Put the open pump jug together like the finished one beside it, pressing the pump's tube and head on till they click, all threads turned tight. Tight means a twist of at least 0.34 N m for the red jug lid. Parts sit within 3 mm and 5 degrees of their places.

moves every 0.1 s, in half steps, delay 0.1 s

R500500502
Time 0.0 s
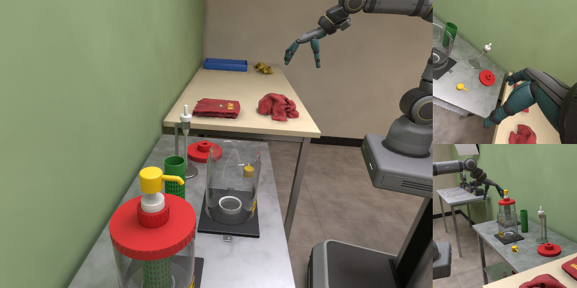C527 R572540481500600500405500531081t513490603i518589604m503590605e675501467

B504502502
B513506508
B525512516
B536517524
B546522530
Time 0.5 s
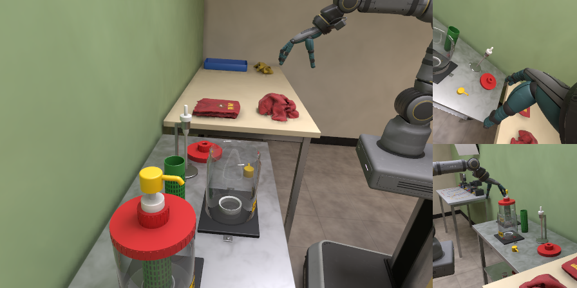C527 R564540477500600500404500528081t513490603i518589604m503590605e669501466

R496500500 B553526534
B556528535
B555527536
B552526534
B547523530
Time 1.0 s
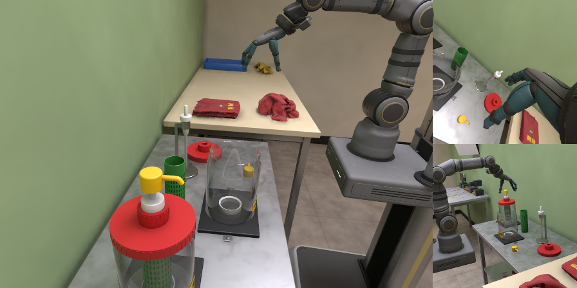C527 R532540455500600500401500515081t513490603i518589604m503590605e639501458

B539518525
B528513518
B515507510
hold
hold
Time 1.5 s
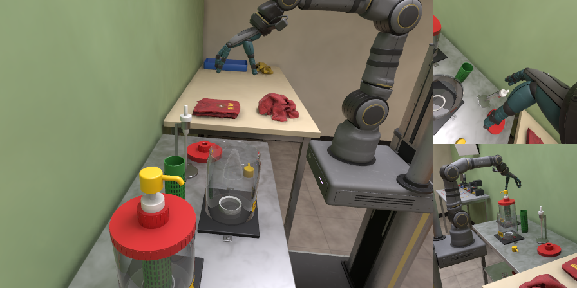C527 R515540442500600500400500508081t513490603i518589604m503590605e620501451

hold
hold
hold
R483518491t500505501i500495501m500495500
R466536478
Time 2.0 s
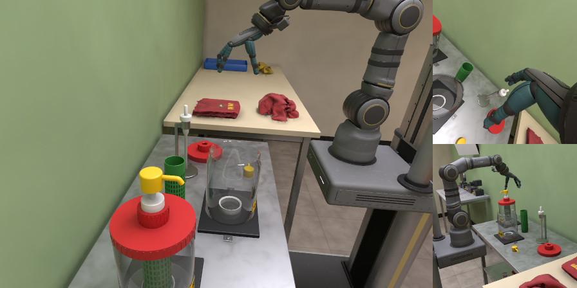C527 R516540442500600500400500508081t513490603i518589604m503590605e620501452

R443560460500498500500t500504501i500495501m500495500
R429574451t500505500i500496500m500495500
R422584444500496500500t500507501i500496501m500498500
R420586442500496500500t501527501i499484501m500492500
R422586442t500506501i500496501m500497500
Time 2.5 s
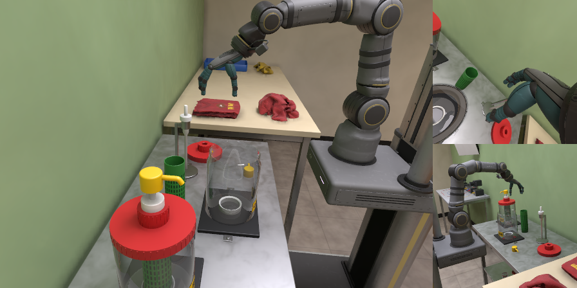C527 R502555432501600501400501507070t513499605i518581606m503582605e606502450

R422588444500496502500t501524499i500485500m500490500
R422588444498496502500t500487499i501508499m500502500
R422588444498494502500
R426586447
R431584453i500504499
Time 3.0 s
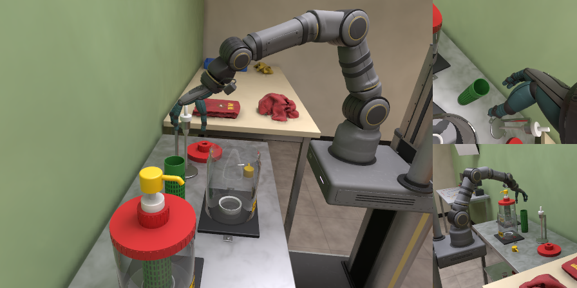C527 R484576418501600500400501503063t513503606i518578606m503579605e584510445

R450572466500498502500
R471554480t500499499
R488528493
hold
hold
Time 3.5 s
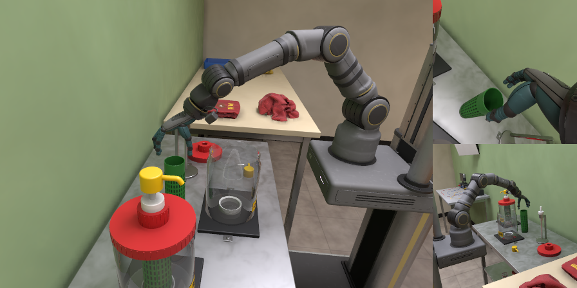C527 R475589411500600500400500502069t513498605i518580605m503581605e572520440

R500500502
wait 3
R500498504
hold
R500498504
hold
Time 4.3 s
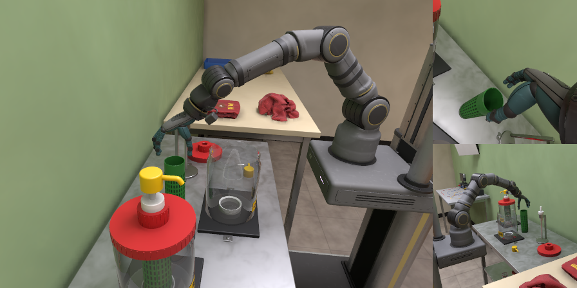C527 R475589412500600500400500502070t513498604i518580605m503581605e572520440

hold
R502514502t500503500i500499500m500499500
R502528502t500508501i500496501m500498500
R502542502t500503500i500499500m500499500
R500546502t500507500i500496500m500497500
R500542502t500501500i500501500
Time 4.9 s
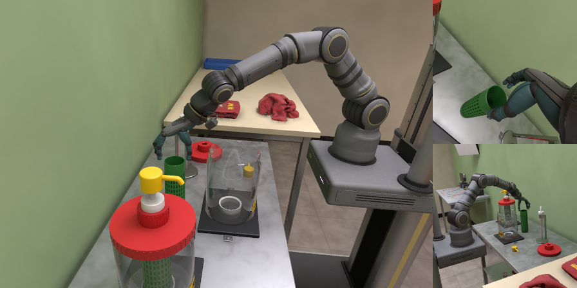C527 R476593412500600500400500502063t513503605i518578606m503579605e572521440

R500532502t499504500i500495500m500492500
R500516500t499504500i500491500m500495500
Rm500495500
Rt500504500i500498500m500495500
Ri500501500m500499500
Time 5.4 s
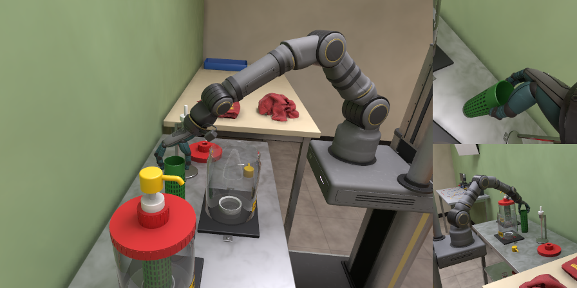C527 R475600412500600500400500502053t512507605i518571606m504573605e570523439

Rt501510500i500497500m500498500
R500496502t501515498i499492499m500497499
R500476502m500496499
R500448502t501515498i499489499m500493499
R500416502m500492499
R500392502
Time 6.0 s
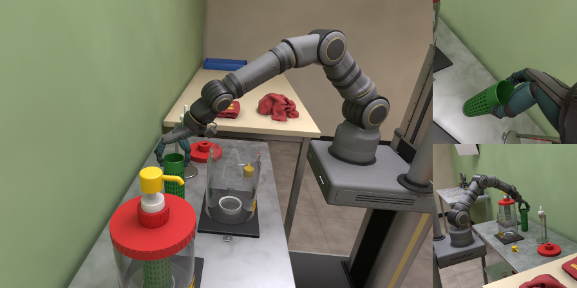C527 R475594412500600500400500502049t513510604i517572605m503571605e572521440

R500380502
R500378502
R500378500
R502380502
R504390502
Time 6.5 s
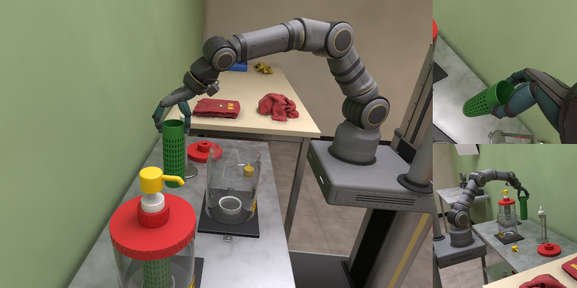C527 R475567412500600500400500502049t513509604i517571605m503571605e575517442

R510404503
R522422504
R538434505
R556444506
R570452507
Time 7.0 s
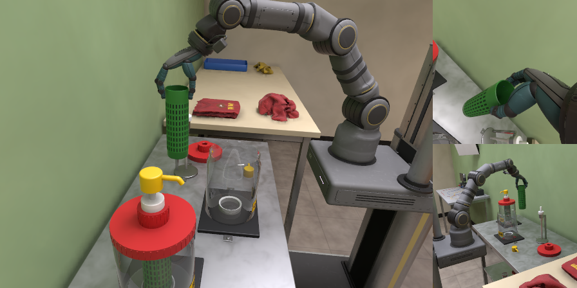C527 R479548412500600500400500502049t513509604i517571605m503571605e578515442

R586460508
R596470509t499515498m501494499
R604482509
R606494509
R596508509
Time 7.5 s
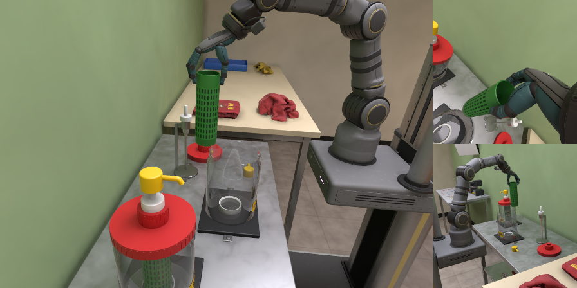C527 R499540414499600500400499502049t512509604i517571605m503571605e597504446

R580520508
R554530506
R530534504
R512526503
Rt502515498
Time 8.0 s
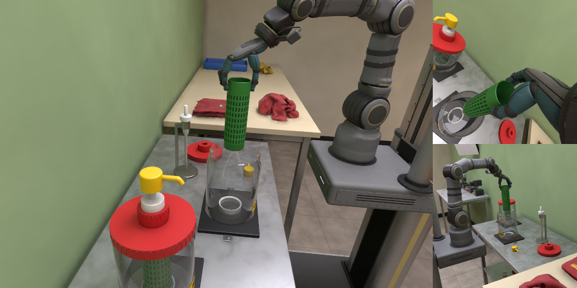C527 R516546415499600500400499502049t511509604i517571605m504571605e614501450

hold
hold
hold
hold
R498524502
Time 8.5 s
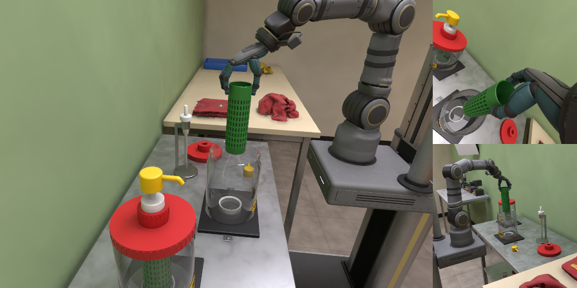C527 R516547415500600500400500502049t512509604i517571605m504571605e614501450

R500550502
R500580502
R500596502
R500606502
R500608500
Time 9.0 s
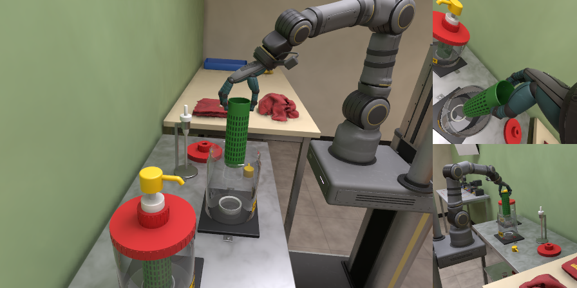C527 R516559415500600500400500502049t512509604i517571605m504571605e613501449

R500608500
R500606500
R500592502
R500574502
R500556502500500500500
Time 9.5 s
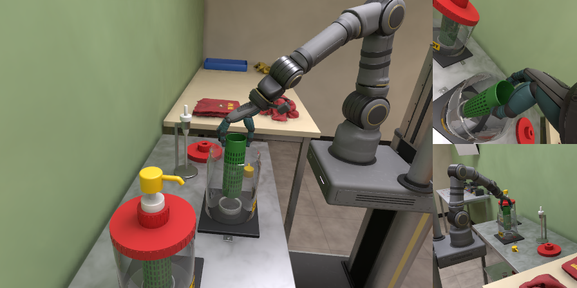C527 R516586415500600500400500502049t512509604i517571605m504571605e604502447

R500544502
R500534502
R500526502
R500516502
hold
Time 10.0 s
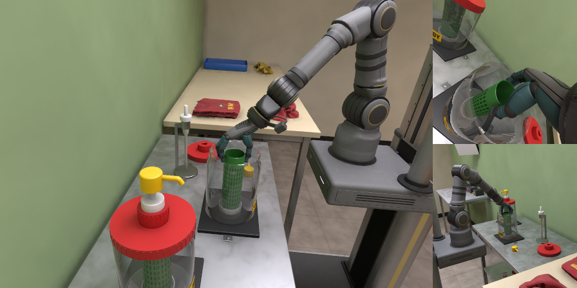C527 R516595415500600500400500502049t512509604i517571605m504571605e600504446

hold
hold
R500498502t501508500i500495500m500497500
R500496502t499500500i500499500m500499500
Rt500499500i500501500m500501500
Rt500499500i500502500m500502500
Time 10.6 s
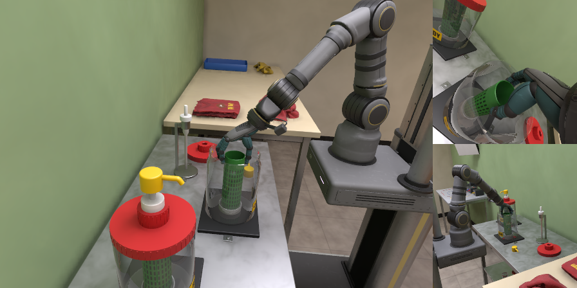C527 R516595415500600500400500502051t512507604i518571605m503571605e600504446

Rt500499500i500503500m500503500
R498494500t501500500i500501500m500501500
R500474500t500494500i500506500m500506500
R500450502t500492500i500506500m500506500
R500432506t500493500
R497430512
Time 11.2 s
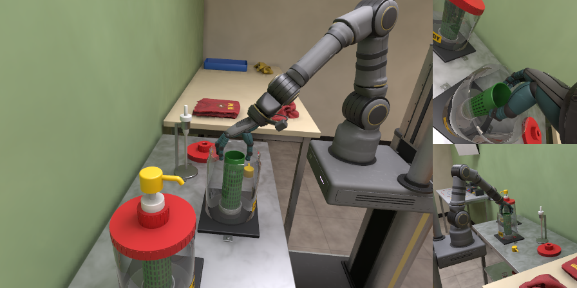C527 R516591415500600500400500502062t512503604i518578606m503577605e603503447

R492442528m500501500
R489458545
R483476569
R480492587
R475504602
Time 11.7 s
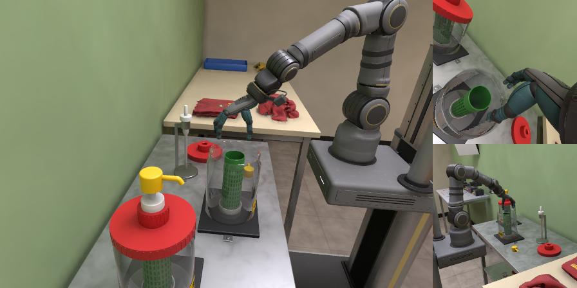C527 R514579423500600500400500502068t512499604i518580605m503579605e609502449

R472514610
R472522616
R472528618
R471534620
R472538618
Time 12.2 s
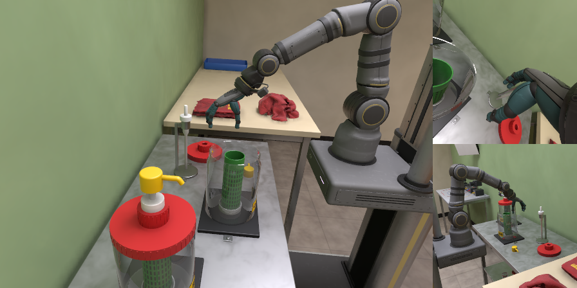C527 R508582447500600500400500502068t512499604i518580605m503579605e605502452

R474542616
R474546614
R474550614
R474554612
R474558608
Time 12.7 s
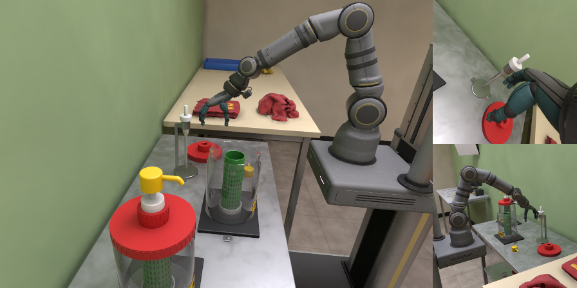C527 R502593474500600500400500502068t512499604i518580605m503579605e593506460

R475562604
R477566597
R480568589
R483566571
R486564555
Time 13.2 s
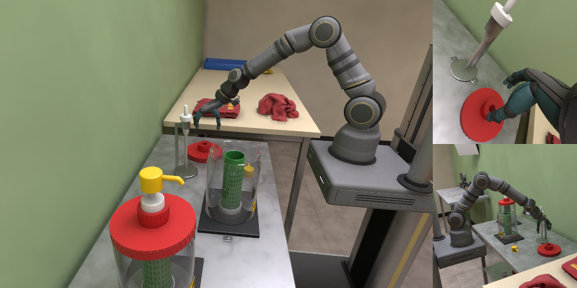C527 R496607498500600500400500502068t512499604i518580605m503579605e582517476

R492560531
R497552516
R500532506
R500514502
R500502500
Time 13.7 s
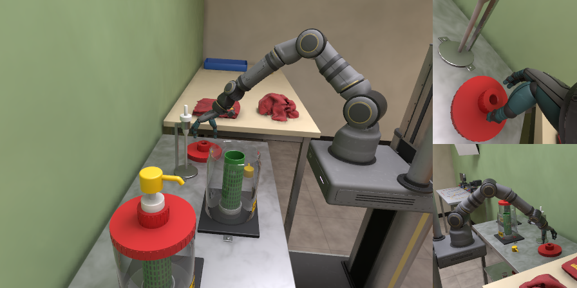C527 R494620506500600500400500502068t512499604i518580605m503579605e578526485

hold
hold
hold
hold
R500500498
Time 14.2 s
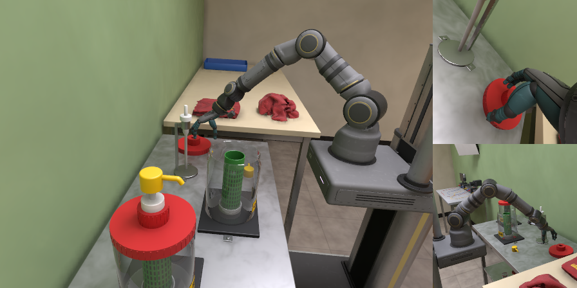C527 R494621506500600500400500502068t512499604i518580605m503579605e578526485

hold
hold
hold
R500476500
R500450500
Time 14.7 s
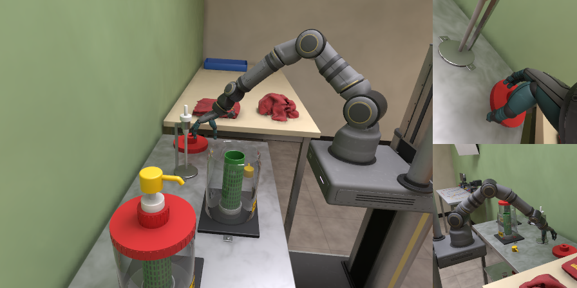C527 R494621505500600500400500502068t512499604i518580605m503579605e578526485

R500418500
R500398500
R500384500
R500380500
R498380500
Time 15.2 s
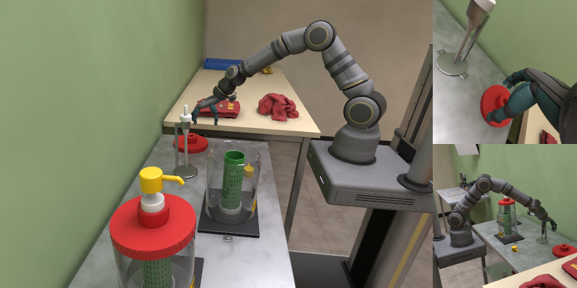C527 R494599505500600500400500502068t512499604i518580605m503579605e583516476

R498380500
R500380502
R500380500
R500382502
R500386500
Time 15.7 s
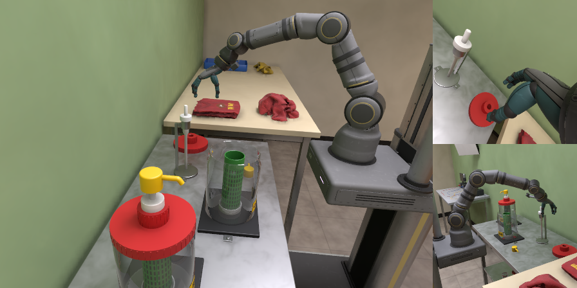C527 R494574505500600500400500502068t512499604i518580605m503579605e587511471

R500408500
R500432500
R500462502
hold
hold
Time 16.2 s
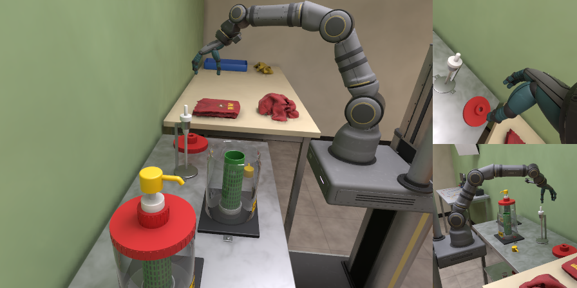C527 R494554505500600500400500502068t512499604i518580605m503579605e588510470

R498500500
hold
B500499500
B500491500
B499479500
B499472499
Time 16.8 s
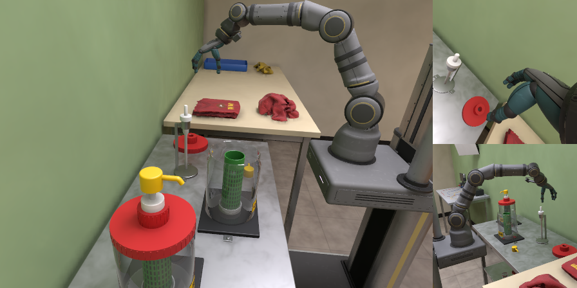C527 R494554507500600500400500502068t512499604i518580605m503579605e588510471

B499477499
hold
hold
hold
R500500500
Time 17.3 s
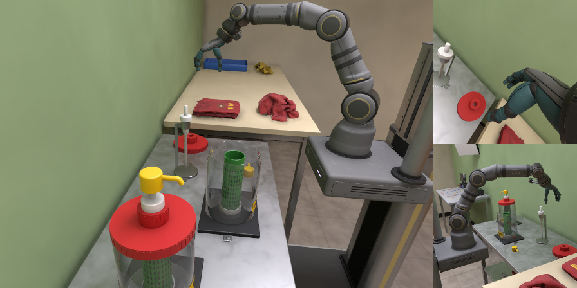C527 R495554515500600500400500502068t512499604i518580605m503579605e590510480

hold
hold
hold
R490516505500502500500
R479536511500506500500
R467564518500516500500
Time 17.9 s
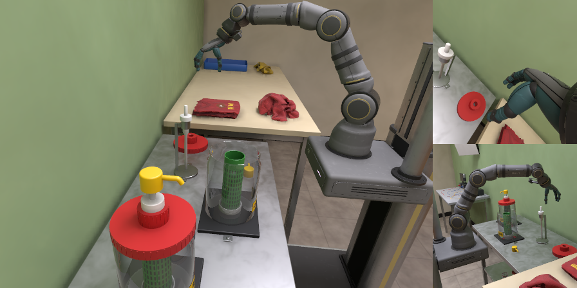C527 R494556516500600500400500503068t512499604i518580605m503579605e588511480

R460584521500528500500
R460596521500536500500
R463598519500540500500
R465596516500542500500
R467598516500544500500
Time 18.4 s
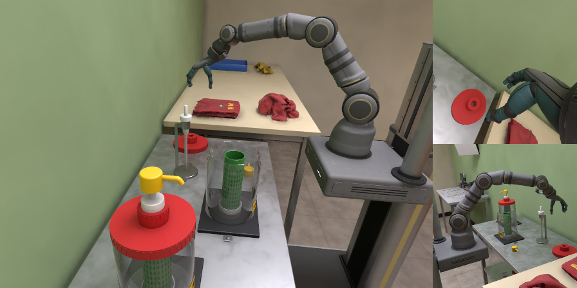C527 R486574520500600500403500524068t512499604i518580605m503579605e581516480

R469598514502544502500
R473600514502544502500
R477600510502542500500
R481602509500542500500
R488602505500538500500
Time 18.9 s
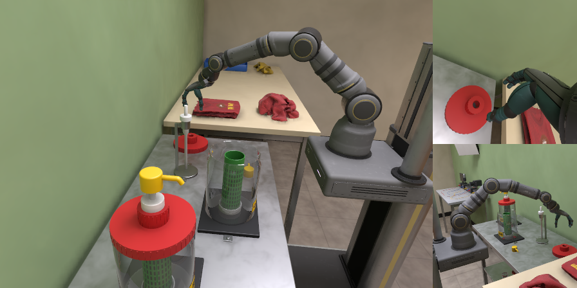C527 R480597523500600500417500556068t512499604i518580605m503579605e569526476

R496602504500534500500
R498588502502522500500
R500568502
R500538500
R502516500
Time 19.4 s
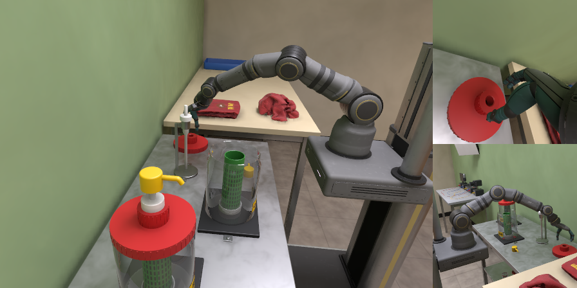C527 R478619524500600500432500573068t512499604i518580605m503579605e559539471

hold
hold
hold
R500512500t500504500i500498500m500499500
R500528500t501515501i500491501m500495500
R500540502t500504500i500498500m500498500
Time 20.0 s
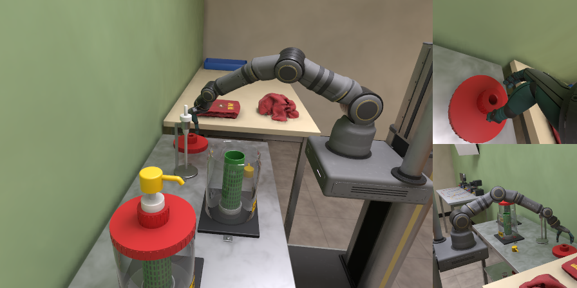C527 R478621524500600500432500573067t512499604i518579605m503579605e559540471

R500544502t501514500i500491500m500494500
R500538500t500499499i500501499m500498500
R500532500t500498500i500496500m500493500
Ri500502500m500490500
R500508500t500513499i500492500m500496500
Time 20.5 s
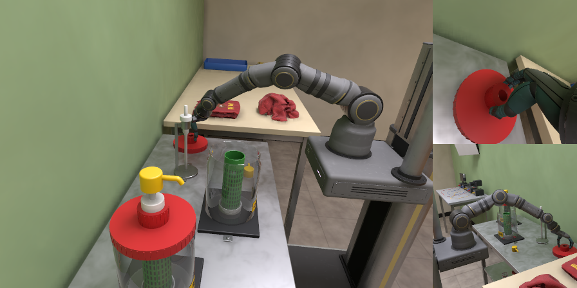C527 R478631524500600500432500573053t513507605i518573605m503572605e557546471

Rt501528495i500484498m500494498
Rt503537491i499478497m500493498
Rm500490498
R500494502t503535490i499477495m501486497
R500472502
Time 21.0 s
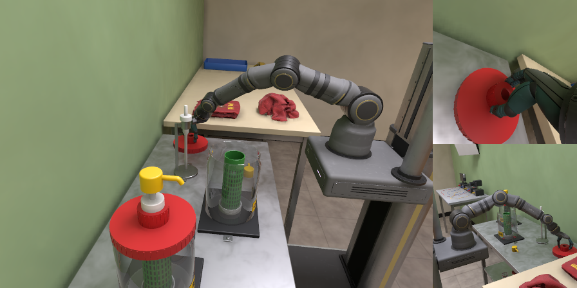C527 R478631524500600500432500573047t513511605i518570605m503571605e557546471

R500444502
R500406500500494500500
R502380500500486500500
R502362500500470500500
R502360502500456500500
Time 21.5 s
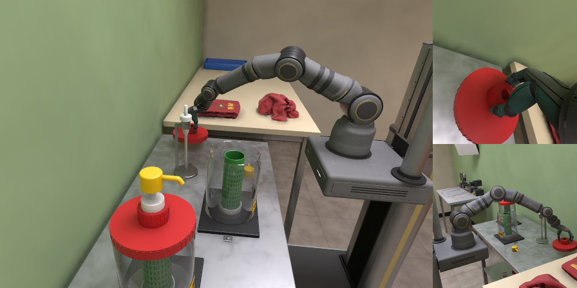C527 R478613524500600500428500569047t513510605i518570605m504570605e563533473

R500358500500442500500
R500362500498432500500
R503372492498432500500
R507386484500436500500
R510400469500440502500
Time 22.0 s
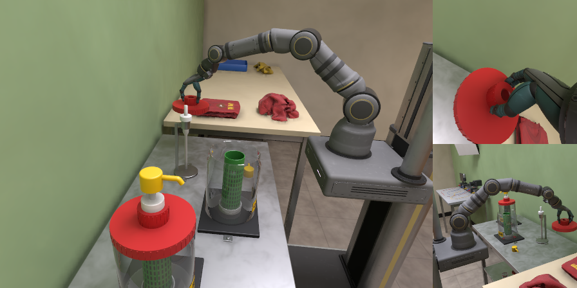C527 R478585523500600500406500533047t513510605i518570605m504570605e573524483

R515414457500444502500
R520428443498446500500
R523438431498446500500
R528450420498444498500
R530460412500442500500
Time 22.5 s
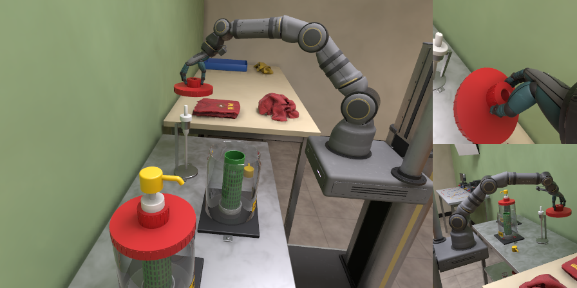C527 R482566512500600500401500488047t513510605i518570605m504570605e579520486

R535470396498434500500
R540478382498428500500
R543488373498424498500
R545496369500422498500
R545504367498420498500
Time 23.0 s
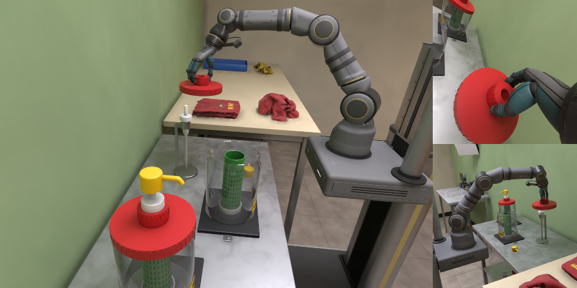C527 R491559488499600501421500439047t513510605i518570605m504570605e584515483

R545512367498420498500
R545518367498420498500
R545522367498422498500
R545526369498422498500
R543528371498424500500
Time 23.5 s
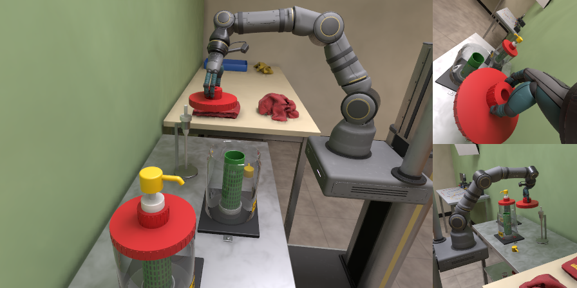C527 R503562454500600500479500402047t513510605i518570605m504570605e583514478

R543532371500430500500
R543534373500440500500
R542538379500454500500
R540540388498468500500
R530538418
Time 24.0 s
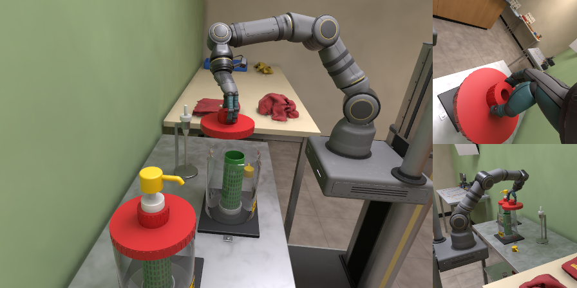C527 R512569427500600501525501403047t513510605i518570605m504570605e578516472

R520532449500494500500
R509520479500498500500
hold
hold
hold
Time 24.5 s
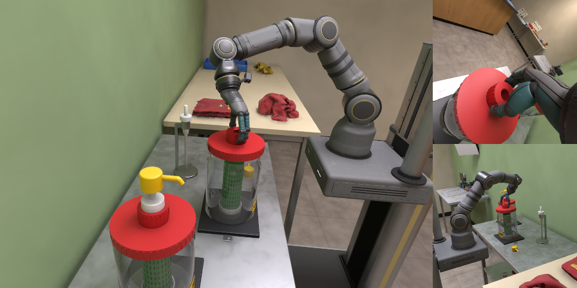C527 R516576415500600500533500406047t513510605i518570605m504570605e576517469

hold
hold
R498498504
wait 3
R500506504
R500514504
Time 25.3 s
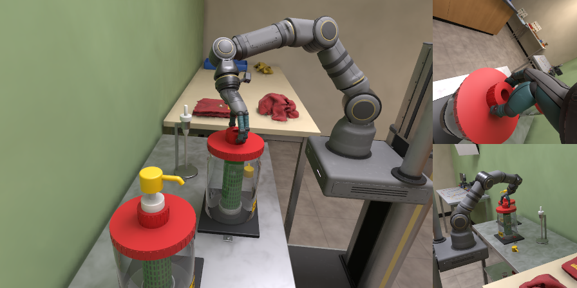C527 R516576416500600500533500406047t513510605i518570605m504570605e576517469

R500520504
R500522502
R500522502
R500520502
hold
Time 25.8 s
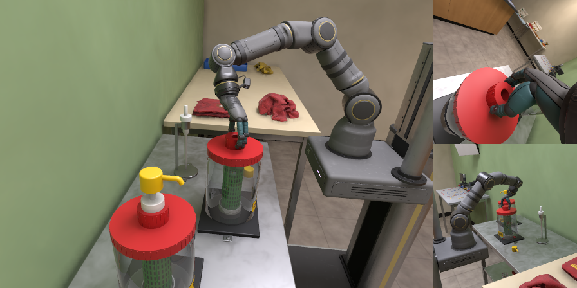C527 R516581416500600500533500406047t513510605i518570605m504570605e575518469

R500504502
hold
hold
R498500502500522500500
R500500502500546500500
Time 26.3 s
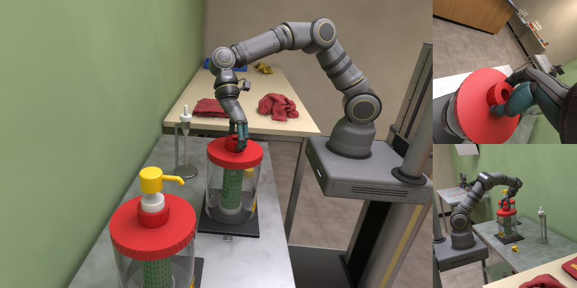C527 R516582416500600500532500405047t513511605i518570605m504570605e575518469

R500502502500574500500
R500502502498592500500
R500502502498610500500
R500502502500618500500
R500502502500614500500
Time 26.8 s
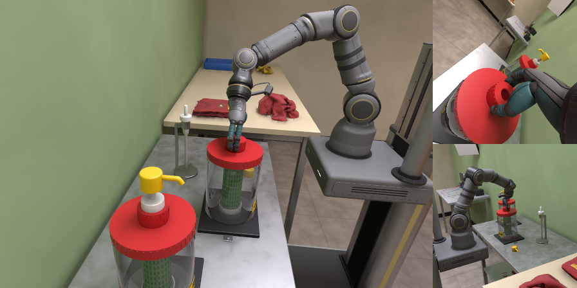C527 R516582415500600500457500410047t513511605i519570605m504571605e593506466

R500502504500606500500t505534490i498477496m500487498
R500502504500594500500
R500502502500584500500e536492466
R500502502500576500500
R500502500500574500500
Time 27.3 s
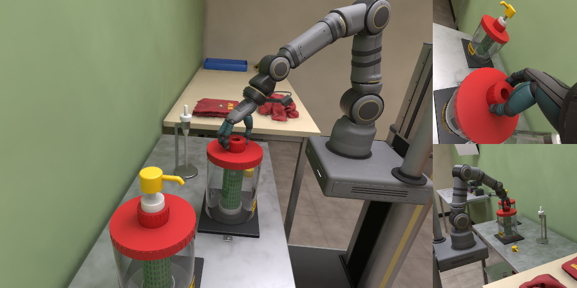C527 R516582415500600500409500458047t515511605i518571605m503571605e603503459

R500502502500580500500
R498502502502588500500
R498502502502594500500t501533490
R498502502502598500500
R498502502502592500500
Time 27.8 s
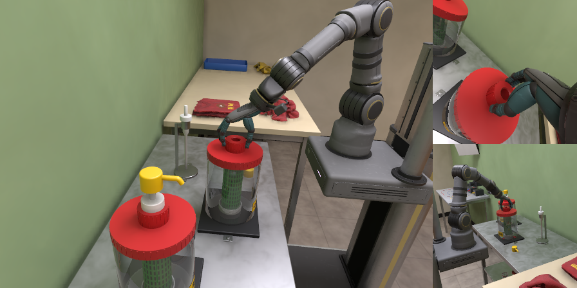C527 R516582415501600499403501523047t515511605i518571605m503571605e603503453

R498502502502576500500
R500502504502556500500t501521496i499485498m500492499
R500500504t501504500i500498500m500499500
R500498504502512500500t501500500i500501500m500501500
Rt501499500i500502500m500502500
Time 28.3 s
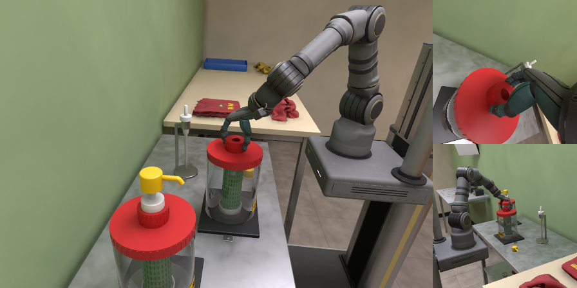C527 R516582415500600500424500565049t514509605i518571605m503571605e595507446

Rt500499500i500502500m500502500
Rt500499500i500503500m500503500
R500498502500492500500t500492499i500507500m500507500
R500500502500472500500t499489499i500507500m500507500
R500500502500446500500t499492500i500504500m500504500
R500500502500422498500t499498500i499500500m501500500
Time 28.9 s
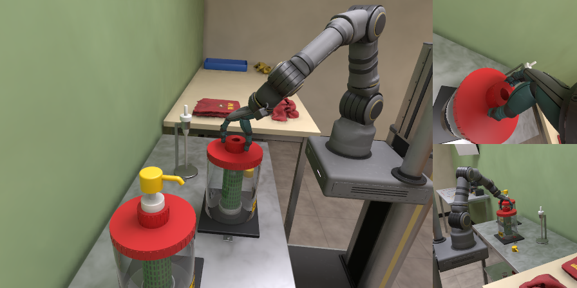C527 R516582415500600500420500561063t514502604i518578605m503578605e596507447

R500498502500408498500i500498500m500498500
R500498502498406500500t499502500
R500498502498408500500i500499500
R500500502500414500500
R498498504500420500500
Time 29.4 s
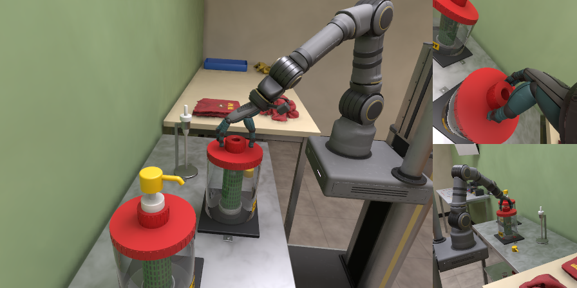C527 R516583415501600500400501496065t513500604i518578605m503578605e604503455

R498498504500424500500
R498498504500424500500
R500500502500416500500
R500500500498406502500
R500498500496394502500
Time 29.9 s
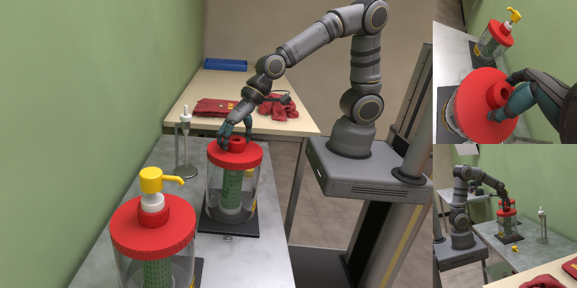C527 R516583416501600501421502438065t513500604i518578605m503578605e601503459

R500498500498384500500
R498498502498382500500
R498500502498390500500
R500500504498408500500t500507500i500495500m500494500
R502500502500426500500t500513500i500489500m500489500
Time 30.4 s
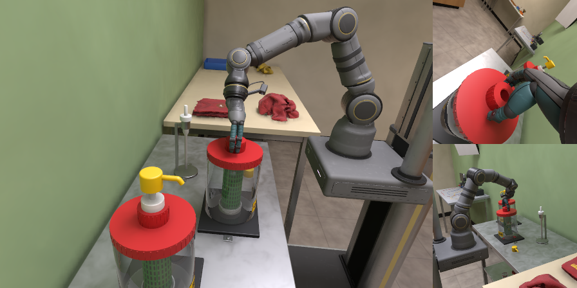C527 R516582415500600500498500400065t513500604i518578605m503578605e584511465

R502500502500450500500t500513500i500488500m500488500
R500500502t500501500i500499500m500499500
Rt500512499i500494499m501498499
Rt501526496i500485499m501493499
Rt502534492i499478497m501489498
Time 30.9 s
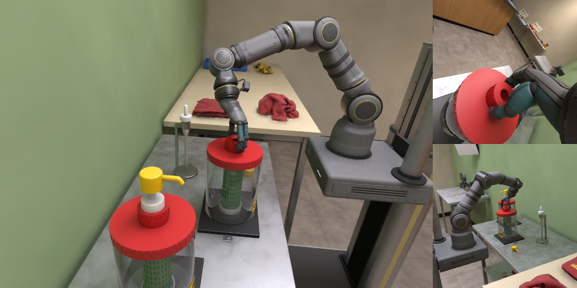C527 R516582416500600500534500406048t513510604i518571605m503571605e576517465

Ri499479497
Rt502534490i499476495m501486497
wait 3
R502500500
hold
hold
R502500500500520500500
R502502500500544500500
R500502500500572500500
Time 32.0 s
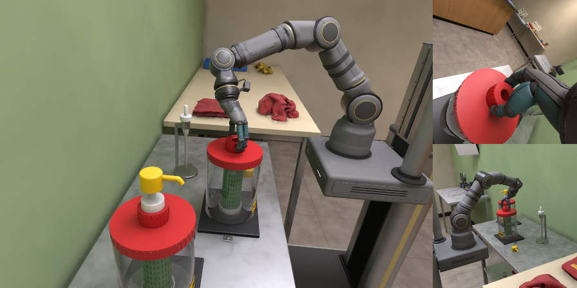C527 R516582416500600500531500405047t512510604i519569605m503570605e577516465

R500502500500592500500
R500502498500610500500
R498502500500618500500
R498502500500614500500
R498502502500606500500t506535490i498478496
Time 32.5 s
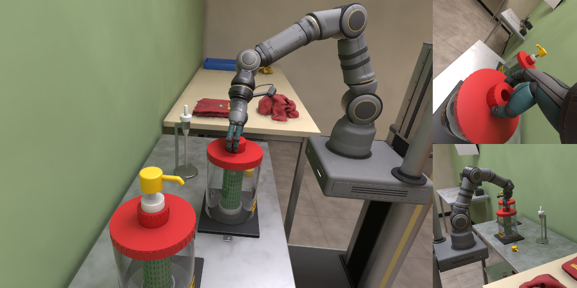C527 R517583415500600500458500409047t511510604i519569605m504570605e593506463

R500502502500596500500
R500502502500586500500e536492470
R500502502500578500500
R500502500500576500500
R500502502502582500500
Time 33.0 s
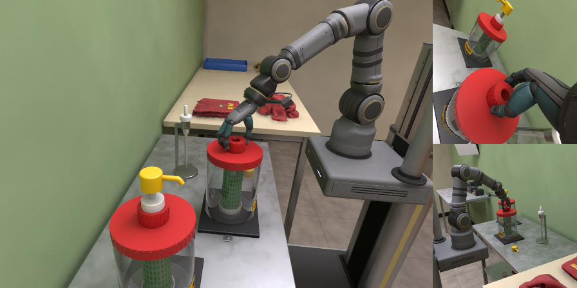C527 R516583415500600500407500462047t512510604i519570605m504570605e605503456

R498502502502588500500e492506465
R498502502502594500500
R498500502502596500500
R498502504502590500500
R498502504502576500500
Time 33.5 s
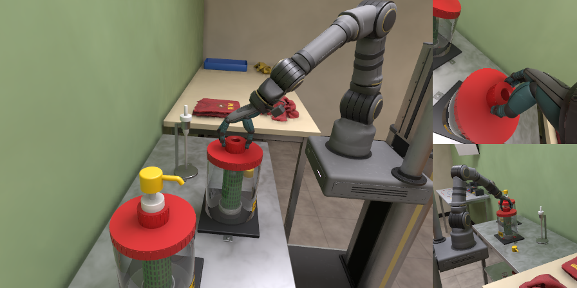C527 R516583415500600499405501531047t512511604i519570605m503571605e602504449

R500500504502556500500t503521496i498486498m500491499
Rt500504500i500498500m500499500
R500498502502512498500t499499500i500501500m500501500
Rt499499500i500501500m500502500
Rt499499500i500502500m500502500
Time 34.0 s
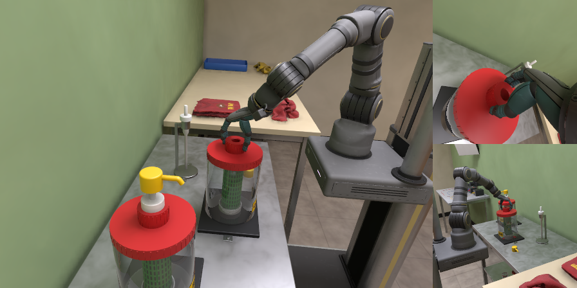C527 R516583415500600500424500565050t513509604i519571605m503571605e598507442

Rt500498500i500502500m500503500
R500498502500492500500t500491499i499507500m500507500
R500498502500472500500t500492500i499508500m500507500
R500498502500446500500t500494500i499505500m500504500
R500498502500420500500t500499500i499500500m501500500
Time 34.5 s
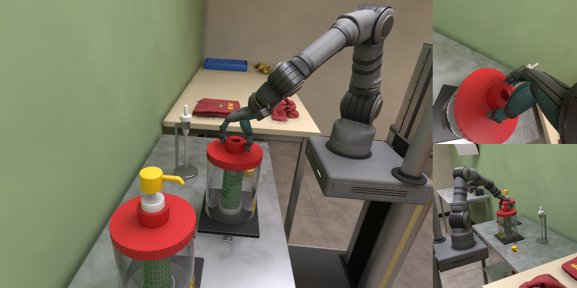C527 R516583415500600500415500552067t512500604i518580605m503579605e600506445

R500500504498408500500m500498500
R502500504498408500500t500501500i500498500
R502500502498412500500
R500498502500416500500
R498498502500420500500
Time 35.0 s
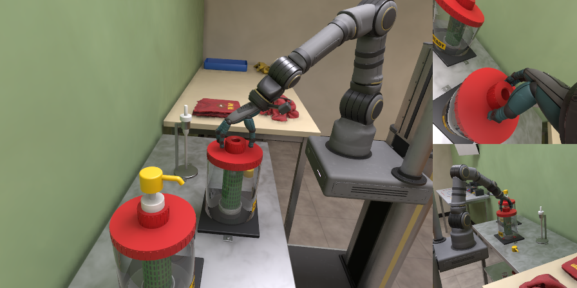C527 R517583415501600500401501490064t512501604i518578605m503578605e605503453

R498498504500424500500
R500500502500424500500e480502523
R500500502500414500500
R500498502498400500500e450514533
R498496500496388500500
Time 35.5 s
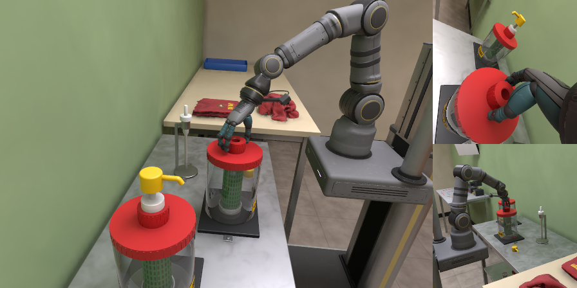C527 R517583415501600502427502432064t512501604i518578605m503578605e602503458

R498496500496380500500
R500498502498380500500
R500500504498390500500t500502500
R500502504498410500500t500507500i500494500m500494500
R500502504500428500500t500513500i500489500m500488500
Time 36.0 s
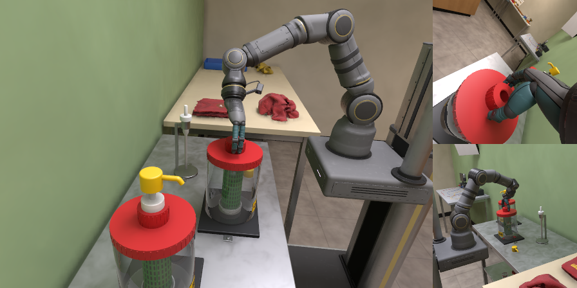C527 R516582415500600500509500400063t512502604i518578605m503577605e584511464

R500500502500454500500t500512500i500489500m500488500
R500500502500478500500t500501500i500501500m500501500
Rt500511500i500496500m500500499
R502500502500498500500t500524497i499487499m501495499
Rt501534492i499479497m501489498
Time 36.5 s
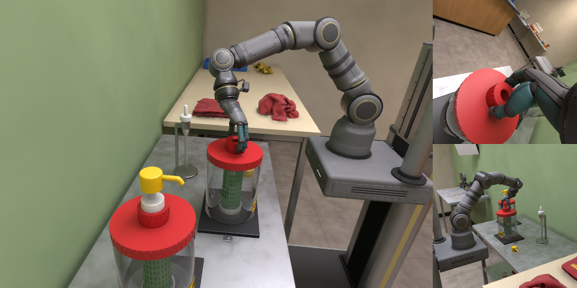C527 R516583416500600500535500406050t514509605i518571606m503571605e576517464

hold
Rt501534490i500477495m500486497
R500498498
R500500498500514500500
R500500500500536500500i499478496m501488498
R500500500500562500500
R498500500500586500500
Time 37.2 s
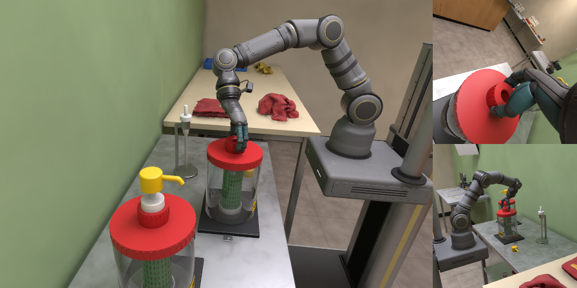C527 R517583416500600500522500403047t512509605i519569605m503570605e578515464

R498500500500604500500
R498500500500618500500
R498500500500618500500
R498500502500608500500
R498500502500598500500
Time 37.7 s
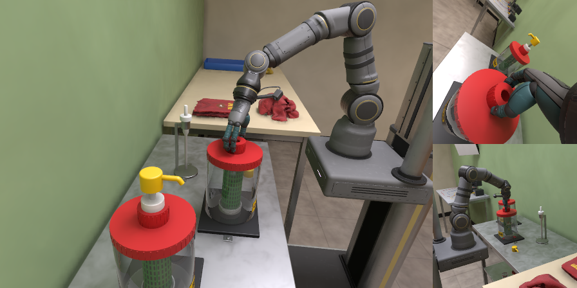C527 R517583415500600501435501424047t511510604i519569605m504570605e599504460

R498500502500588500500
R498500502500582500500e528494472
R498500502500576500500
R498500502500576500500t505534490m500487497
R498500504500576502500
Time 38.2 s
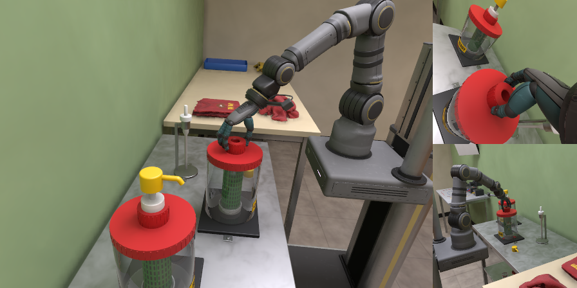C527 R516583415501600500404501473047t511510604i519569605m504571605e605503456

R498500506500572502500
R498500504500570500500
R498500504500568500500
R498500504500566500500
R500500504500566500500e479516458
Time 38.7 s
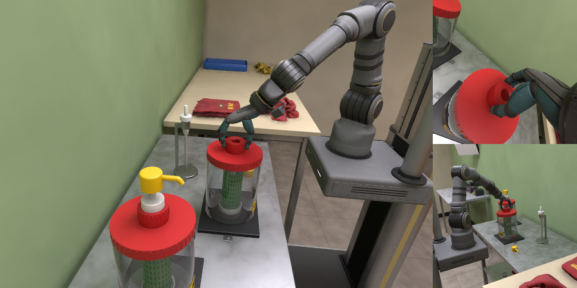C527 R516583415500600500404500528047t513510604i519569606m504570605e603504450

R500500504500566500500
R500500504500566500500
R500500506500566498500
R502500506500558498500t509534490m499486497
R500498502500498500500
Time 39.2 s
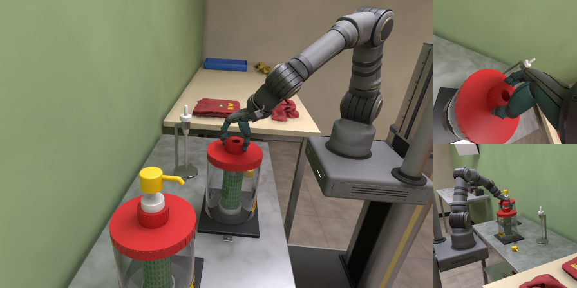C527 R515583414500600500433500574046t507511604i520569606m505571605e596509439

Rt513534490
R502498504
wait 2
R500498502t508532492i498480496m500488498
R500496502t504515498i498491499m500495499
Rt500499500i500501500m500501500
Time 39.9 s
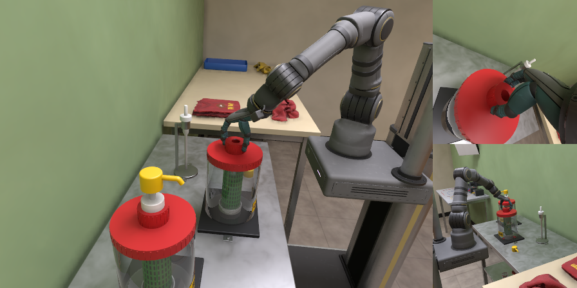C527 R516583415499600500426500567047t512510604i519569606m504571605e598508441

Rt500499500
Rt500499500i500501500m500501500
Rt501499500i500502500m500502500
Rt501497500i500504500m500504500
R500494502t501495500i499505500m500505500
R500474502t501497500i499502500m500502500
R500452504t501500500i499499500m500499500
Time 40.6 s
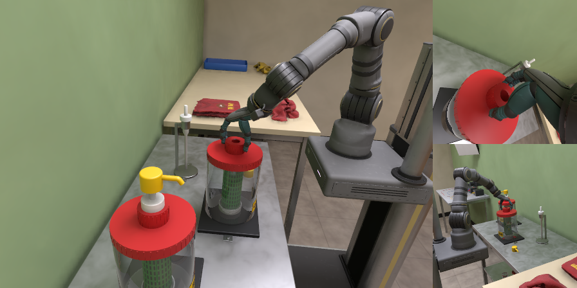C527 R516582415499600500426500568059t512504604i519575606m504576605e598508441

R495440510500498500500i499497500m500497500
R489442517m500497500
R478450531500496500500t500501500
R469458546500492500500
R457466565500488500500t500501500
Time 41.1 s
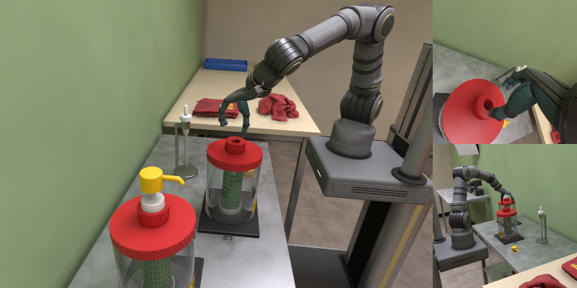C527 R513570418499600500425500566055t513505604i518573606m504573605e599506444

R448474579500484500500
R437482594500482500500
R431488601500480500500
R426496607500480500500
R426502609500480500500
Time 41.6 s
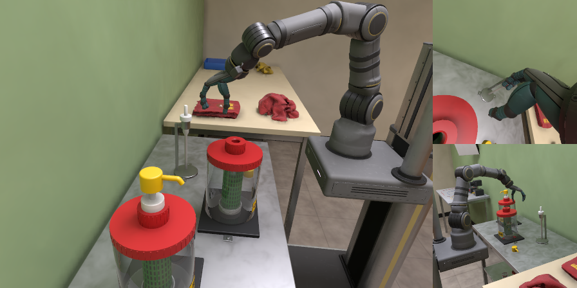C527 R500565438500600500417500555055t513506604i518573606m504573605e597506449

R426510609500480500500
R426514607500480502500
R431518603500482502500
R437522594500486502500
R455528567500492500500
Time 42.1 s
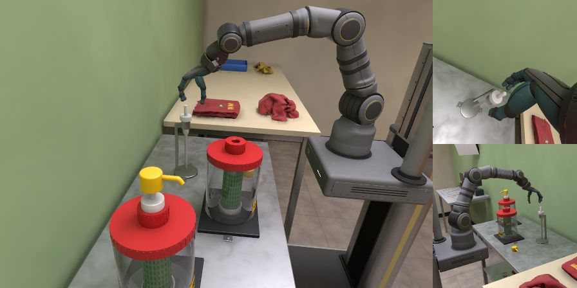C527 R483568462500600500409500542055t513506604i518573606m504573605e586510454

R475530538
R491520513
R498508504
hold
hold
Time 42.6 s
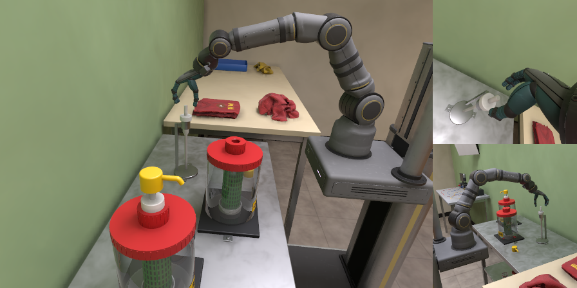C527 R478573469500600500408500540054t513506604i518573606m504573605e580513457

R500516502t500503500i500499500m500497500
R500534502t500504500m500499500
R500548502t501513500i500493500m500496500
R500552500t500504500i500496500m500496500
R502546500t500507500i500492500m500490500
R500536500i500493500m500488500
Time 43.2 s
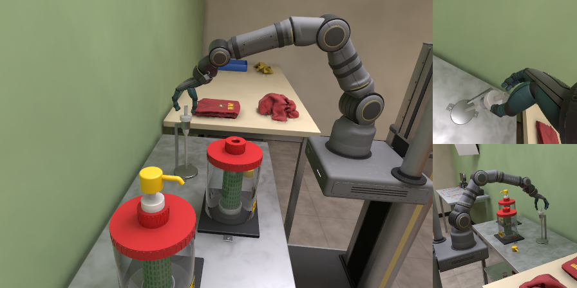C527 R478580469500600500408500540042t513514604i518568606m504570605e579514457

R500520502i500495500m500495500
Rt500498500i500494500
Rt500509499i500494499m500498499
Rt501519496i499488497m500493498
Rt501521495
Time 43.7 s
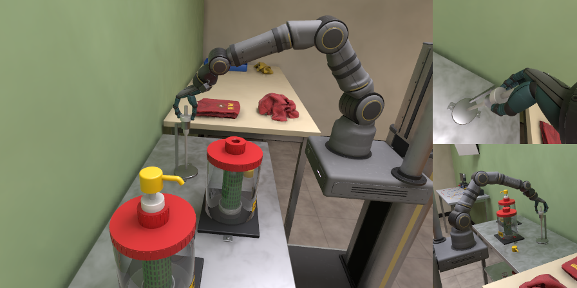C527 R478585469500600500408500540035t513514605i518562606m504562605e578515456

Rt502519495
Rt502520495i500487497m500493498
hold
hold
hold
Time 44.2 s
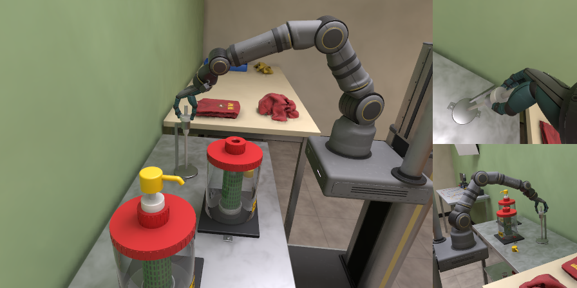C527 R478585469500600500408500540032t513517604i518561605m503561605e578515456

R500496500
R500484500e500484498
R500464502e500466498
R500446502e502452500
R500440502e502450500
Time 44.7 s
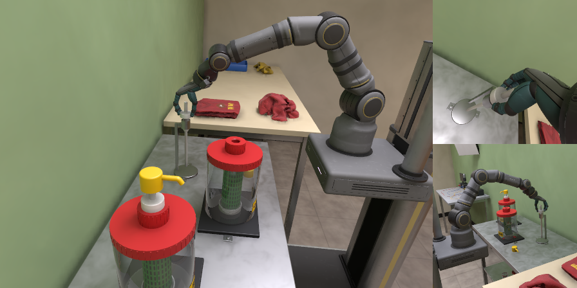C527 R478580469500600500408500540032t513517604i518561605m503561605e578510456

R500446500e502450500
R500448502e500450500
R500452502e500450500
R500460502e498452500
Re498468500
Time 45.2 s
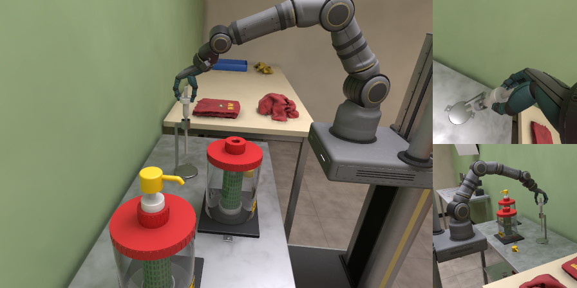C527 R478569469500600500408500540032t513517604i518561605m503561605e578501456

hold
hold
hold
hold
hold
R500472502
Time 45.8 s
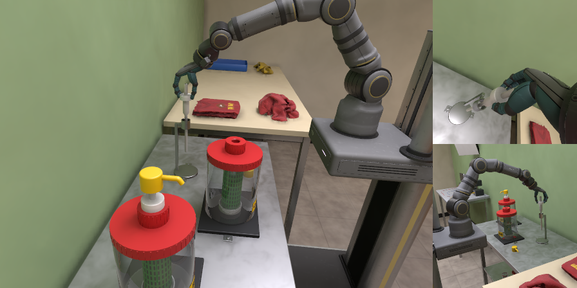C527 R478567469500600500408500540032t513517604i518561605m503561605e578497456

R500442502500498500500
R500408502500494500500
R500388502500488500500
R500376500500480500500
R502376500500474500500
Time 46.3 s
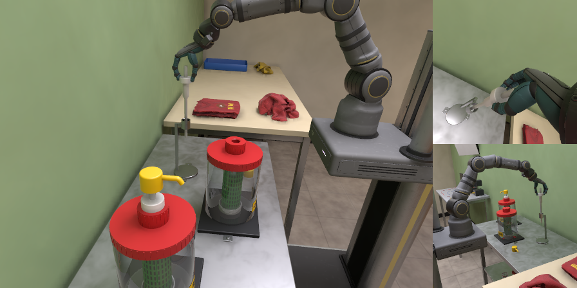C527 R478550469500600500406500535032t513517604i518561605m503561605e581495458

R504392496500474500500t502522494i499485496m500492498
R509414491500476500500t503525493i499483496m500491498
R516434477500478500500t503527491i499482495m501490497
R527444462500478500500
R542454443500476500500
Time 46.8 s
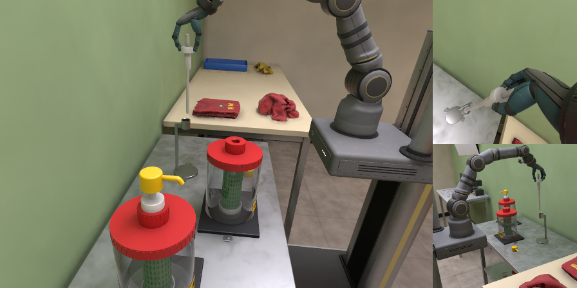C527 R480528466500600500401500516032t513517604i518561605m504561605e583493461

R553462425500474500500t502520495i499487497m500493498
R562472410498470500500t502519495
R569480403498466500500
R573488399500464498500t502522494i499485496m500492498
R573494399500466498500t502525493i499484496
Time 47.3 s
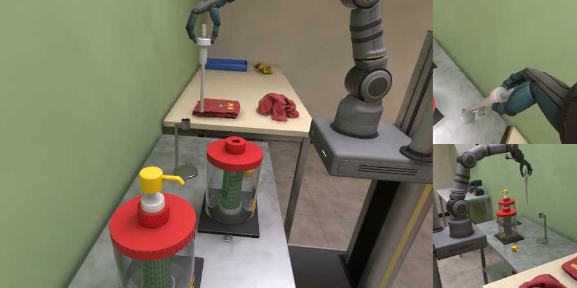C527 R493521447499600500400499492032t513517604i518561605m503561605e595487460

R571500399500466498500t503527492i499482495m501490497
R571504399498468500500
R569508401498472500500
R566514408500480500500
R549520431500488498500t502520495i499487497m500493498
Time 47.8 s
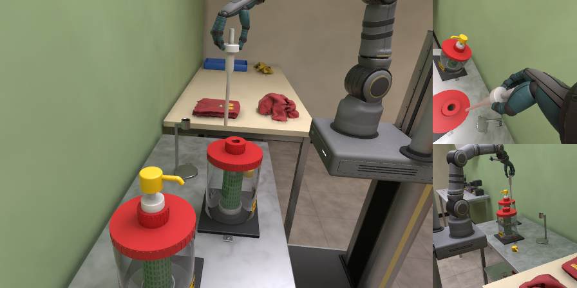C527 R511522423499600500405500468032t513517604i518561605m504561605e608484459

R529524458t501519495
R511516483t502522494i499485496
Rt501519495i499487497
hold
hold
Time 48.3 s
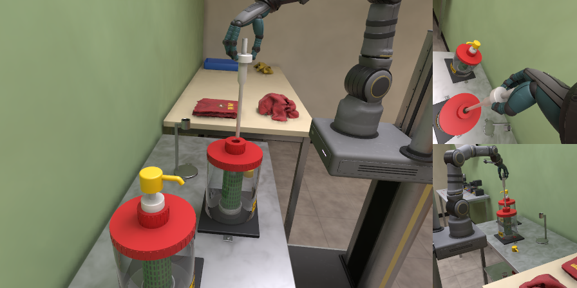C527 R516526415500600500407500464032t513516604i518561605m504561605e611483459

hold
hold
R498500504
hold
R498500504
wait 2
R498516502500500502500
R498534502
R498558502
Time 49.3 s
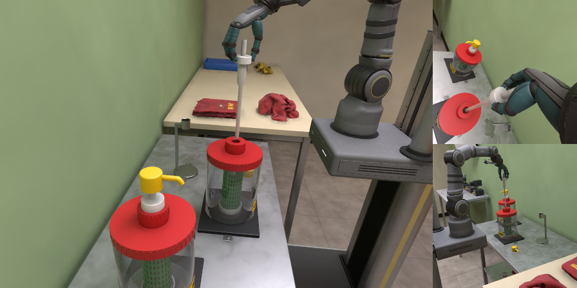C527 R516528415500600500407500465032t513516604i518561605m504561605e611483459

R500574502
R500590502
R500600502
R498604502
R498602502
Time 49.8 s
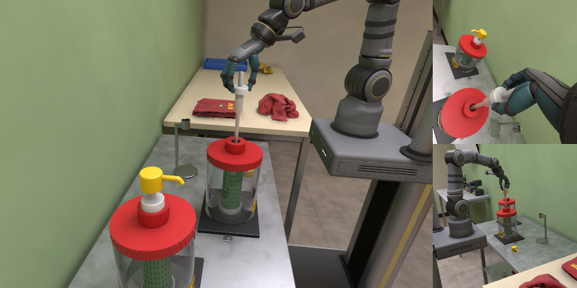C527 R516547415499600500407500464032t513516604i518561605m504561605e610483458

R500590502t501522494i499485496m500492497
R500576502t501525493i499484496m500491497
R500562502t501523494i499485496m500492497
R500556502t501519495i500487497m501493498
R500552502
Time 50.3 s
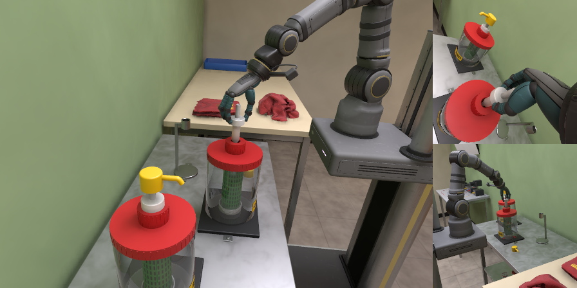C527 R516567415499600500407500464032t513517604i517561605m503561605e603485456

R500550502
R500544502
R500536502
R500528502
R500522502
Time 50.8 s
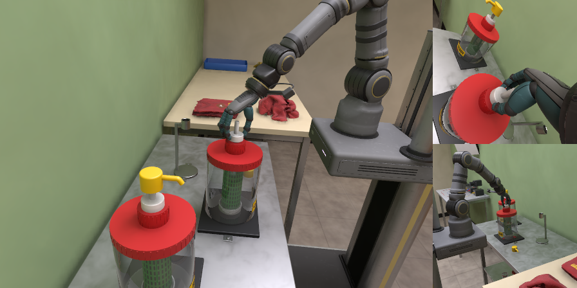C527 R516577415499600500407499464032t513516604i518561605m504561605e598486454

R500522502t501521495
R500526502t502524494i499485496m500492498
R500526502t502526493i499483495m500491498
R500526504502500498500t503527492i499482495
R500524504i499483495
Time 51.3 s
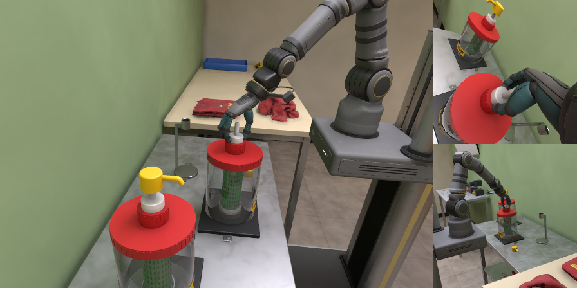C527 R516578415498600500407498464032t512516604i518560605m504560605e598486454

hold
hold
R500528504
R500532504
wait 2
R500534504
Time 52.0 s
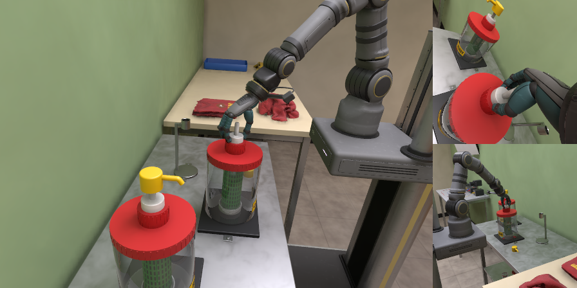C527 R516578415498600500407498465032t512515604i518559605m504560605e597487454

R500536504
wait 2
R500526506
R502514506
R502504506
R502494504
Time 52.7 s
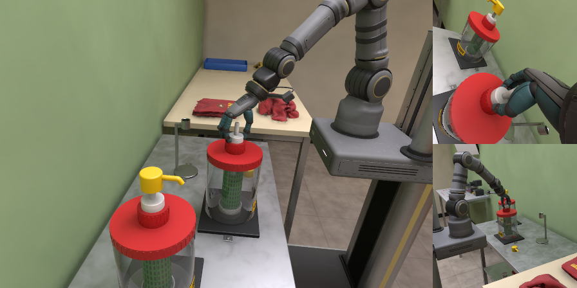C527 R516578415499600500407499464032t512515604i518559605m504560605e597487454

R500494504
R500496504
Rt502520496i499487497m500493498
Rt502519496i499488497
hold
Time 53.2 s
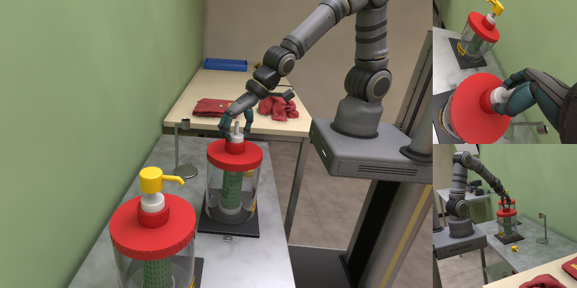C527 R516577415499600501407499464032t512516604i518560605m504561605e599486454

hold
Rt500510499i499494499m500497499
Rt499500500i500499500m501500500
Rt500499500i500501500m500501500
Rt500499500i500502500m500502500
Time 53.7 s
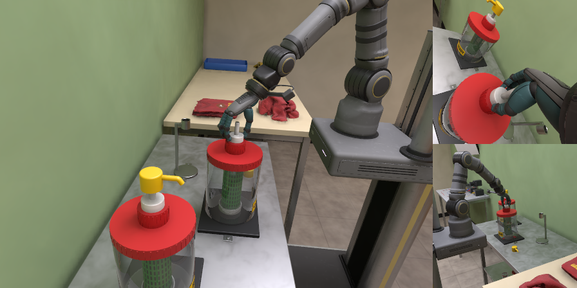C527 R516577415499600501407499464034t512514605i518561605m504561605e599486454

Rt500498500i500502500m500502500
Rt500498500i500503500m500503500
Rt500494500i500507500m500507500
Rt500496500i500506500m500506500
Ri499504500
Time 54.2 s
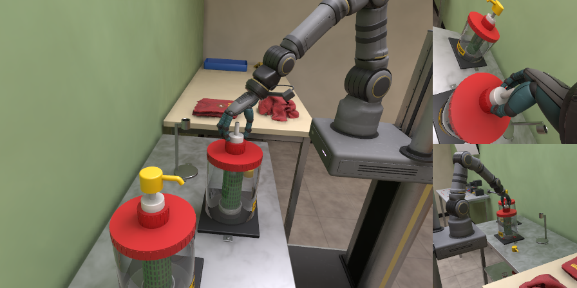C527 R516577415499600501407499464044t513510605i519567605m504567606e599486454

hold
Rt500501500
R500502502
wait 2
R498494502
R500486502
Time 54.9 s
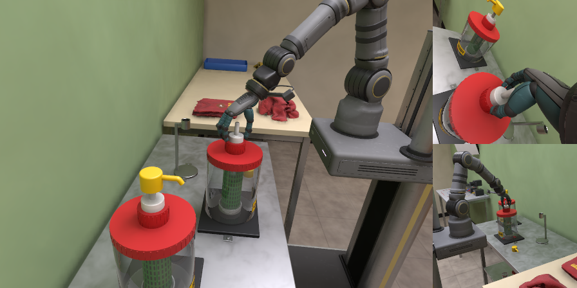C527 R516577415499600501407499464047t512510605i518569605m504569606e599486454

R500478502498500498500
R500474500
R500480500
R500488500
hold
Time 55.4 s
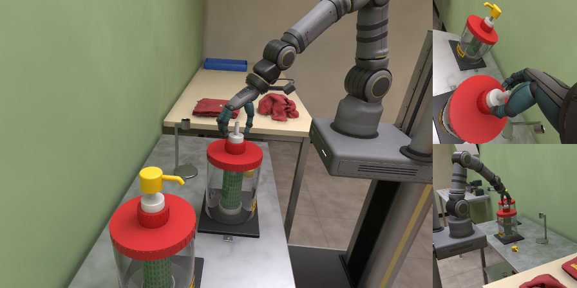C527 R516573415500600500406500465047t512510605i518569605m504569606e600486455

hold
Rt500506500i500494500m500494500
Rt500511500i500489500m500488500
Rt500512500i500488500m500488500
Rt500505500i500495500m500498500
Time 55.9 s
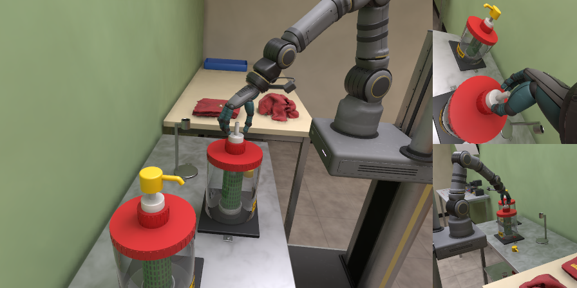C527 R516573415500600500407500464033t512516605i518562605m504562606e601485455

Rt501507499i500495499m500497499
Rt500501500i500498500m500497500
Rt500501500m500498500
Rt501511497i500492498m500496498
Rt500501500i500498500m500498500
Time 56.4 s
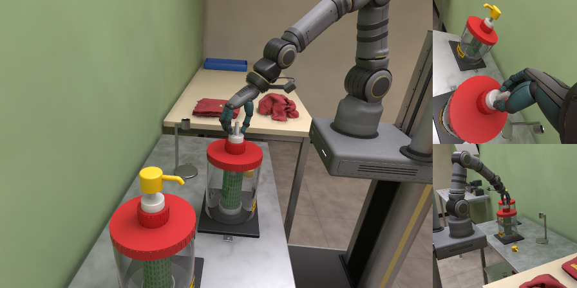C527 R516573415500600500407500464022t513522604i518556605m504557605e601485455

Rt500506498i500496499m500497499
Rt501512496i500493498m500495499
Rt500501500i500500501m500499500
R500504502t501507498i500496499m500498499
R498510504t499492502i500506501m500503501
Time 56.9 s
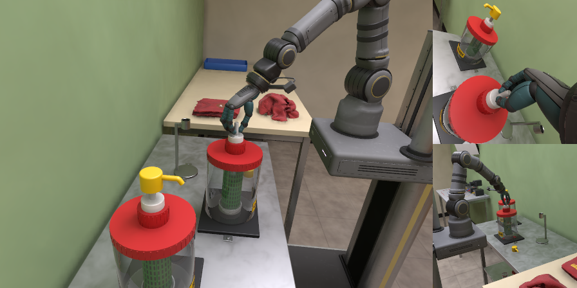C527 R516573415500600500407500464009t513530603i518551605m504552604e601485455

R500518504t499492502i500505501m500502501
R500520504t499490502
R502522504t499494502
R502530504i500504501
R502534504t499493502i500505501m500502501
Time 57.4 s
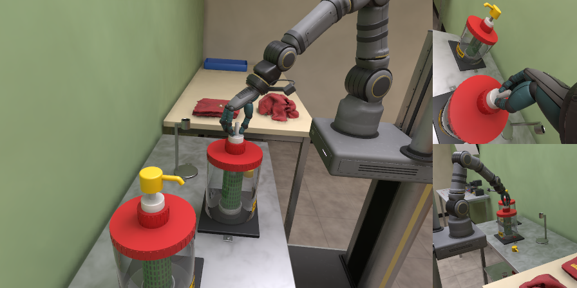C527 R516574415499600499407498464013t513527604i518552604m504553604e600486455

hold
Rt499491502i500506501
hold
Rt499490503i500506502
Rm499502502
R500524504t499482502i501513502m499510502
R498508502t499473500i501521500m499517500
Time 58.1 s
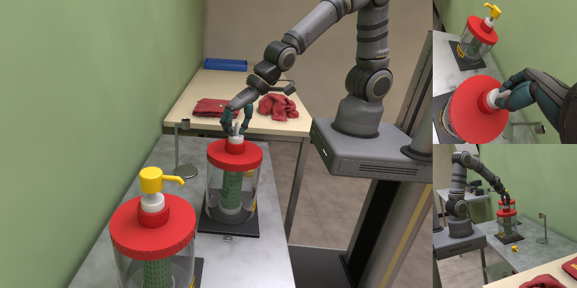C527 R516574415499600499407499464014t513527604i517553605m503554605e599486455

R498488502t499479501i501514501m500511501
R502464502t500474499i500507499m500511500
R502438506t500490499i500503500m501506500
R503430510t501499499
R505440520500498500500t500504500
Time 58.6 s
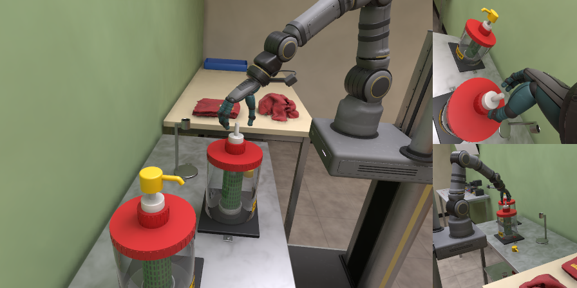C527 R516567416500600500407500464055t512502604i518570606m503570606e602485456

R510456531498496500500
R515478543498494498500
R518500551496494498500
R522522562496492498500
R525542572494490498500
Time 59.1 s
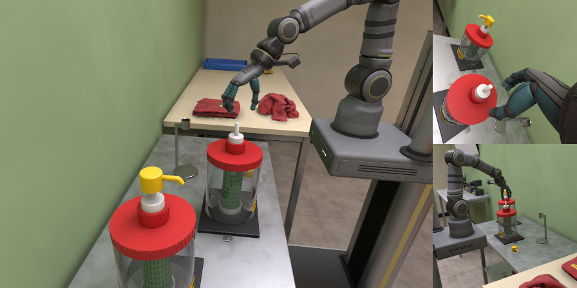C527 R519561424501600498408500461053t512506604i518572606m504572606e610483459

R529560580494486498500
R530574582494484498500
R528584582494484498500
R529590580494484496500
R527592576494484496500
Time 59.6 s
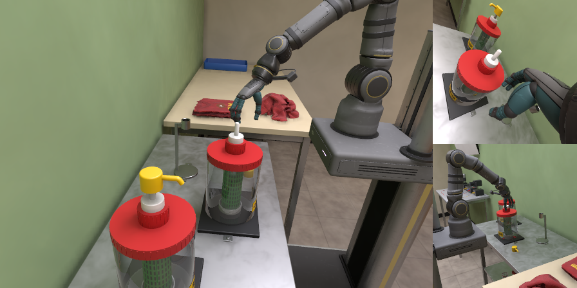C527 R526576442503600493413500451053t512506604i518572606m504572606e610483461

R525594572494484496500
R523598570494484498500
R523600568494484498500
R522602564494482496500
R520602558496484496500
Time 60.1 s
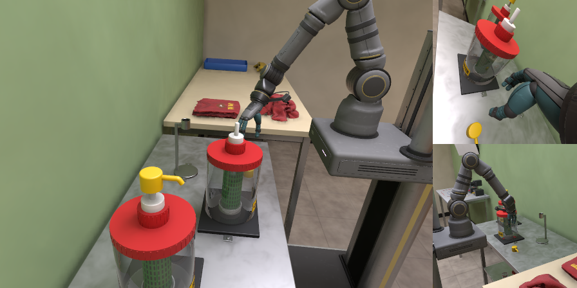C527 R532599458508599489419500441053t512506604i518572606m504572606e593488466

R518602551496486496500
R515598541496490498500
R512588529
R505572516500496500500
R501548508
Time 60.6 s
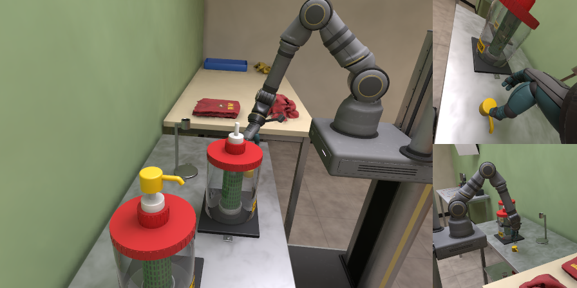C527 R536621468511598486425500434053t512506604i518572606m504572606e574502477

R500524502
hold
hold
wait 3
R502498500
hold
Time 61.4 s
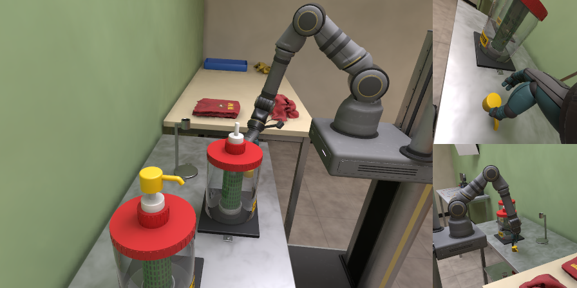C527 R536626468511599487426500433053t512506604i518572606m504572606e570507479

hold
R498500500
hold
hold
R500522500t500503500i499500499m500497499
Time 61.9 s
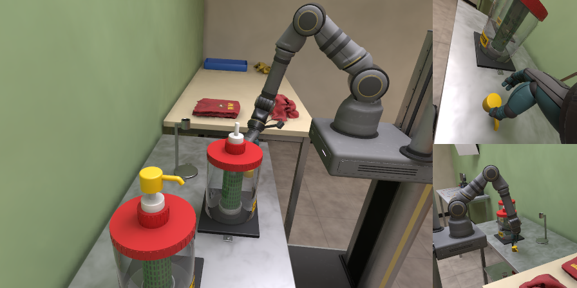C527 R536626468511599487426500433053t512506604i518572606m504572606e570507479

R500540500t500504500m500499499
R500538500t501513499i499494499m500496499e474532494
Rt500501500i500499500m500500501e480518477
R500504500t500501500i500498500m500498500e484508467
R500514500t500503500i500494500m500494500e483514481
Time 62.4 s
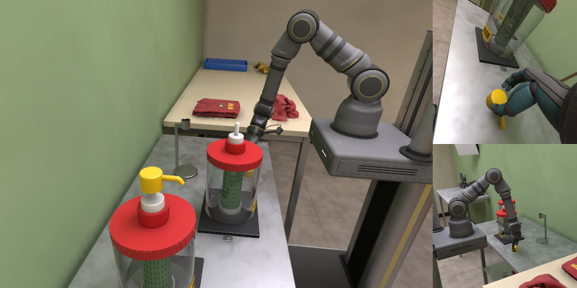C527 R536632468511598487426500433043t513513604i517569605m504569605e566512478

R500528500t500506500i500488500m500488500
R500528502t500501500i500499500m500499500
Rt500510499i500495500m500498500
Rt501520496i500490498m500497499
Rt502527492i500483496m500492498
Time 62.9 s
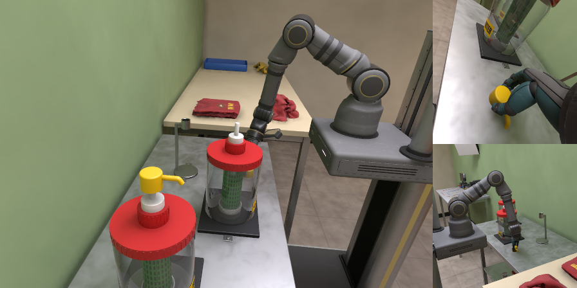C527 R536636468511598487426500433033t513517604i517563605m504564605e563516476

Rm500492498
R500496500t503525492i499481495m500490497
R500476500
R500450500500502500500m500490497
R500414500500508500500
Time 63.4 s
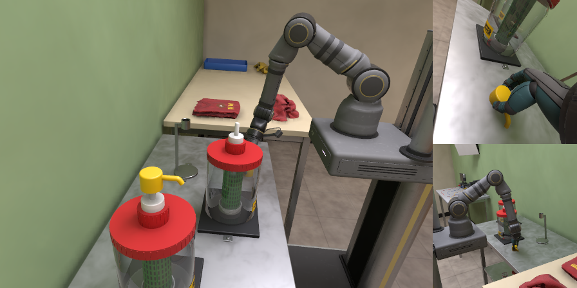C527 R536633468511599487426500433030t513520604i518562605m503562605e564515476

R500386500500518500500
R500370500500534500500
R500368500498548500500
R500378496498554500500
R498388494498554500500
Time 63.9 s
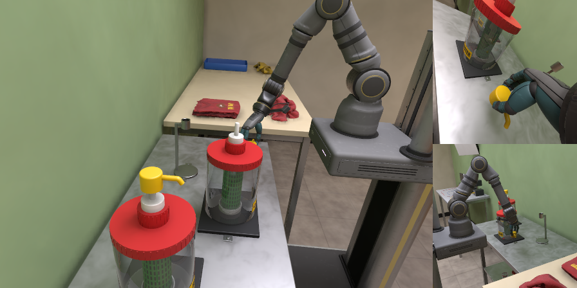C527 R536604468507599484410500457030t513519604i517562605m503562605e588490469

R495398486500552498500
R491402479500550498500
R490412473500546498500
R488420469498542500500
R484428465498540500500
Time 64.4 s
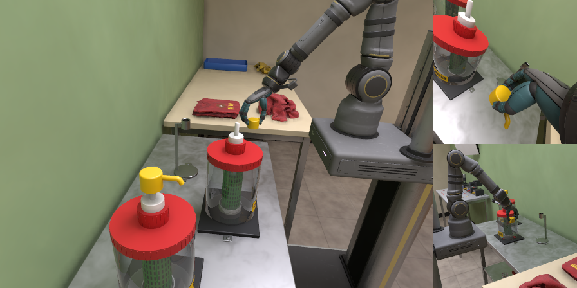C527 R535584464502599483400501491030t513519604i517562605m503562605e611483464

R483434461498540502500
R481438459500540502500
R477442450500542500500
R474444442500544498500
R471446426498548498500
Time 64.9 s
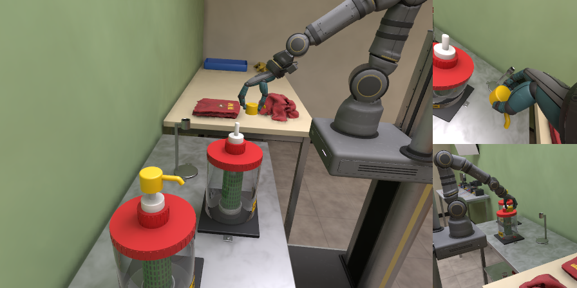C527 R530569453496599483403500523030t513519604i517562605m503562605e625483456

R466448411498554500500
R461456399498558500500
R458466389500560500500
R456480387498550500500
R458492389498538500500
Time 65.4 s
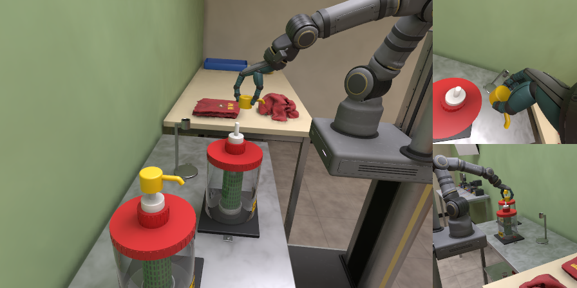C527 R521557429488599488424499565030t513519604i517562605m503562605e624493427

R466506411498522500500
R476518442498510500500t501525491m501491498
R488518471498504500500
R495510492
hold
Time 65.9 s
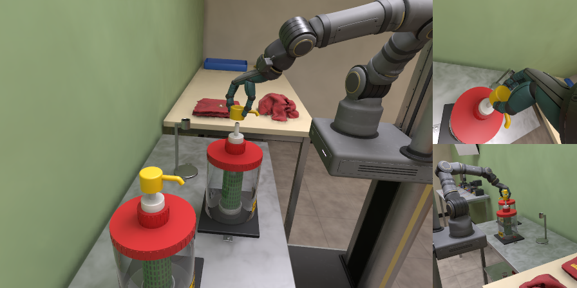C527 R516560415487598488432500573030t512520604i518562605m503562605e618499418

hold
hold
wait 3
R500498502504502496500
R500500500506504494500
R500504500506504494500t503525492
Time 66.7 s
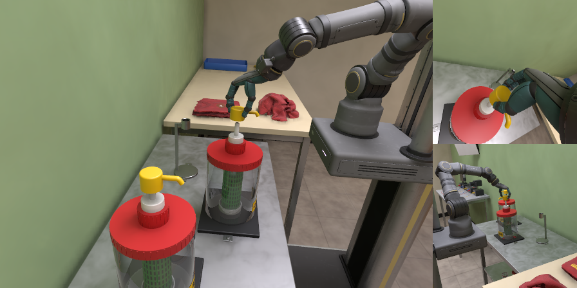C527 R516560415488599489432500574030t512520604i518562605m504562605e617500418

R500508500504504496500
R500514502
R500518502
R500520502
R498520502
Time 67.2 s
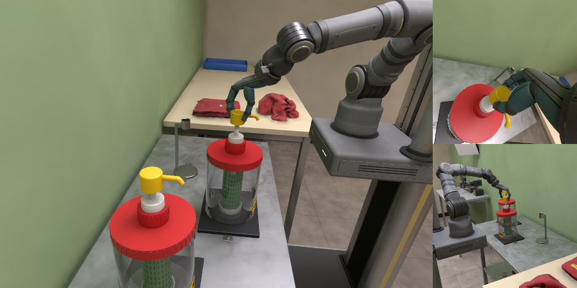C527 R516563415490599492434499575030t512519604i518562605m504562605e616502415

R498520502
R500522502
R500524504500500498500
R500528502
R498522502
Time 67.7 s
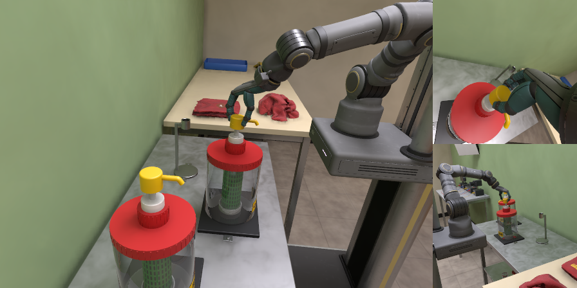C527 R516566415490599492434499575030t513519604i518562605m504562605e616503414

hold
hold
Re496498504
Re493490512
Rt502524493i499484496m500493498e489484517
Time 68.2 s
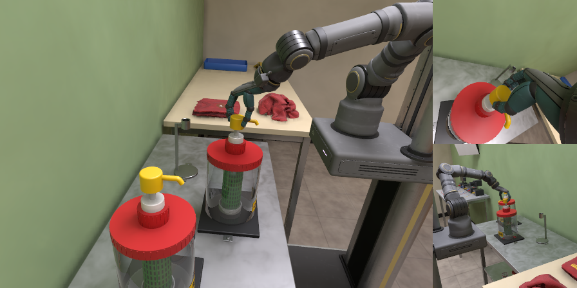C527 R516566415490599492434499575030t513519604i518562605m504561605e615503414

R498512502t501511498i500493499m500497500
R498500502t500499500i500501500m500501500
R500498502
R500498502t500499500i500502500m500502500
Rt500499500i500502500m500502500
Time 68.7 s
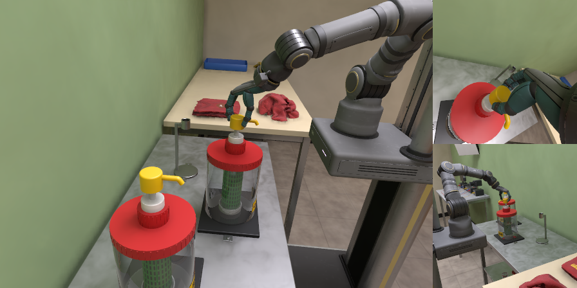C527 R516566415491599493434499575035t513517604i518564605m503564605e614500417

Rt500497500i500504500m500504500
R498484502t500492500i500506500m500506500
R498464502t500493500i500504500m500504500
R502448504t500496500i500501500e507482521
R506446504e510480523
R515448509e518480525
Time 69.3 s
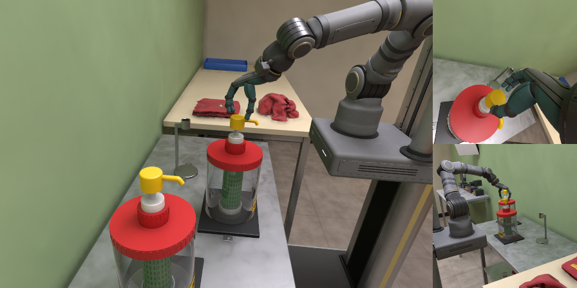C527 R516559415491599492434500575046t513510604i518569605m503568605e615499419

R525448512e526478528
R539446519
R551446522
R554454524e544470557
R549466521e534470560
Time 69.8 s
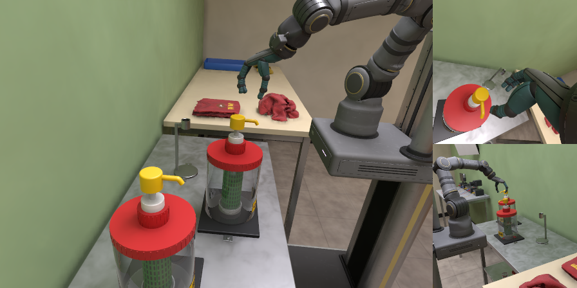C527 R526546419490599492434499575046t513510604i518568605m503568605e624492429

R531480516e519480545
R513492509
hold
hold
hold
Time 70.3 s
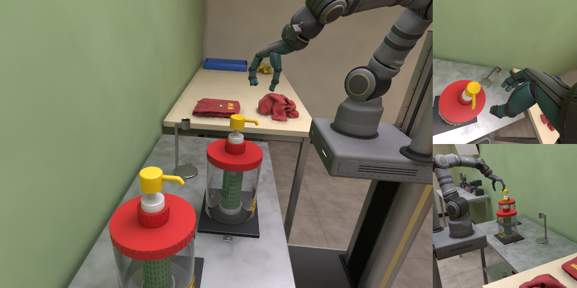C527 R530543421491599492434499575046t513510604i518568605m503568605e627489435

hold
hold
hold
hold
hold
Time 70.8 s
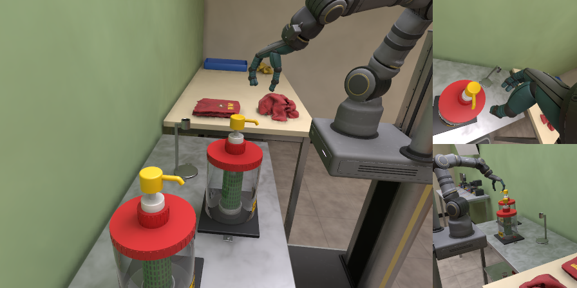C527 R530543421491599492434499575046t513510604i518568605m503568605e627489435

hold
hold
hold
hold
hold
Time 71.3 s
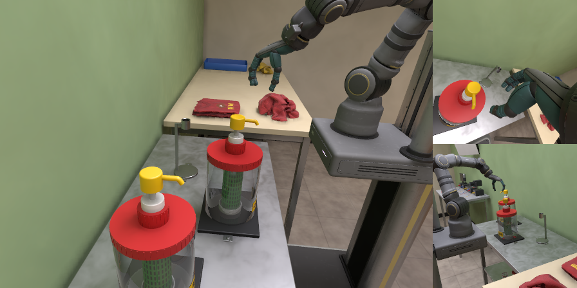C527 R530543421491599492434499575046t513510604i518568605m503568605e627489435

done
